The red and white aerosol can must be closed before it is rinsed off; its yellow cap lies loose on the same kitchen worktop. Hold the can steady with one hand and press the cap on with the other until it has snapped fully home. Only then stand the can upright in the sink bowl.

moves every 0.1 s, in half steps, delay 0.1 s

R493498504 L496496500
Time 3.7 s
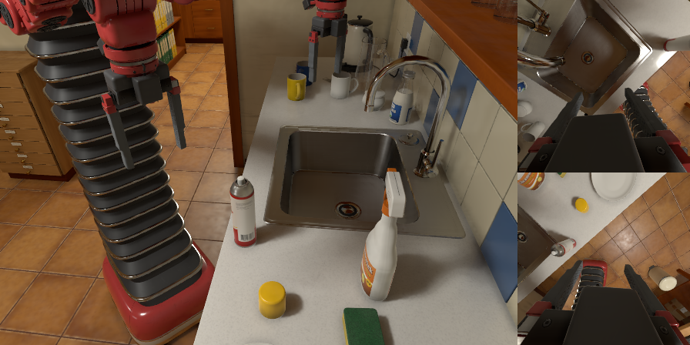C536 R458582373500600500421500439080e425513411 L541591475500600500421500439080e507526511

R493502504 L497500502
R493510504e501518497 L496508500e503510493
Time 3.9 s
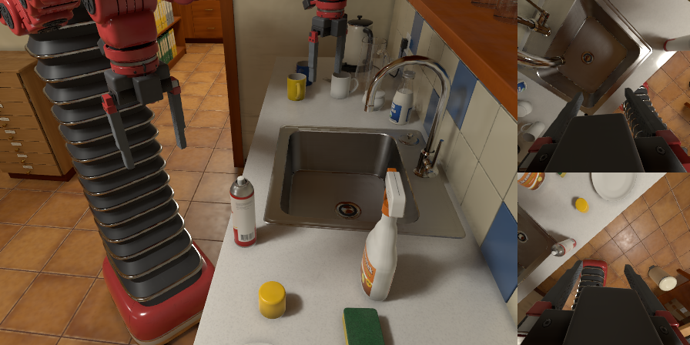C536 R458582373500600500421500439080e425514410 L541591475500600500421500439080e507526511

R493522504e499528498 L496522500e501522494
R493534504e499542498 L496534500e501536494
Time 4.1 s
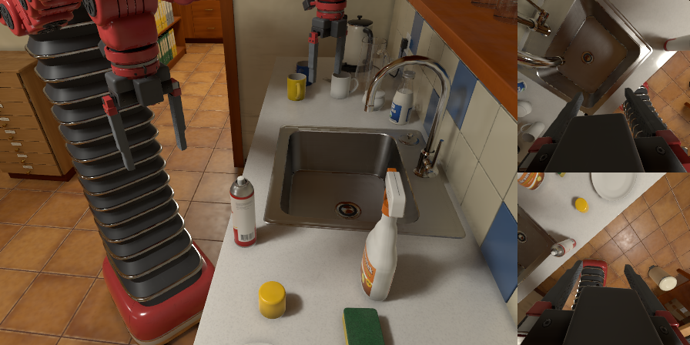C536 R458583373500600500421500439080e425515410 L541591475500600500421500439080e507526511

R493546504e500546500 L496546500e501546494
R493558504e501546502 L498556501e501554494
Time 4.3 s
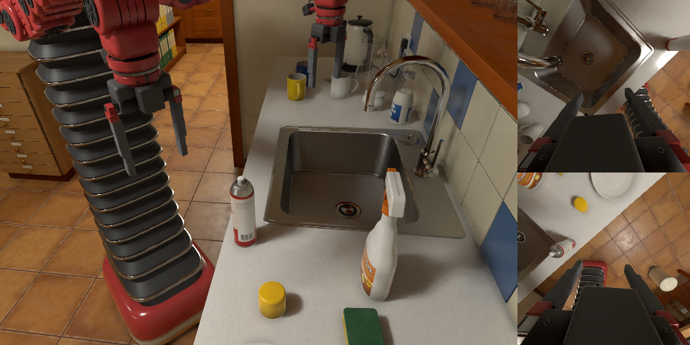C536 R458587373500600500421500439080e425518410 L541595475500600500421500439080e507529511

R493560504e501552502 L498558501e501556494
R492558503e501562497 L497556502e502556496
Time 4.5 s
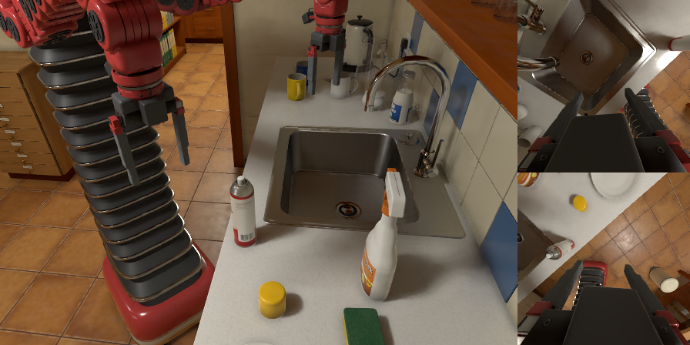C536 R458592373500600500421500439080e425520411 L541601475500600500421500439080e507534511

R494546502e502564496 L496544500e501546494
R494542502e502560496 L496540500e501542494
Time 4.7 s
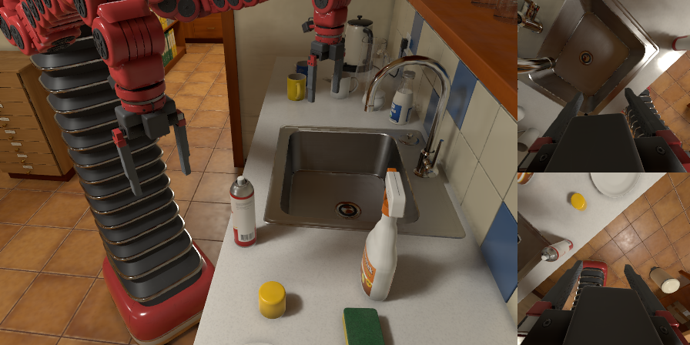C536 R458597373500600500421500439080e425524411 L541606475500600500421500439080e507539511

R494540502e501560497 L497538499e501540494
R495546503e501566497 L496544500e502546496
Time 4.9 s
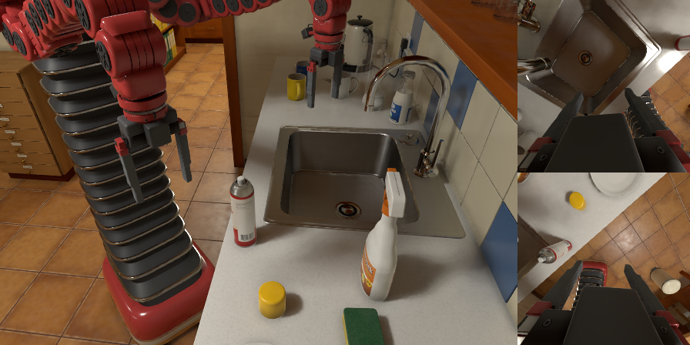C536 R457601373500600500421500439080e425528411 L541610475500600500421500439080e507543511

R497548502e502568496 L497548499e501550494
R494544502e502566496 L496544500e501548494
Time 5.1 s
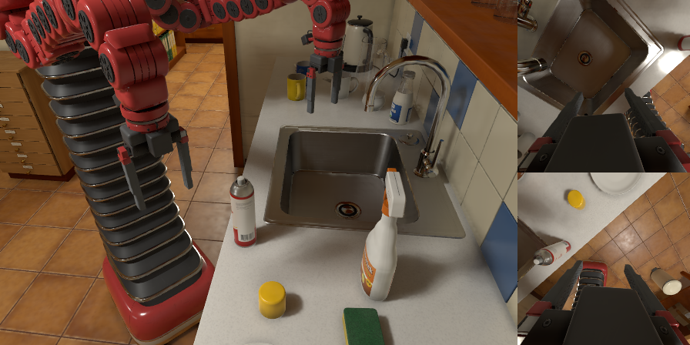C536 R458605373500600500421500439080e425532411 L541614475500600500421500439080e507547511

R494546502e503564498 L498544501e501546494
R494544502e502562499 L496542500e502546496
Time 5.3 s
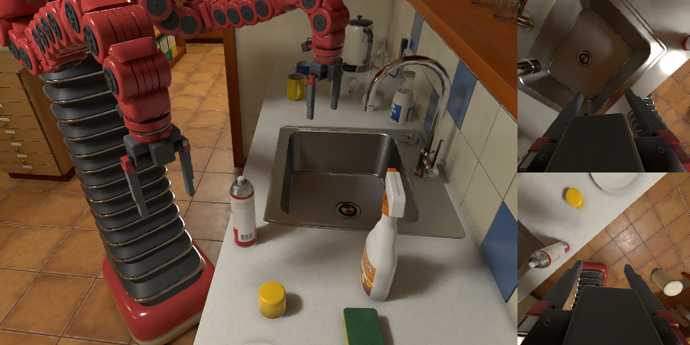C536 R458609373500600500421500439080e425536411 L541618475500600500421500439080e507551511

R495544503e503562498 L497542502e502544496
R495542503e502560496 L496540500e501542494
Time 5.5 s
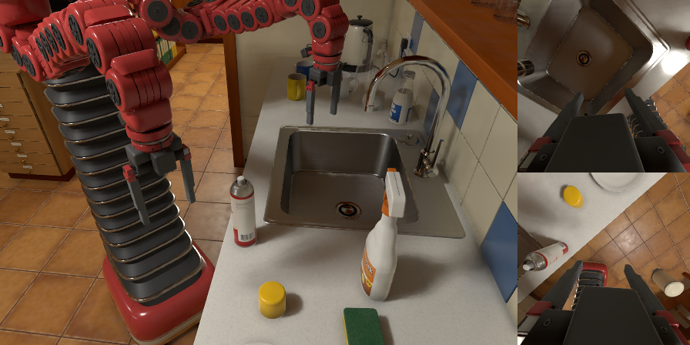C536 R457613373500600500421500439080e425541411 L541622475500600500421500439080e507555511

R495542503e501562497 L497542502e502544496
R494546502e501566497 L497546499e501548494
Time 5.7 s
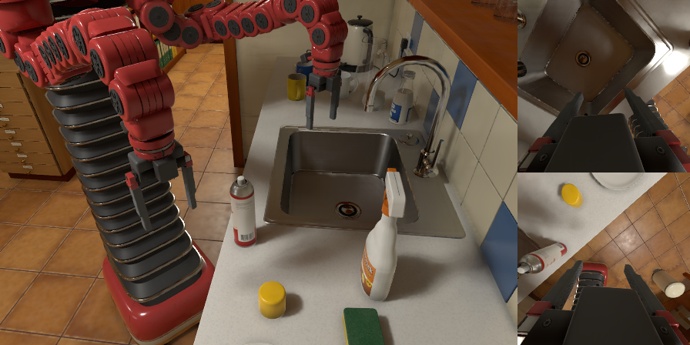C536 R458617373500600500421500439080e425544411 L541626475500600500421500439080e507559511

R494550502e501568497 L498548501e501552494
R496552500e502570496 L497550499e501552494
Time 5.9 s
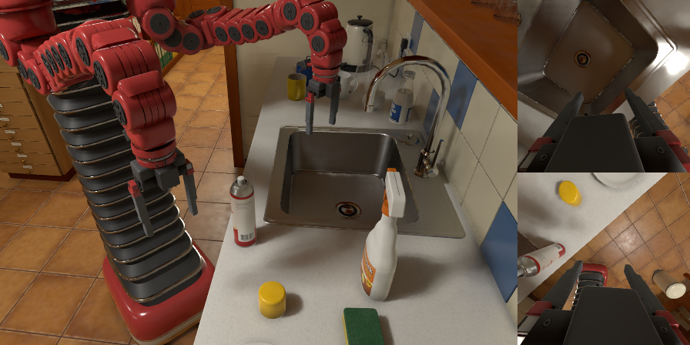C536 R457621373500600500421500439080e425549411 L541630475500600500421500439080e507563511

R495546503e502564496 L496544500e501548494
R497540502e502564496 L496540500e501544494
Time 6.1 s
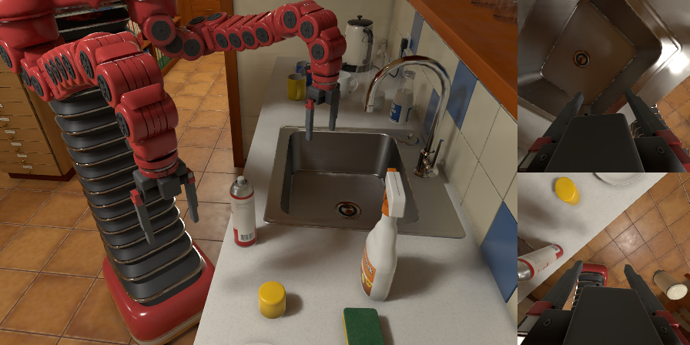C536 R457626373500600500421500439080e425553411 L541635475500600500421500439080e507568511

R495534503e500564496 L497532502e502540496
R494524502e501562494 L497522502e504530495
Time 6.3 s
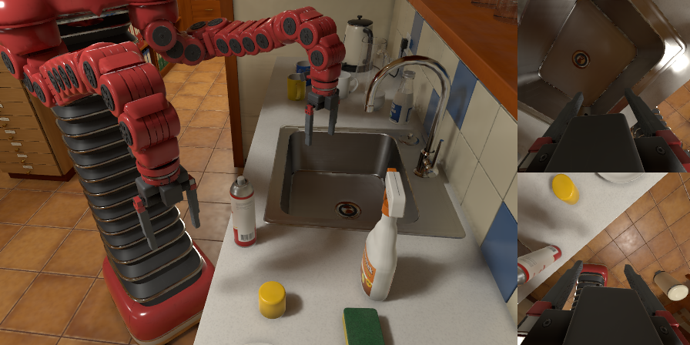C536 R458630373500600500421500439080e425557411 L541638475500600500421500439080e507572511

Re500544496
hold
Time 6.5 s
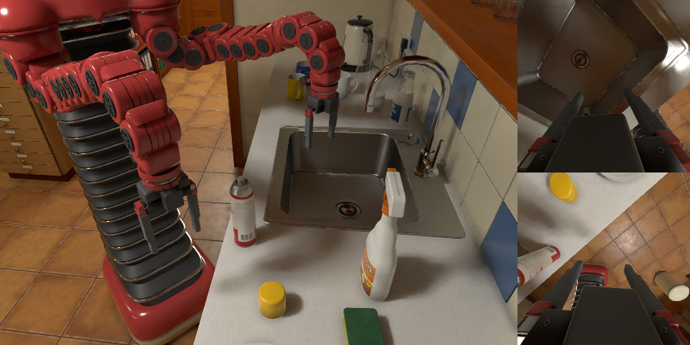C536 R457632373500600500421500439080e425562411 L541640475500600500421500439080e507575511

L496500500
hold
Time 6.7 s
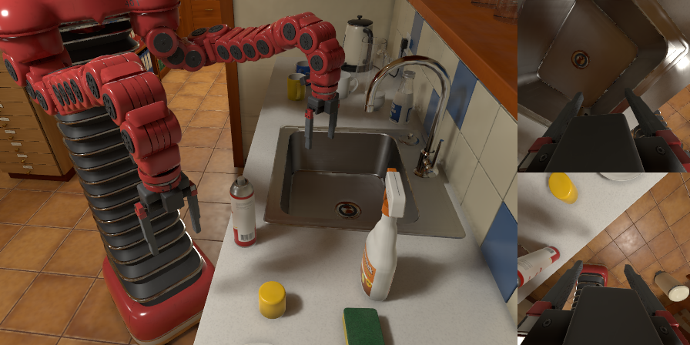C536 R458632373500600500421500439080e425564410 L541641475500600500421500439080e507576511

hold
R496500505
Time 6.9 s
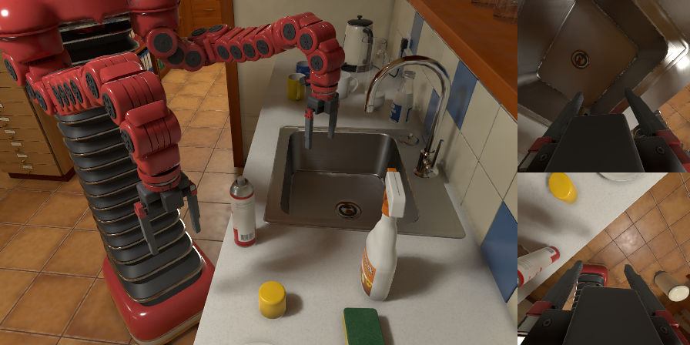C536 R458632373500600500421500439080e425565410 L541641475500600500421500439080e507576511

R498502504501498497500e501514502 L494498494497504499500
R501504502500496496500e503524501 L490498488494508502500
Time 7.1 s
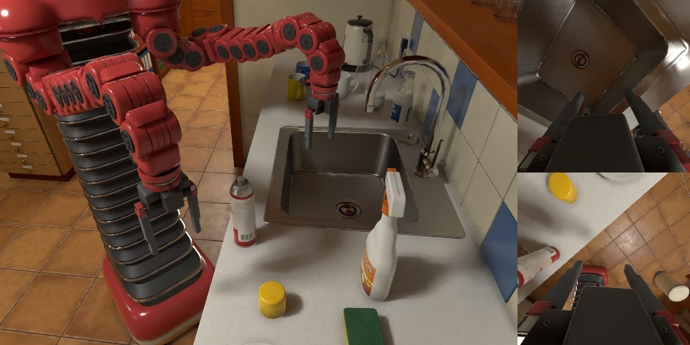C536 R458632373500600500421500439080e425565410 L541641475500600500421500439080e507576511

R509508499499490491500e503526501 L481498474489516502500
R516516495497486488500e504518502 L474498462484524505500
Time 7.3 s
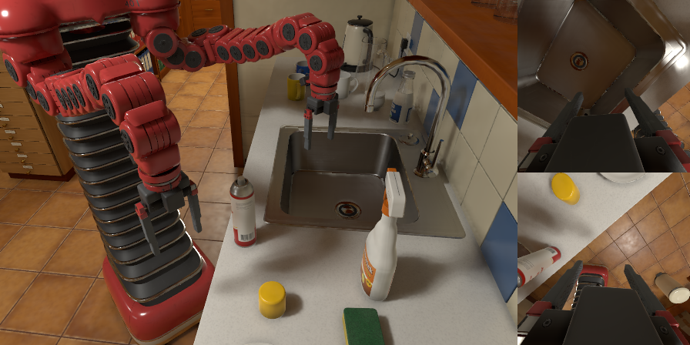C536 R458632373501600500421501438080e425567411 L541641474500600499420499441080e507577511

R530520491495482482500 L465498449480530506500
R534520490496480479500 L462498444475534506500
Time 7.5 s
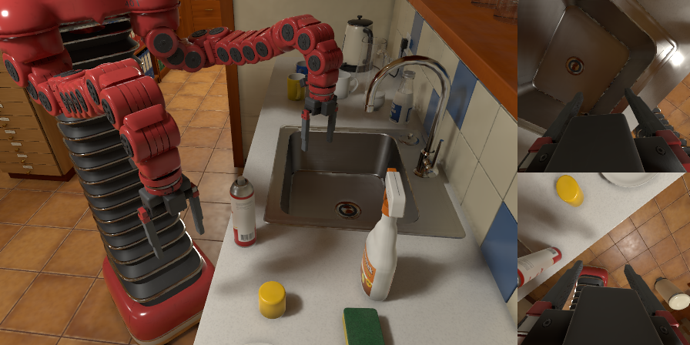C536 R460634372505600500425504434080e425569411 L538641470497600493415494448080e507578511

R539522490495476477500e496518493 L460498440474536504500e499516498
R539522487494476475500e494540490 L457498440473536505500e500508500
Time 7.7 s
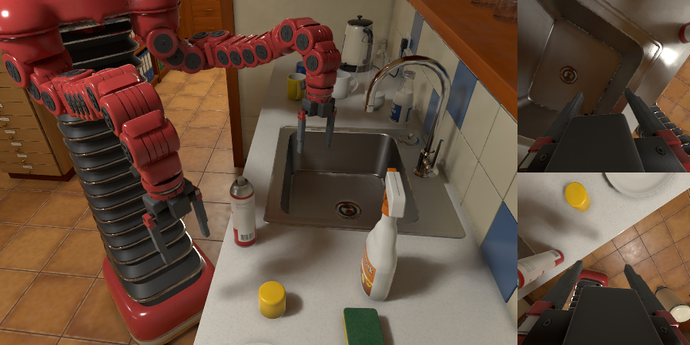C536 R464636371511599499430508429080e426571411 L535641465495599487410490458080e506580511

R541522486493476474500e492534495 L457496440473536505500e502510499
R540522489492476472500 L457494440473536505500
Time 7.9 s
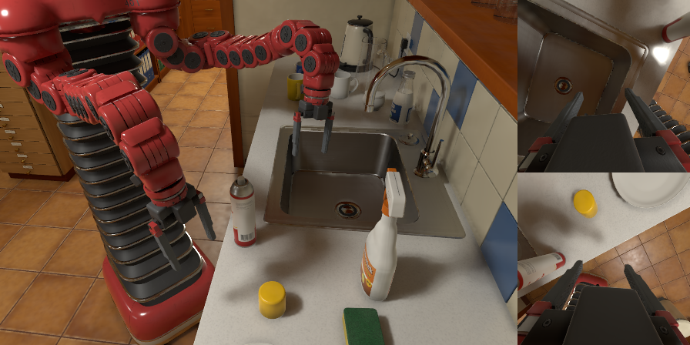C536 R468638370519598499436511424080e425573411 L532641460491598480406485469080e506581511

R537526488492476472500 L458492441472536504500
R537524488490476473500 L457492442472536504500
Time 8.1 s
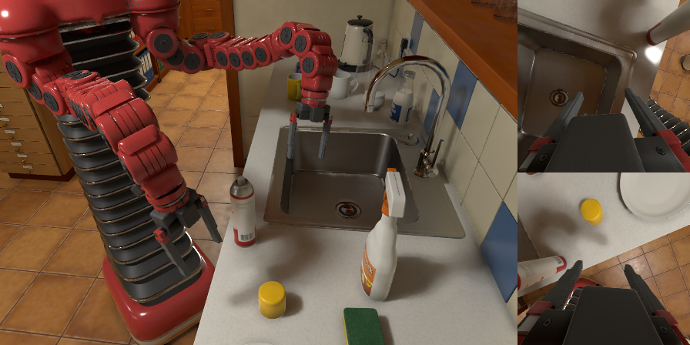C536 R471640369526596498443514419080e424577410 L528640454487595473404481481080e506583511

R537522488490478473500 L456492445472536504500
R536520489487478472500 L456490445472536504500
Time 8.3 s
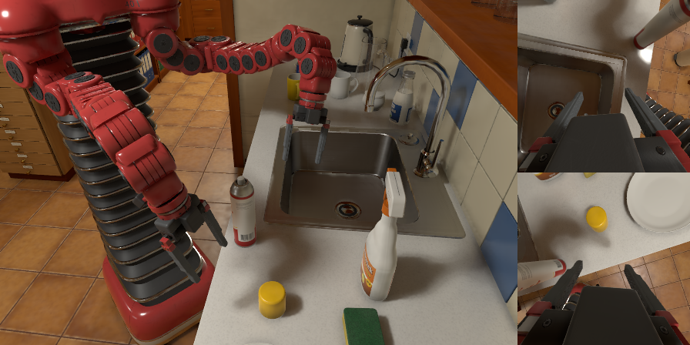C536 R475642368534594498450516415080e423581410 L525640449483593467402479493080e506586510

R536520489486480471500e477586486 L457488447471536502500e505502497
R534520490485480472500e473592484 L457488447471534502500e507494500
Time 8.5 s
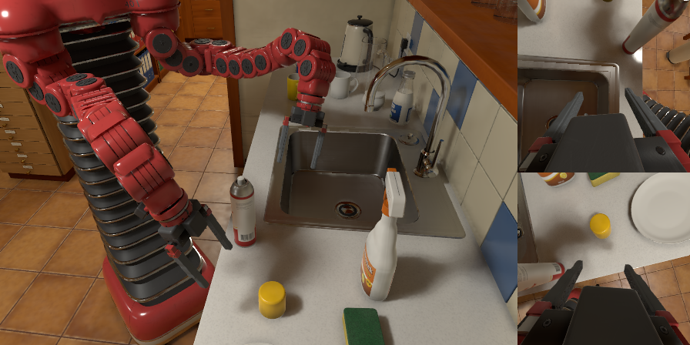C536 R478644367541591497457517411080e422585410 L521639445477590462403478506080e506589509

R532520491485484472500 L455488451471534502500
R532520491482484471500 L455486451469532500500
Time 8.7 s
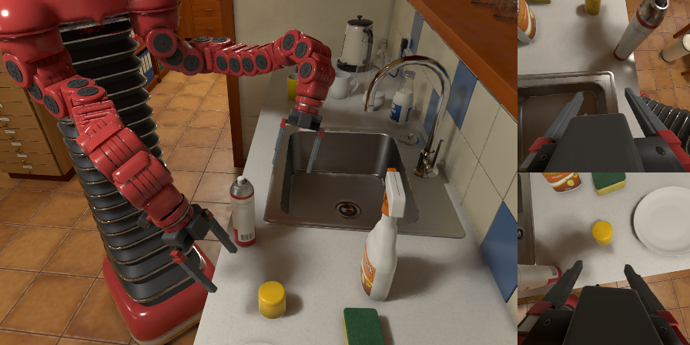C536 R481646366548587496464516408080e420593408 L517639440472586457404478518080e506588509

R534516490479488471500 L455486451468534501500e502538480
R531520492480490472500e467588497 L456486452468532501500e504528481
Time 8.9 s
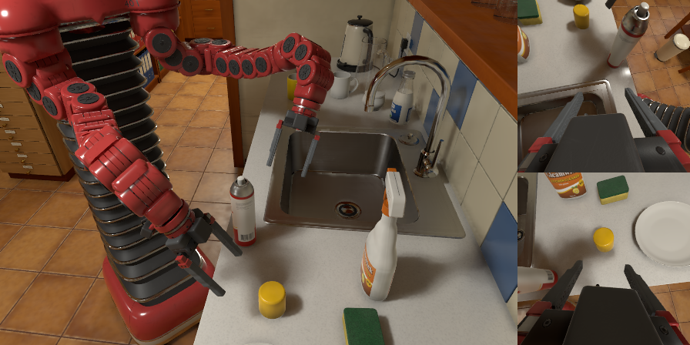C536 R485648365556583493469513406080e417600408 L514637436468582452407480530080e507590508

R533514493479494471500 L454486453468534501500e505518482
R533518496481498470500 L453484456468532499500e503520482
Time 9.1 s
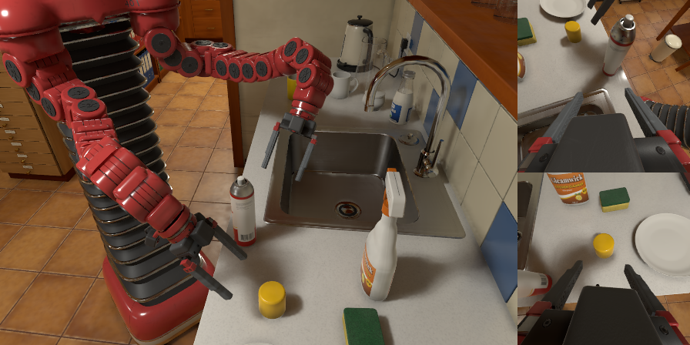C536 R487649364561579491472510405080e415607408 L511637432463578449409482538080e507593506

R532512499481500470500 L454484458468530499500e504522481
R529512498483504473500 L458484460468528499500e504520481
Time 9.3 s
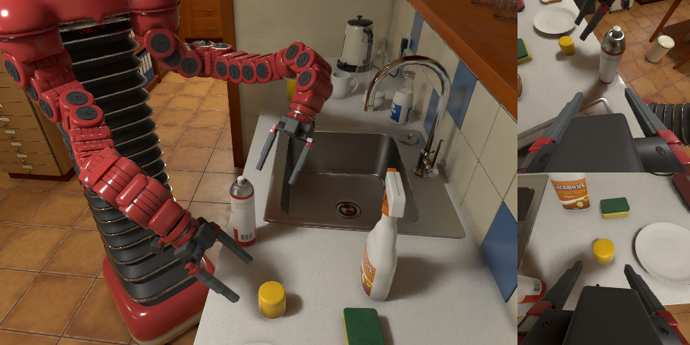C536 R490650364567573487474507404080e412614409 L507636428458573446414486549080e507594505

R526508500486506478500 L463484464471526499500e506516480
R522508501488508481500 L469486470476522499500e504510481
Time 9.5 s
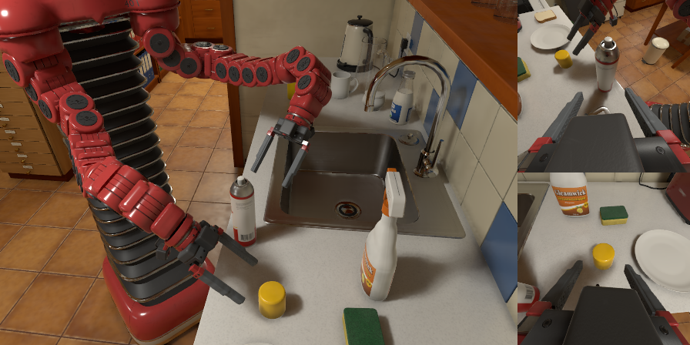C536 R493652363573565482474503404080e410620410 L502634424451566443420493559080e507596504

R514504500491506486500 L477488479483516499500e504502488
R507504500495504492500e499522510 L483492487487510499500e505494492
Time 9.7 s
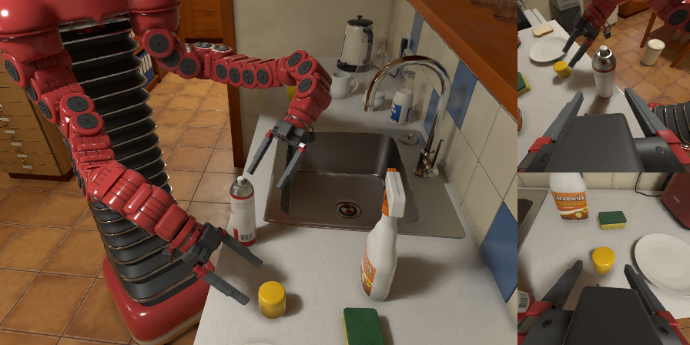C536 R495653363576561478471501404080e410624412 L500633421448562442424497565080e507597502

R503498501
hold
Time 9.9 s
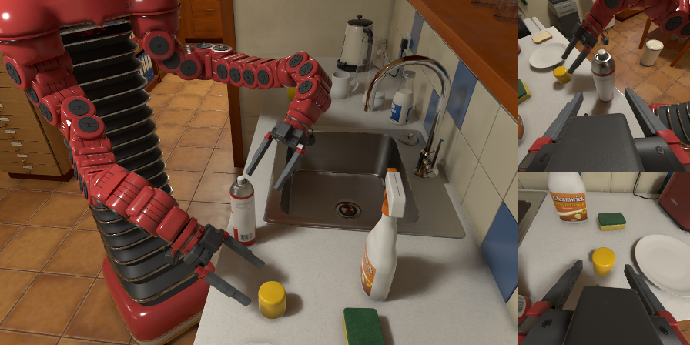C536 R496653363577559477471500404080e409628413 L499633420446560441426500567080e508597502

R497498499499500498500
R497496499 L498498501
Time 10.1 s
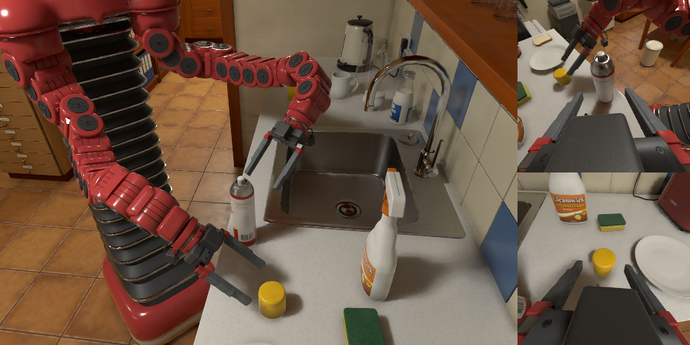C536 R496653363577559476470500404080e409627413 L498633420446560441426500567080e508596502

hold
hold
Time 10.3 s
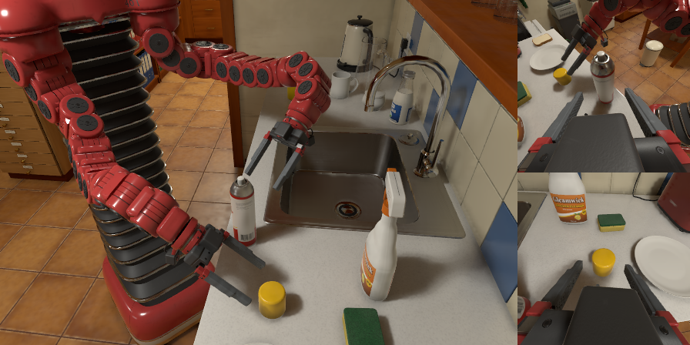C536 R496653363577559476471500404080e409628413 L499633420446560441426500567080e508597502

hold
L494496502
R496494500 L494494502
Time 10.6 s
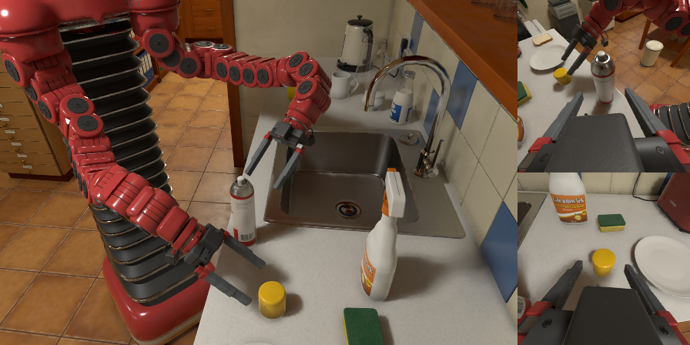C536 R496653363577559476471500404080e409628413 L499633420446560441426500567080e508597502

hold
L497496502
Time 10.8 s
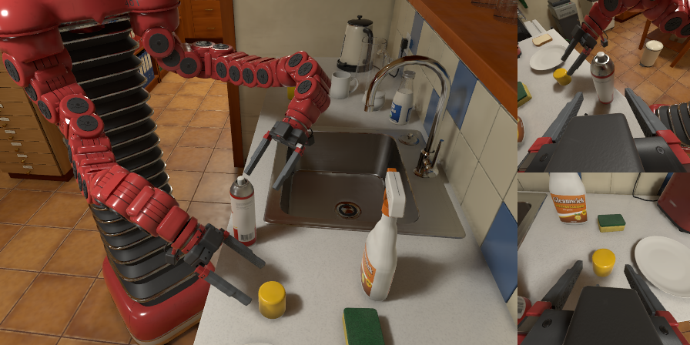C536 R496653363577559476471500404080e409628413 L498632420446560441426500567080e507596502

hold
L497498502
hold
R498498501 L494500499
R503502501 L491504494
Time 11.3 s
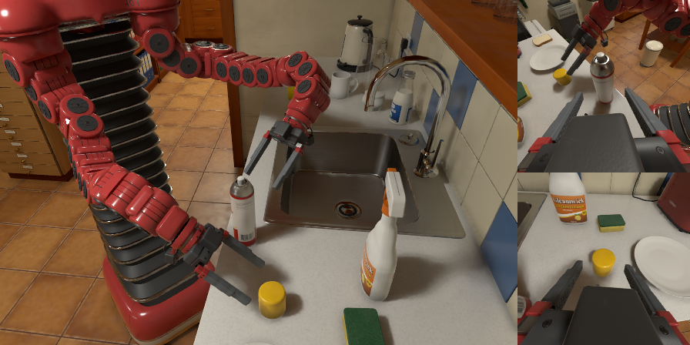C536 R496653363577559476471500404080e409627413 L498632420446560441426500567080e507596502

R511510498 L483514485
R522520493 L471526473
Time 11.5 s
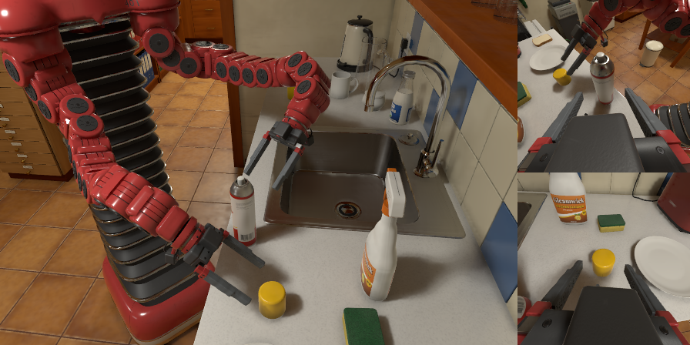C536 R496653363577559476471500404080e409627413 L498633420446560441426500567080e507597502

R533530489 L462536462
R540540489 L455542455
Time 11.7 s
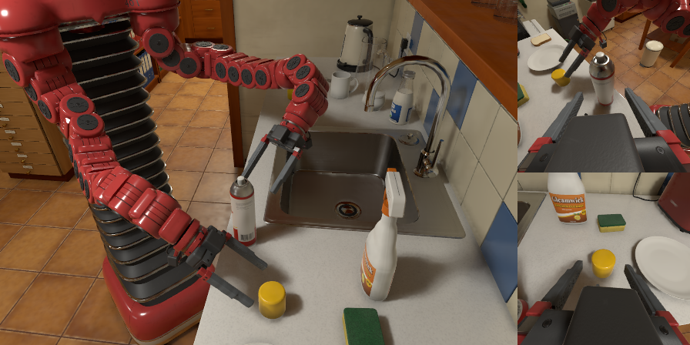C536 R498654362578558476471500404080e411627413 L496635418446560441426500567080e506598500

R541542491 L454544453
R535538492498502501500 L457540458
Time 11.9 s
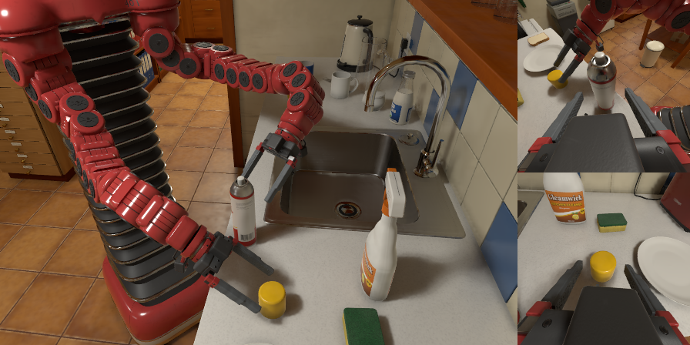C536 R502658361578558477471500404080e414626413 L492639414446560441426500568080e504600497

R527530495 L464532466e485510472
R516522499 L473524477e491506478
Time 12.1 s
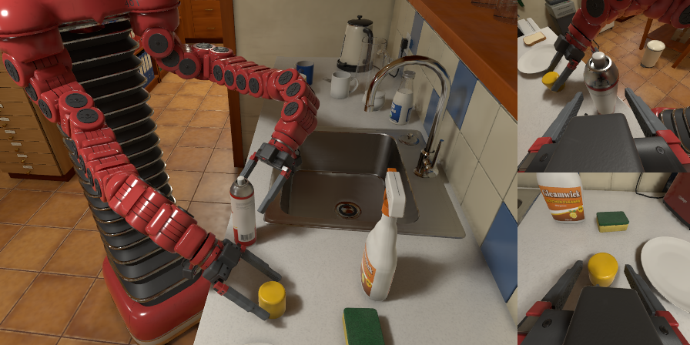C536 R505660360578558477471501404080e418624413 L490642411446560441426500568080e502601494

R510510501 L482514486e495502484
hold
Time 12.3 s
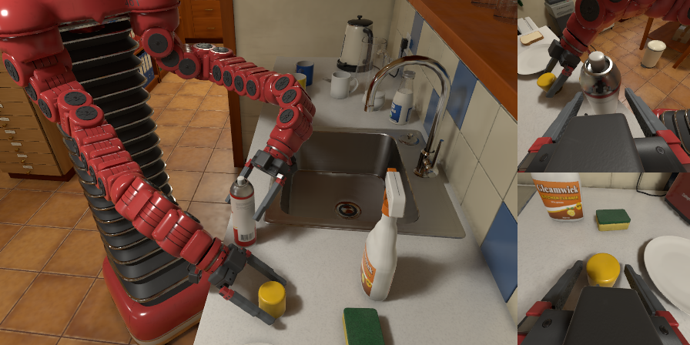C536 R508664359578558476470500404080e420623413 L486645407446560441426500568080e500602492

hold
hold
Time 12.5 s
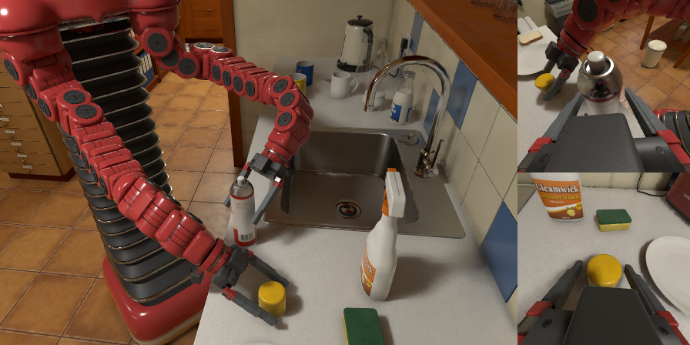C536 R509664360578558476470500404080e421622413 L485646406446560441426500568080e500602492

hold
R498498501500500500460 L498498501500500500460
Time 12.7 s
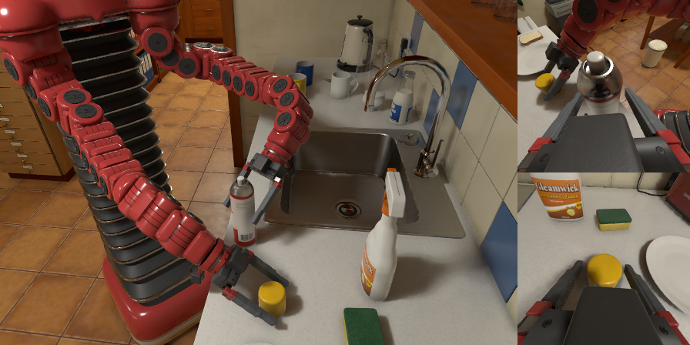C536 R508665360577559476470500405080e421622413 L485646406446560441426500567080e500602492

R498498501500500500460 L498498501500500500460
R497498499500500500460 L498498501500500500460
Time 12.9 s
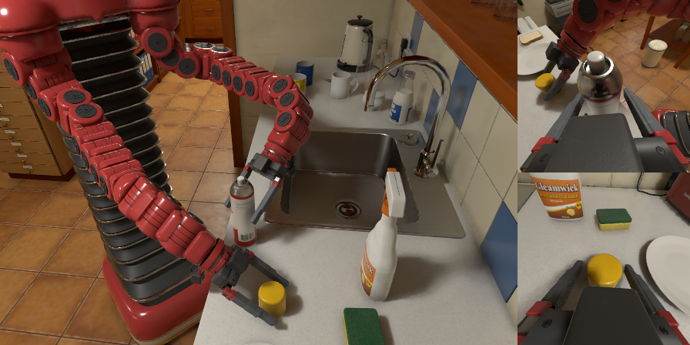C536 R509665360577559476470500405075e421622413 L485646406446560441426500567068e500602492

R496496500500500500460 L496498500500500500460
R496496500500500500490 L497498502500500500490
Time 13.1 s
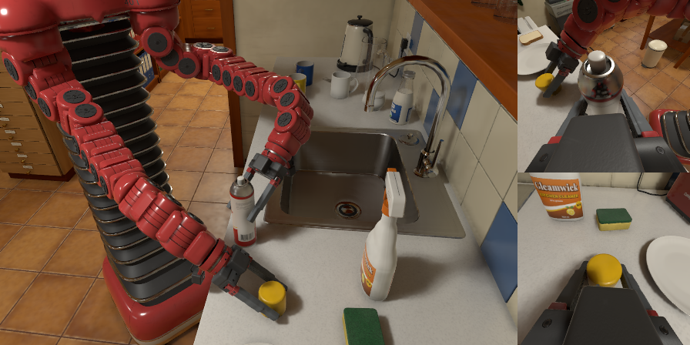C536 R509665360577559476470500404055e421622413 L486646406446560441426500567056e500602492

R497496502500500500490 L496498500500500500490
R498492501500500500490 L497498502500500500490
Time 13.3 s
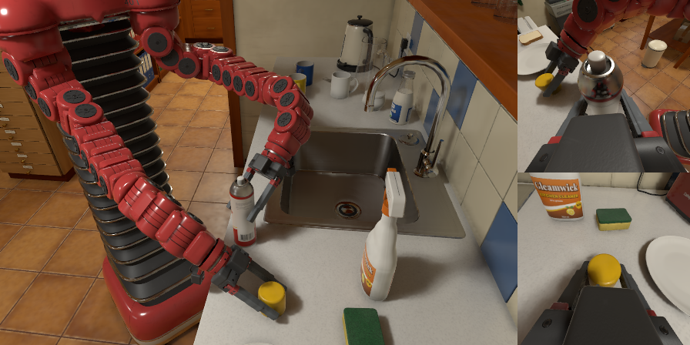C536 R508665360577559476470500404053e421622413 L485646406446560441426500567056e500602492

R498480501500500500490
R496458505500498500500
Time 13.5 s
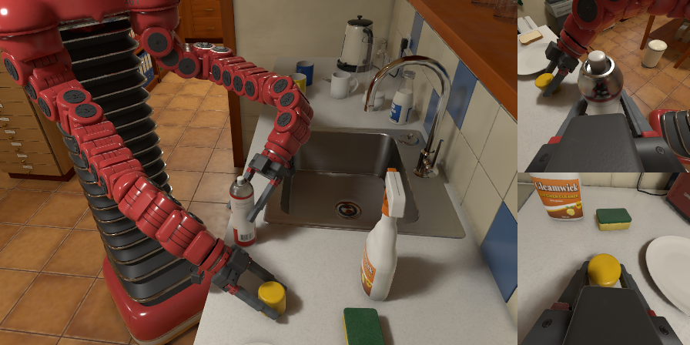C536 R508664360577559476470500404052e421622413 L485646406446560441426500567056e500602492

R494428513500492500500
R491402527502484499500
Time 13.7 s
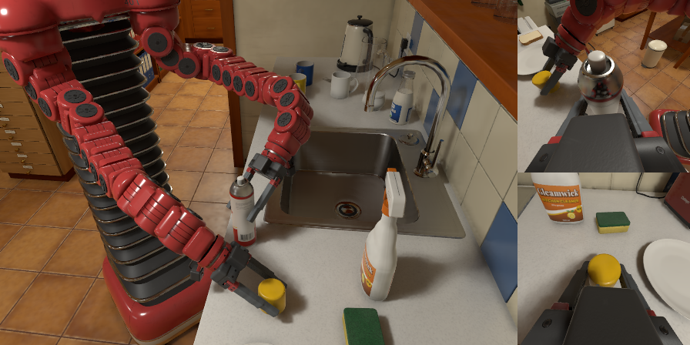C536 R508661360577559476471499404052e421621413 L485646406446560441426500567056e500602492

R490378540502474499500
R484372550502466499500
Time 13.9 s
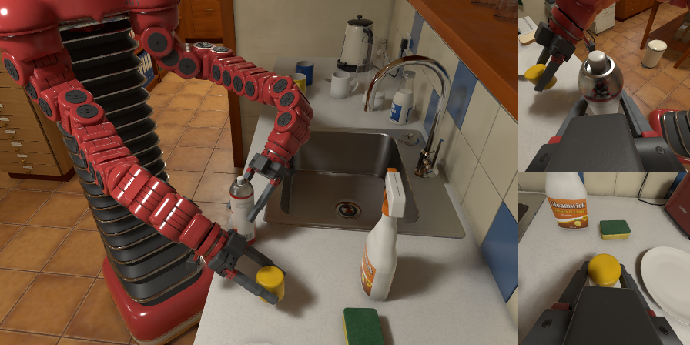C536 R508652362578559479475499403052e420619413 L485646406446560441426500567056e500602492

R481366557502460499500
R480370562502456499500
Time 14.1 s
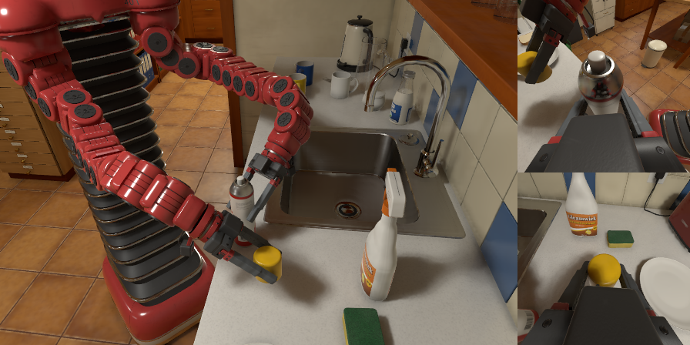C536 R507644365579559485482499402052e418615411 L485646406446560441426500567056e500602492

R476374572502452499500
R472386584503450501500
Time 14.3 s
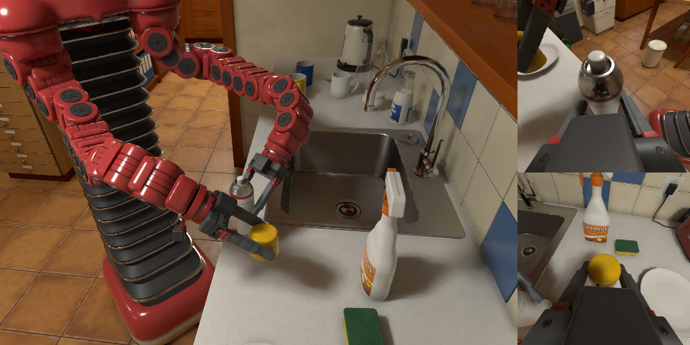C536 R505633370581559494494499400052e416609408 L485646406446560441426500567056e500602492

R466404597503450501500
R459428608501450502500
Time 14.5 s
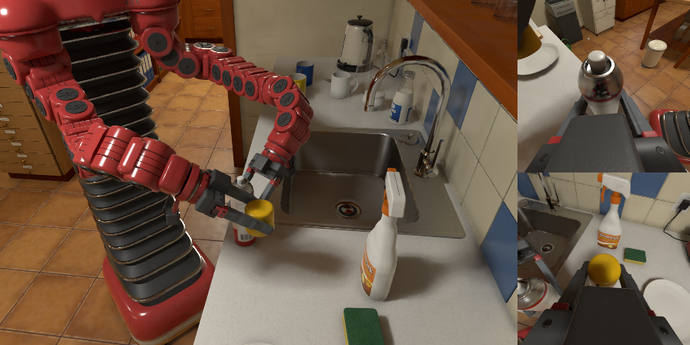C536 R503621379581558509511499401052e415602405 L485646406446560441426500567056e500602492

R455450620500450500500
R455470623502452499500
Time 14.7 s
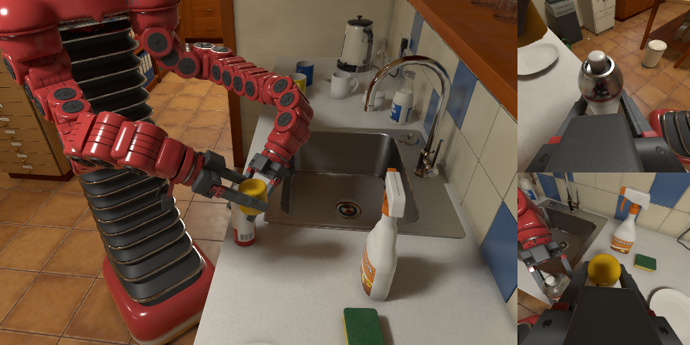C536 R499615389579559519524499403052e413599404 L485646406446560441426500567056e500602492

R456490615503456501500
R463498594503464501500
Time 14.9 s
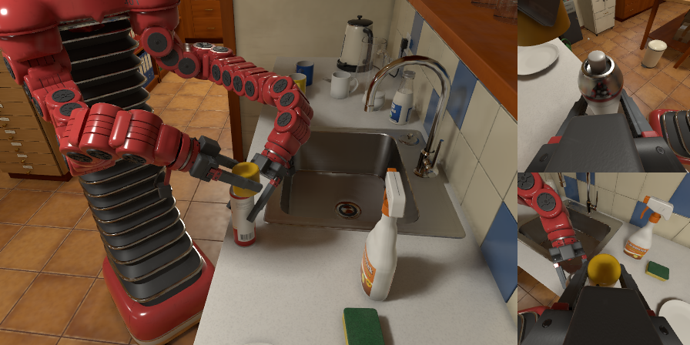C536 R496613399576559529537498407052e412599404 L485646406446560441426500567056e500602492

R473502566503474501500
R482500542503484501500
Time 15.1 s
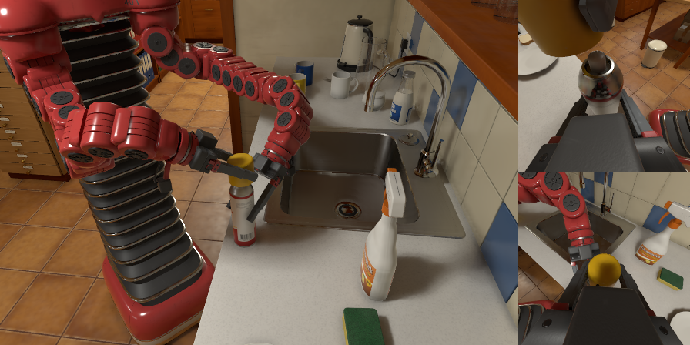C536 R493613406573559536545499411052e411601405 L485646406446560441426500567056e500602492

hold
hold
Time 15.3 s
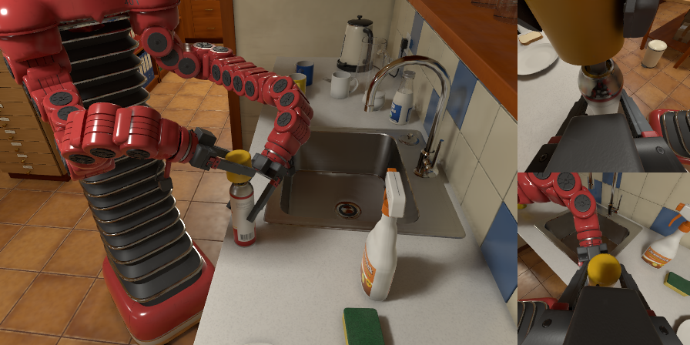C536 R492614410570559541550500413052e410602405 L485646406446560441426500567056e500602492

R498496504
hold
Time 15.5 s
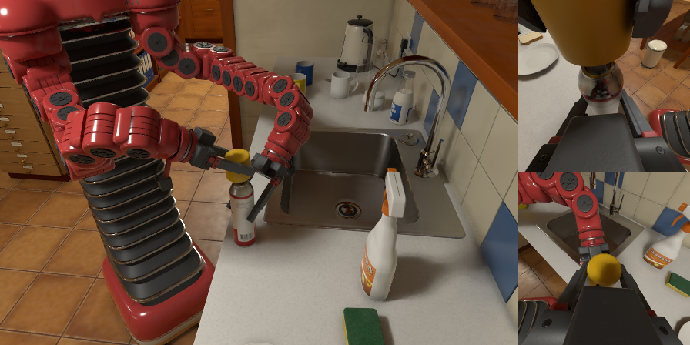C536 R491614411570559541551500414053e410602405 L485646406446560441426500567056e500602492

hold
hold
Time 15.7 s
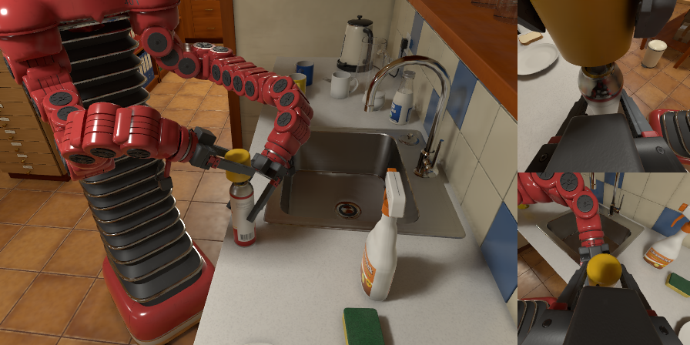C536 R491614411570559541551500414054e410602405 L485646406446560441426500567056e500602492

R498508501
R501522502499500498500
R501538502
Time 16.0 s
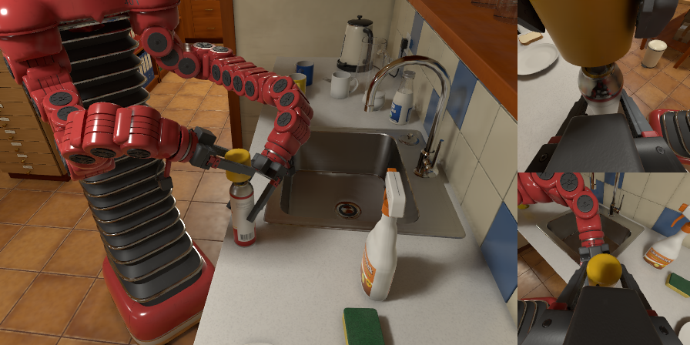C536 R491614411570559541551500414055e410602405 L485646406446560441426500567056e500602492

R499546503
R497544502
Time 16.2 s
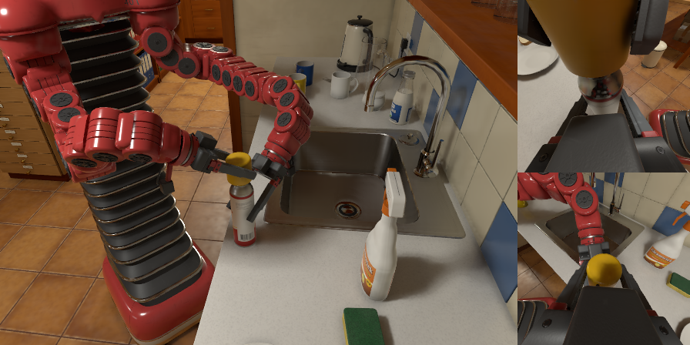C536 R492617411570558541551499414055e410605405 L485646406446560441426500567056e500602492

R497536502
R498526501
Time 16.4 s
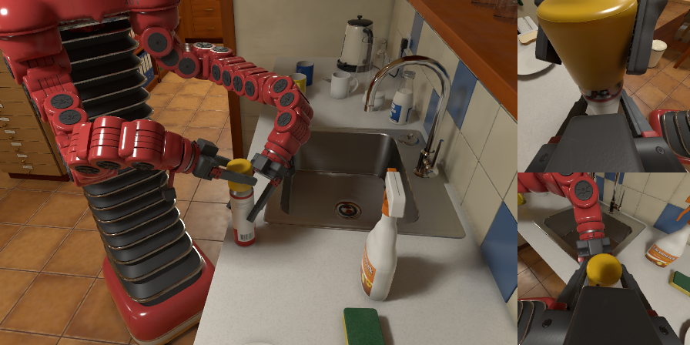C536 R492621411570558541551499414055e410609406 L485646406446560441426500567056e500602492

R498520501
R497518499 L498498501
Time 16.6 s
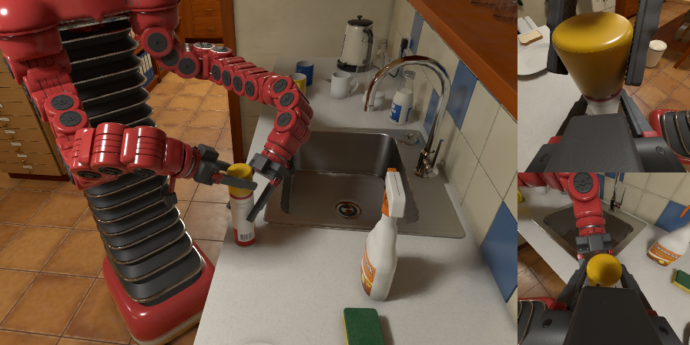C536 R492624411570558541551499414055e410611407 L485646406446560441426500567056e500602492

R496514498
R498502497
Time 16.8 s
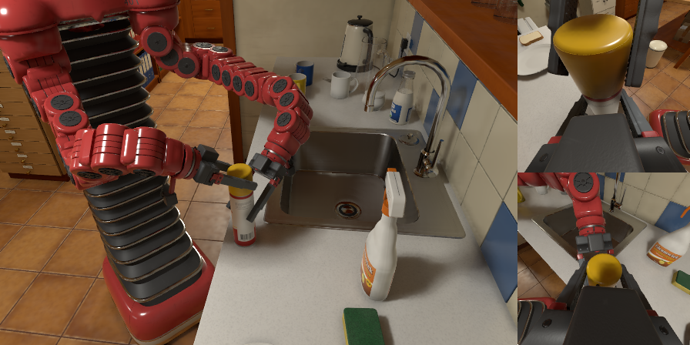C536 R492624412570558541551499414056e410611407 L485646406446560441426500567056e500602492

R498490497
R499488498
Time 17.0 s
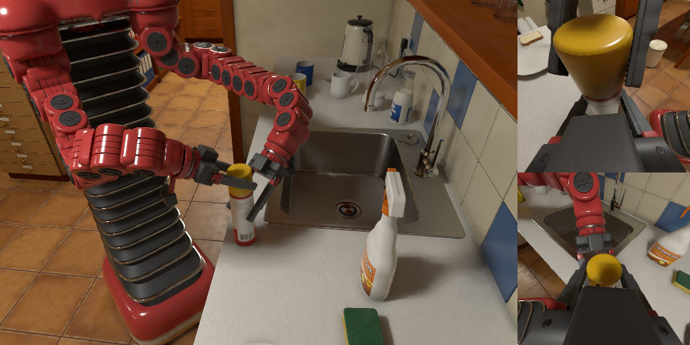C536 R492624411571558541551499414056e409611406 L485646406446560441426500567056e500602491

hold
hold
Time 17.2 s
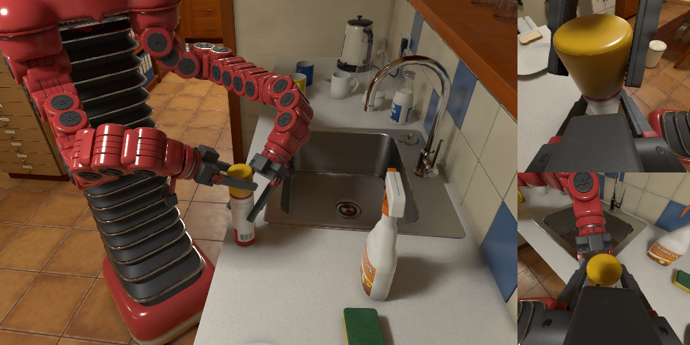C536 R492624411570558541551500414056e410610406 L485646406446560441426500567056e500602491

hold
hold
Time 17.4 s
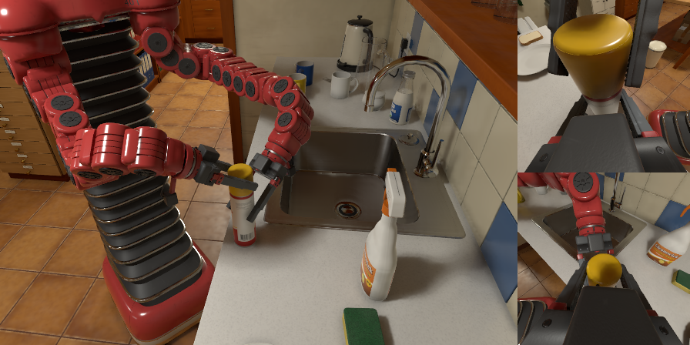C536 R492624411570558541551500414056e410610406 L485646406446560441426499567056e500602492

R497494499500500500525 L498502501
hold
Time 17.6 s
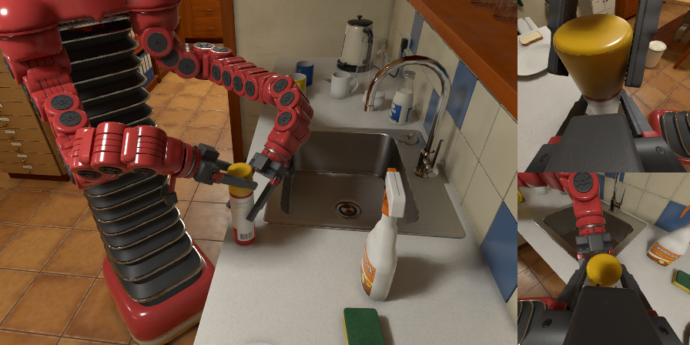C536 R492623411570558541551500414056e410610406 L485646406446560441426500567056e500602492

R496496500
R493500500
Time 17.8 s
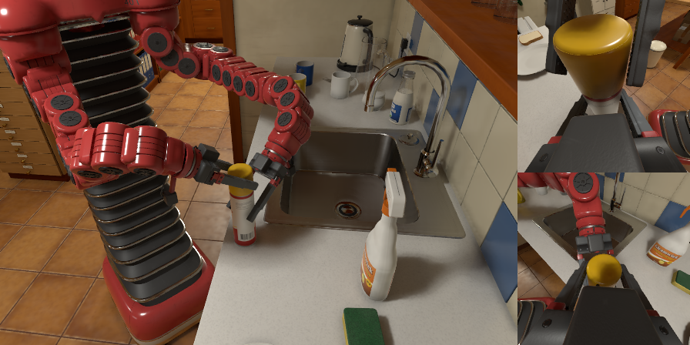C536 R492623411570558541551500414065e410610406 L485646406446560441426499567056e500602492

R485496495
R474486485 L498496501
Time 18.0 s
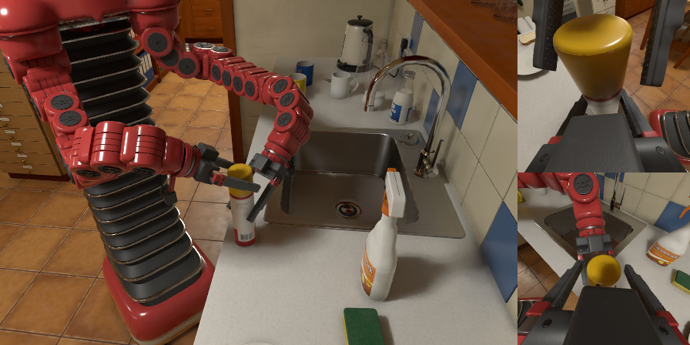C536 R492623411570558541551500414080e410610406 L485646406446560441426500567056e500602492

R451474472 L499484503
R431468461 L504470507502498499500
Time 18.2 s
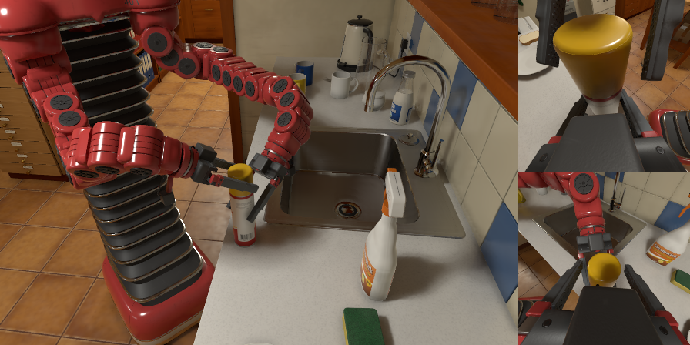C536 R490622410570558541551500414080e408610405 L485646406446560441426500567056e500602492

R420466456 L523456521500490500500
R426468457 L548452538500482500500
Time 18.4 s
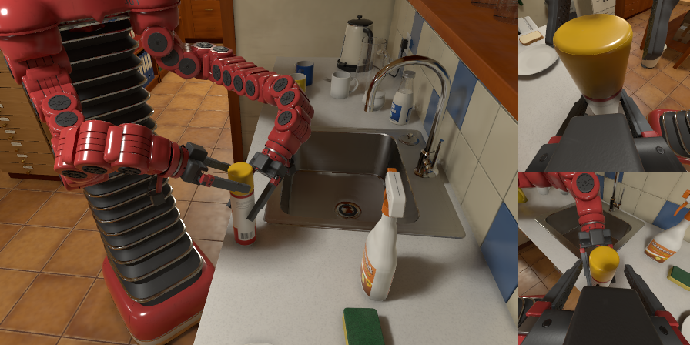C536 R485620407570558541551499414080e405608403 L486645406446560441426500567056e500601492

R445478469 L571462557500474500500e512512561
R465486482500500500500e475484490 L581478565500472500500e501542558
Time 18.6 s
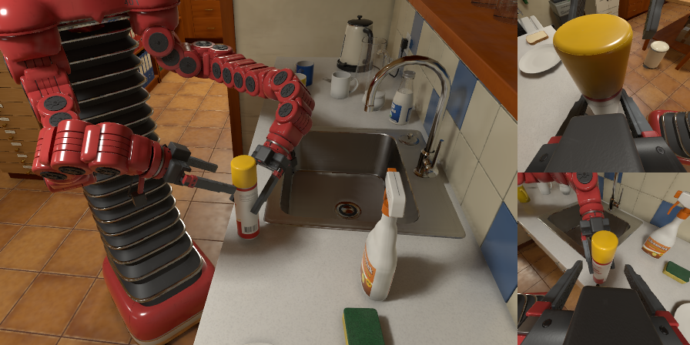C536 R478617403570558541550499414080e399606399 L489641409449561439423500563056e501599496

R481492493e488488500 L590490568498468501500e491572546
Re494488506 L596496574498466501500e485580528
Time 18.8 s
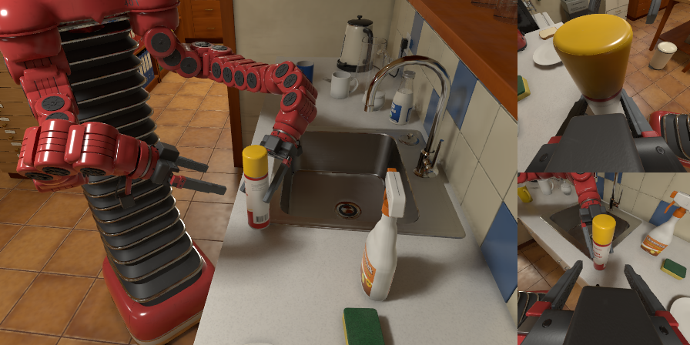C536 R475616401570558541551499414080e397606398 L496638414455561435418500557056e501601502

L604500579498462501500e486580511
L606506582499462503500e497572511
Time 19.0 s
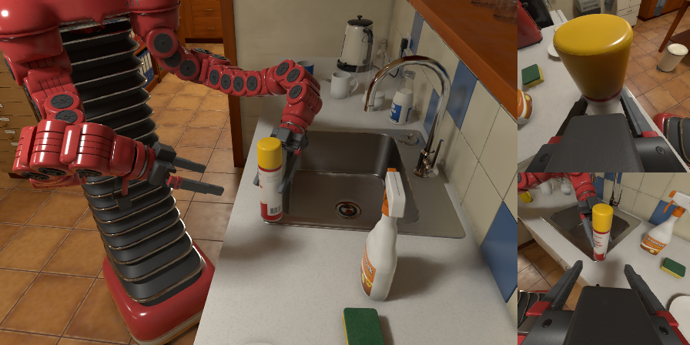C536 R474616400570558541550500414080e395604398 L503637419460561431414501550056e499608505

R497498502 L603514582501462502500e508552521
L604520583503462501500e516534537
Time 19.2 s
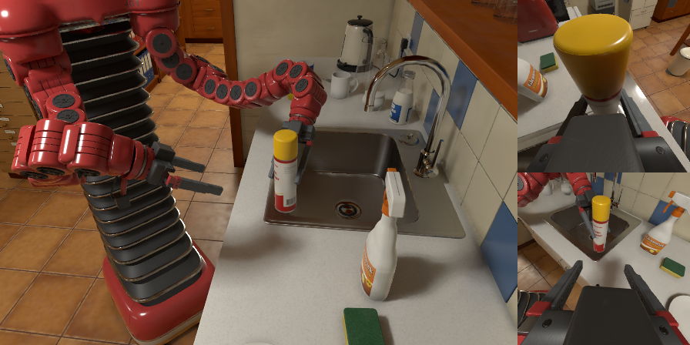C536 R474615400570558541550499414080e395604398 L512637426469560426408501540056e498614506

L599536579503464501500e513528546
L584562570500470500500e505542542
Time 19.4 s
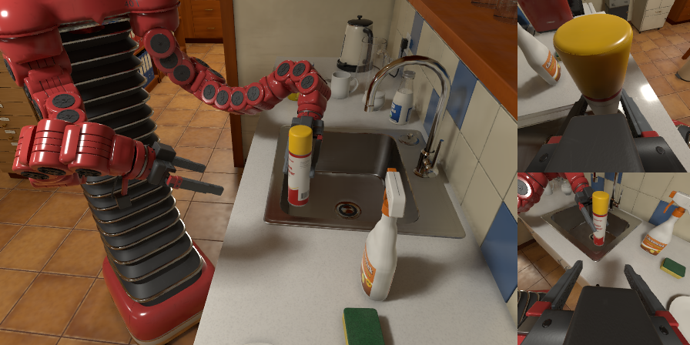C536 R474615400570558541551499414080e396604398 L522638433477560423404500529056e499618509

R497498499 L562582550500478500500
L538590530500486500500
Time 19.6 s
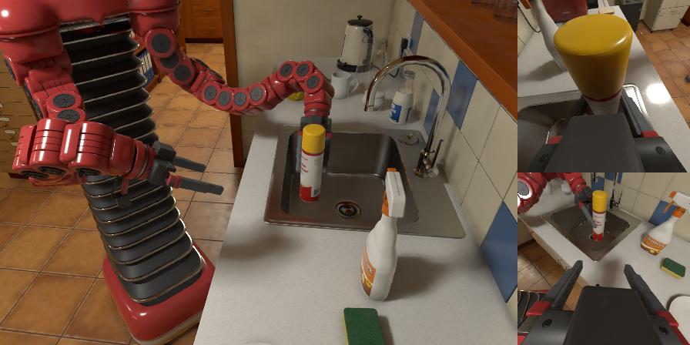C536 R474615401570558541551499414080e395604398 L533643441487560421401499516056e500621513

L517580515502492499500
L502558506
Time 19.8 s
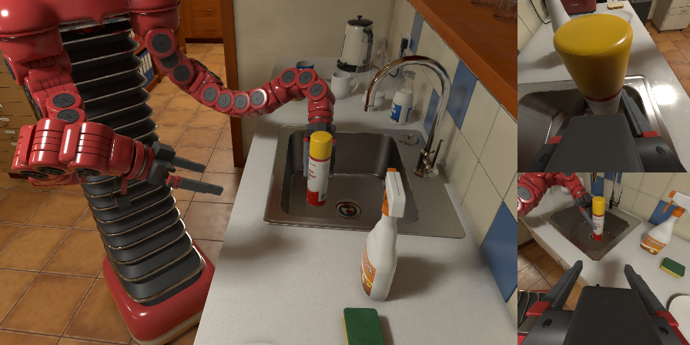C536 R474615400570558541550499414080e396604398 L537649444490560420401500512056e500626515

L497534502
hold
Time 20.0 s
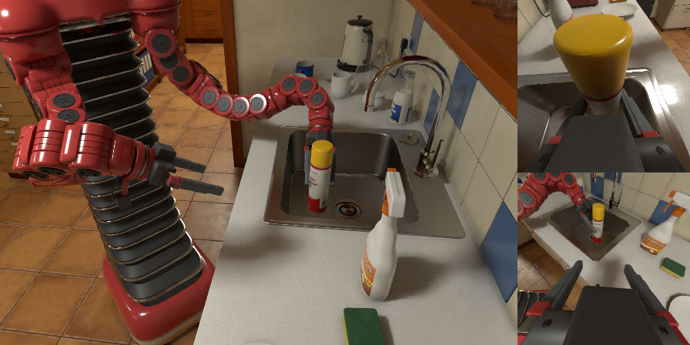C536 R474615400570558541550499414080e396604398 L538656445492560421400500510056e498630515

L496502500500500500500
L498498501
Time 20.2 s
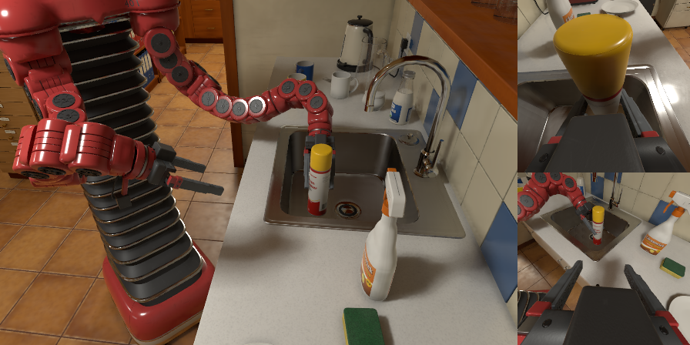C536 R474615400570558541550499414080e396604398 L538659445493560421400500509056e498631515

hold
hold
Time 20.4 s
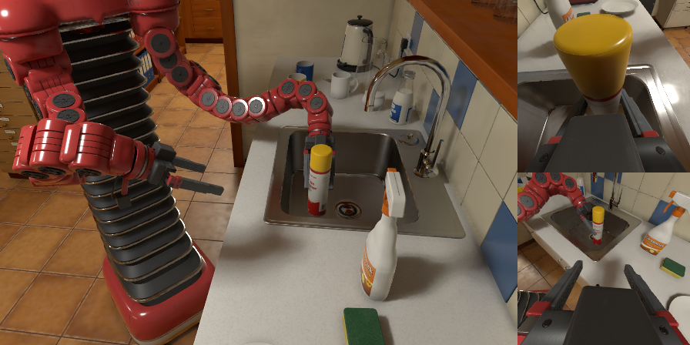C536 R474615400570558541550499414080e396604398 L538660445492560421400500509056e498631515

hold
L496506500
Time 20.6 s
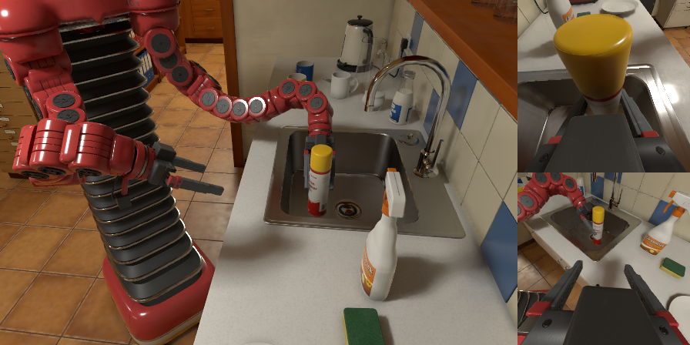C536 R474615400570558541550499414080e396604398 L538660445492560421400500509056e498631515

L496522500
L497552499
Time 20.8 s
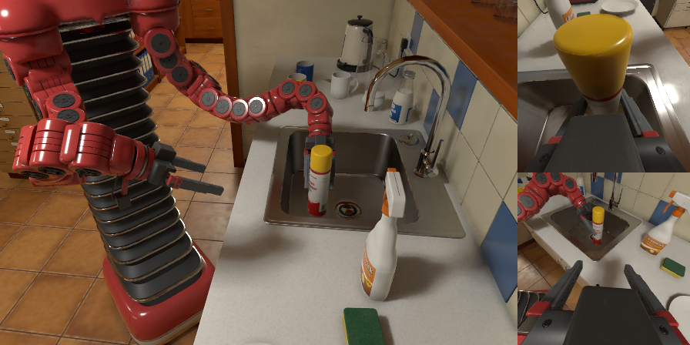C536 R474615400570558541550499414080e396604398 L538660445492560421400500509056e498631515

L498576501
L497594502
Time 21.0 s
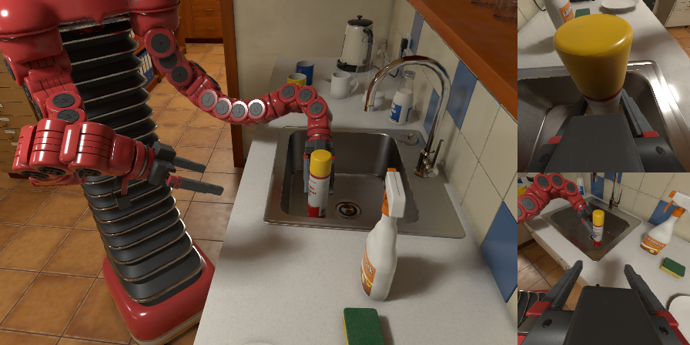C536 R474615400570558541550499414080e396604398 L538665445492560420400500509056e497633515

L495596503
L497582502499498498500
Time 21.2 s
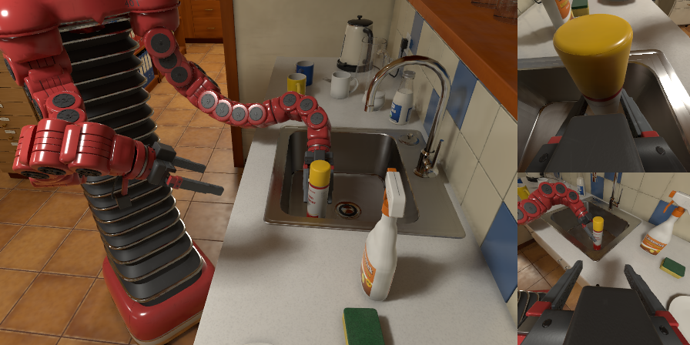C536 R474615400570558541550499414080e396604398 L538674445492560420400499510056e497638515

L498564504
L497546502
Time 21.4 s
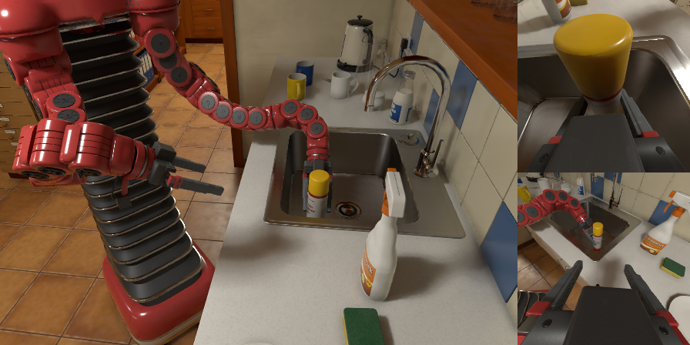C536 R474615400570558541550499414080e396604398 L538682445492560420400500509056e496642516

L498534504
L497524502
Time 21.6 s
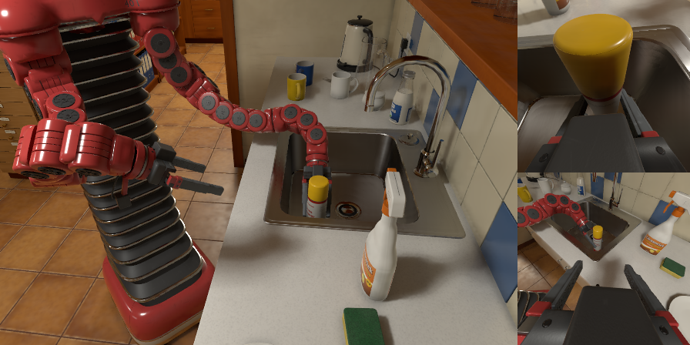C536 R474615400570558541550499414080e396604398 L538685445493560420400500509056e496644517

L498516501
hold
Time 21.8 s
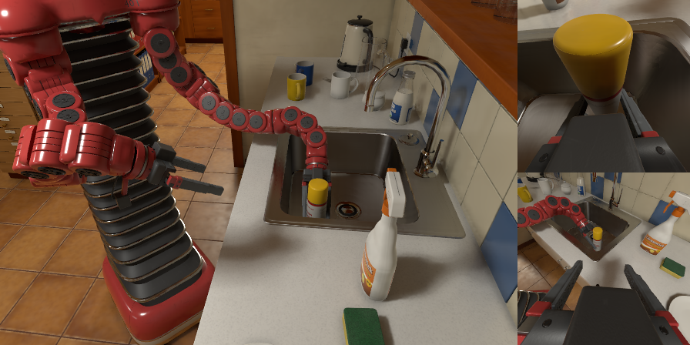C536 R474615400570558541550499414080e396604398 L538688445493560420400500509056e496645517

hold
hold
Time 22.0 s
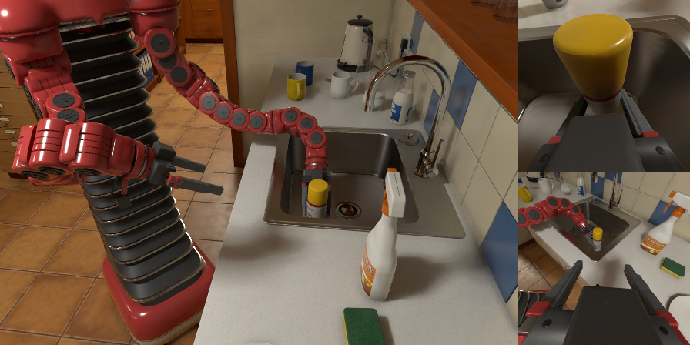C536 R474615400570558541550499414080e396604398 L538689445493559420400500509056e496645518

hold
L498500501502502499524
L498498501
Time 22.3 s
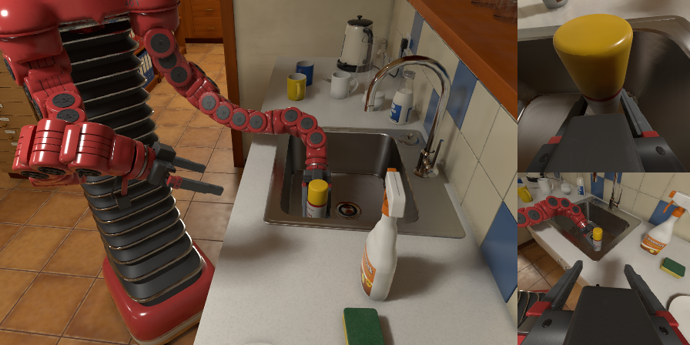C536 R474615400570558541550499414080e396604398 L538689445493559420400500509056e496645518

hold
L498492501500500500500
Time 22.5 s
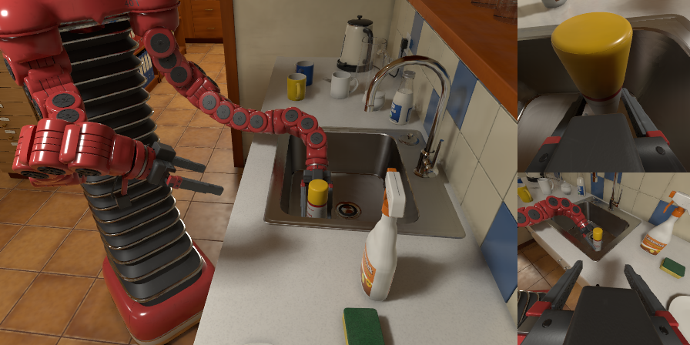C536 R474615400570558541550499414080e396604398 L538689445493560420400500509071e497645518

L497488507
L497478514
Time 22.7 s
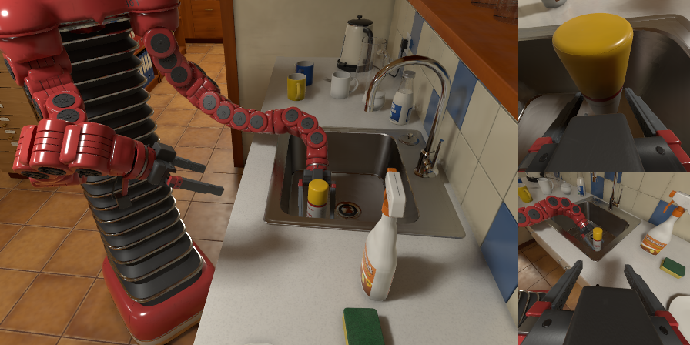C536 R474615400570558541550499414080e396604398 L538689445492560420400500510080e497645518

L499460524
L501436535
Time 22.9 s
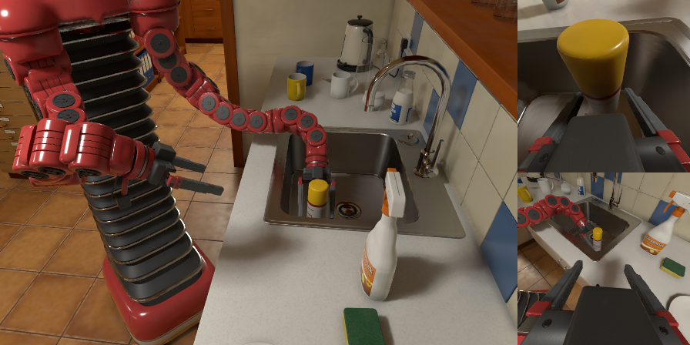C536 R474615400570558541550499414080e396604398 L538687446493560420400500509080e496645518

L502412541
L501396542
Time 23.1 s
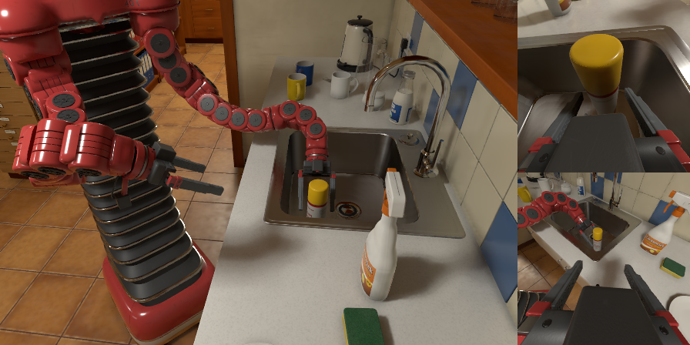C536 R474615400570558541551499414080e396604398 L538681450493560420400500509080e495644518

L501386539
L500382538
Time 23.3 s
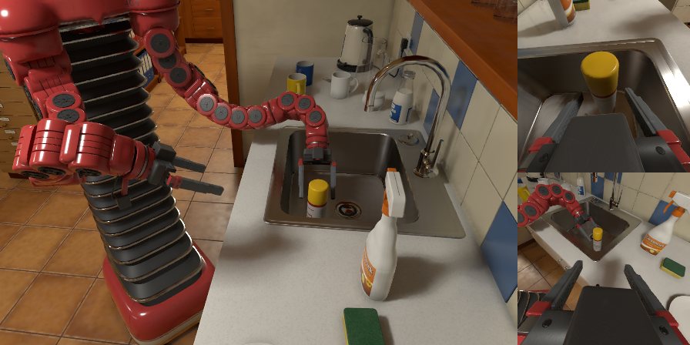C536 R474615400570558541551499414080e396604398 L539674453494560420400501509080e496641519

Re503500501 L500384531e524428520
L502386525e521418522
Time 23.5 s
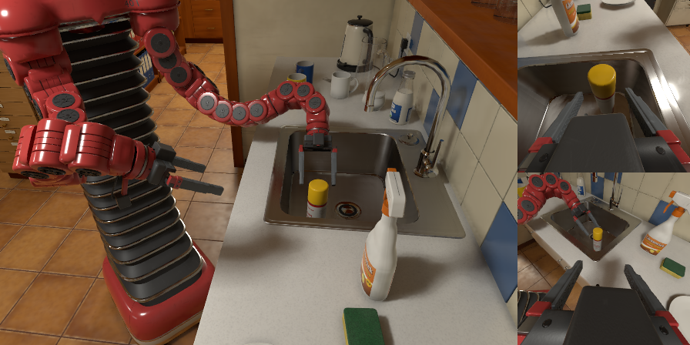C536 R474615400570558541551499414080e396604398 L539662457494560420400501508080e497637520

L497400518e517418523
L498416515e516432525
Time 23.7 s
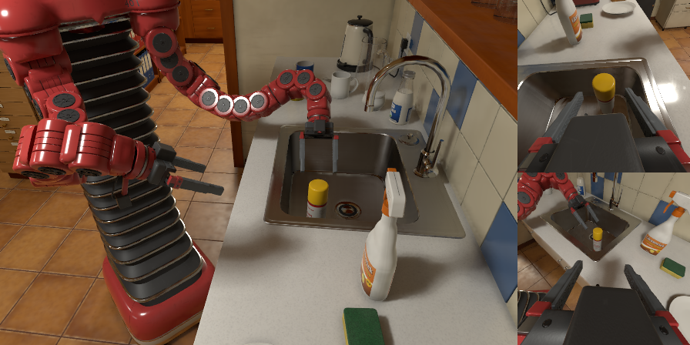C536 R474615400570558541551499414080e396604398 L539653459493560420400500509080e498630522

L497440511e512452523
L497460507
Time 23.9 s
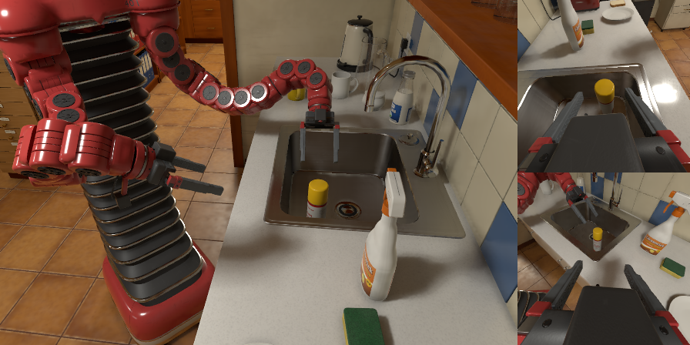C536 R474615400570558541550499414080e396604398 L539646460493560420400500509080e499624523

L498478504
R497498502
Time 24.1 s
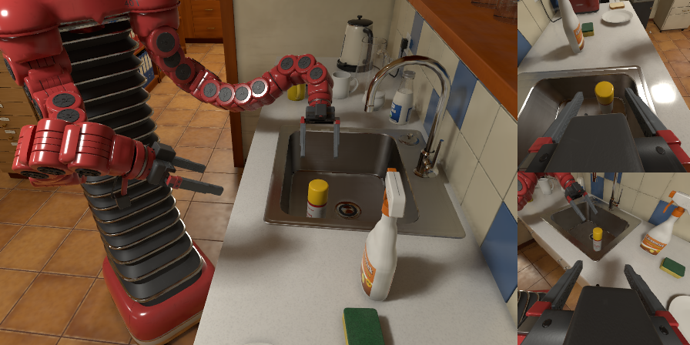C536 R474615400570558541550499414080e396604398 L539643460493560420400500509080e500621525

hold
hold
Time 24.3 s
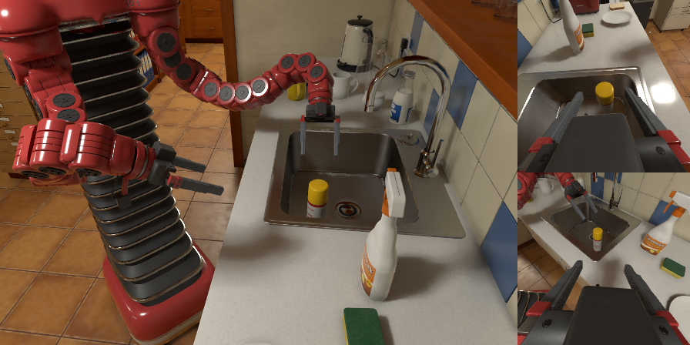C536 R474615400570558541551499414080e396604398 L539642461492560420400500509080e500620525

hold
hold
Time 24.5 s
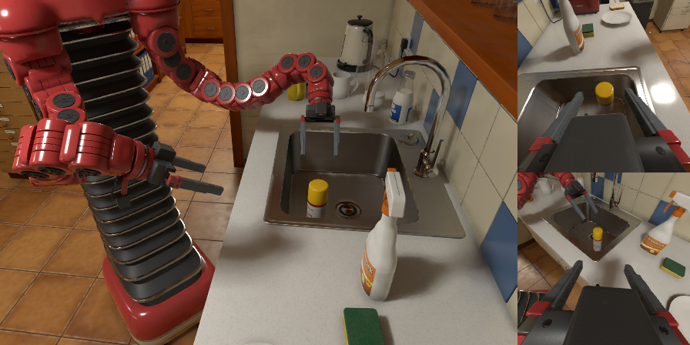C536 R474615400570558541551499414080e396604398 L539642461492560420400500509080e500620525

hold
hold
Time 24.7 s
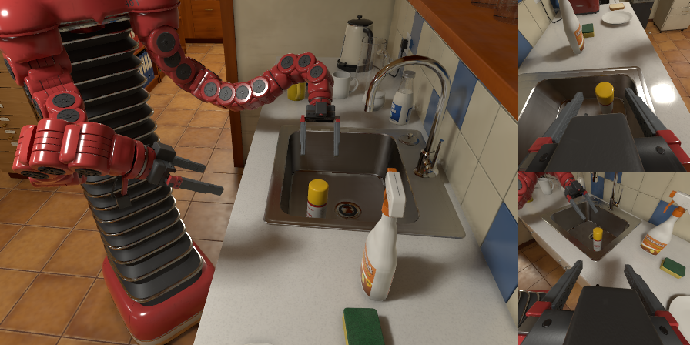C536 R474615400570558541551499414080e396604398 L539642461492560420400500509080e500620525

hold
hold
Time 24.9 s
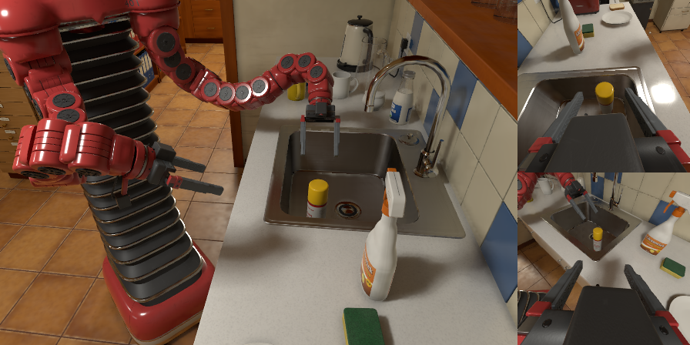C536 R474615400570558541551499414080e396604398 L539642461492560420400500509080e500620525

done
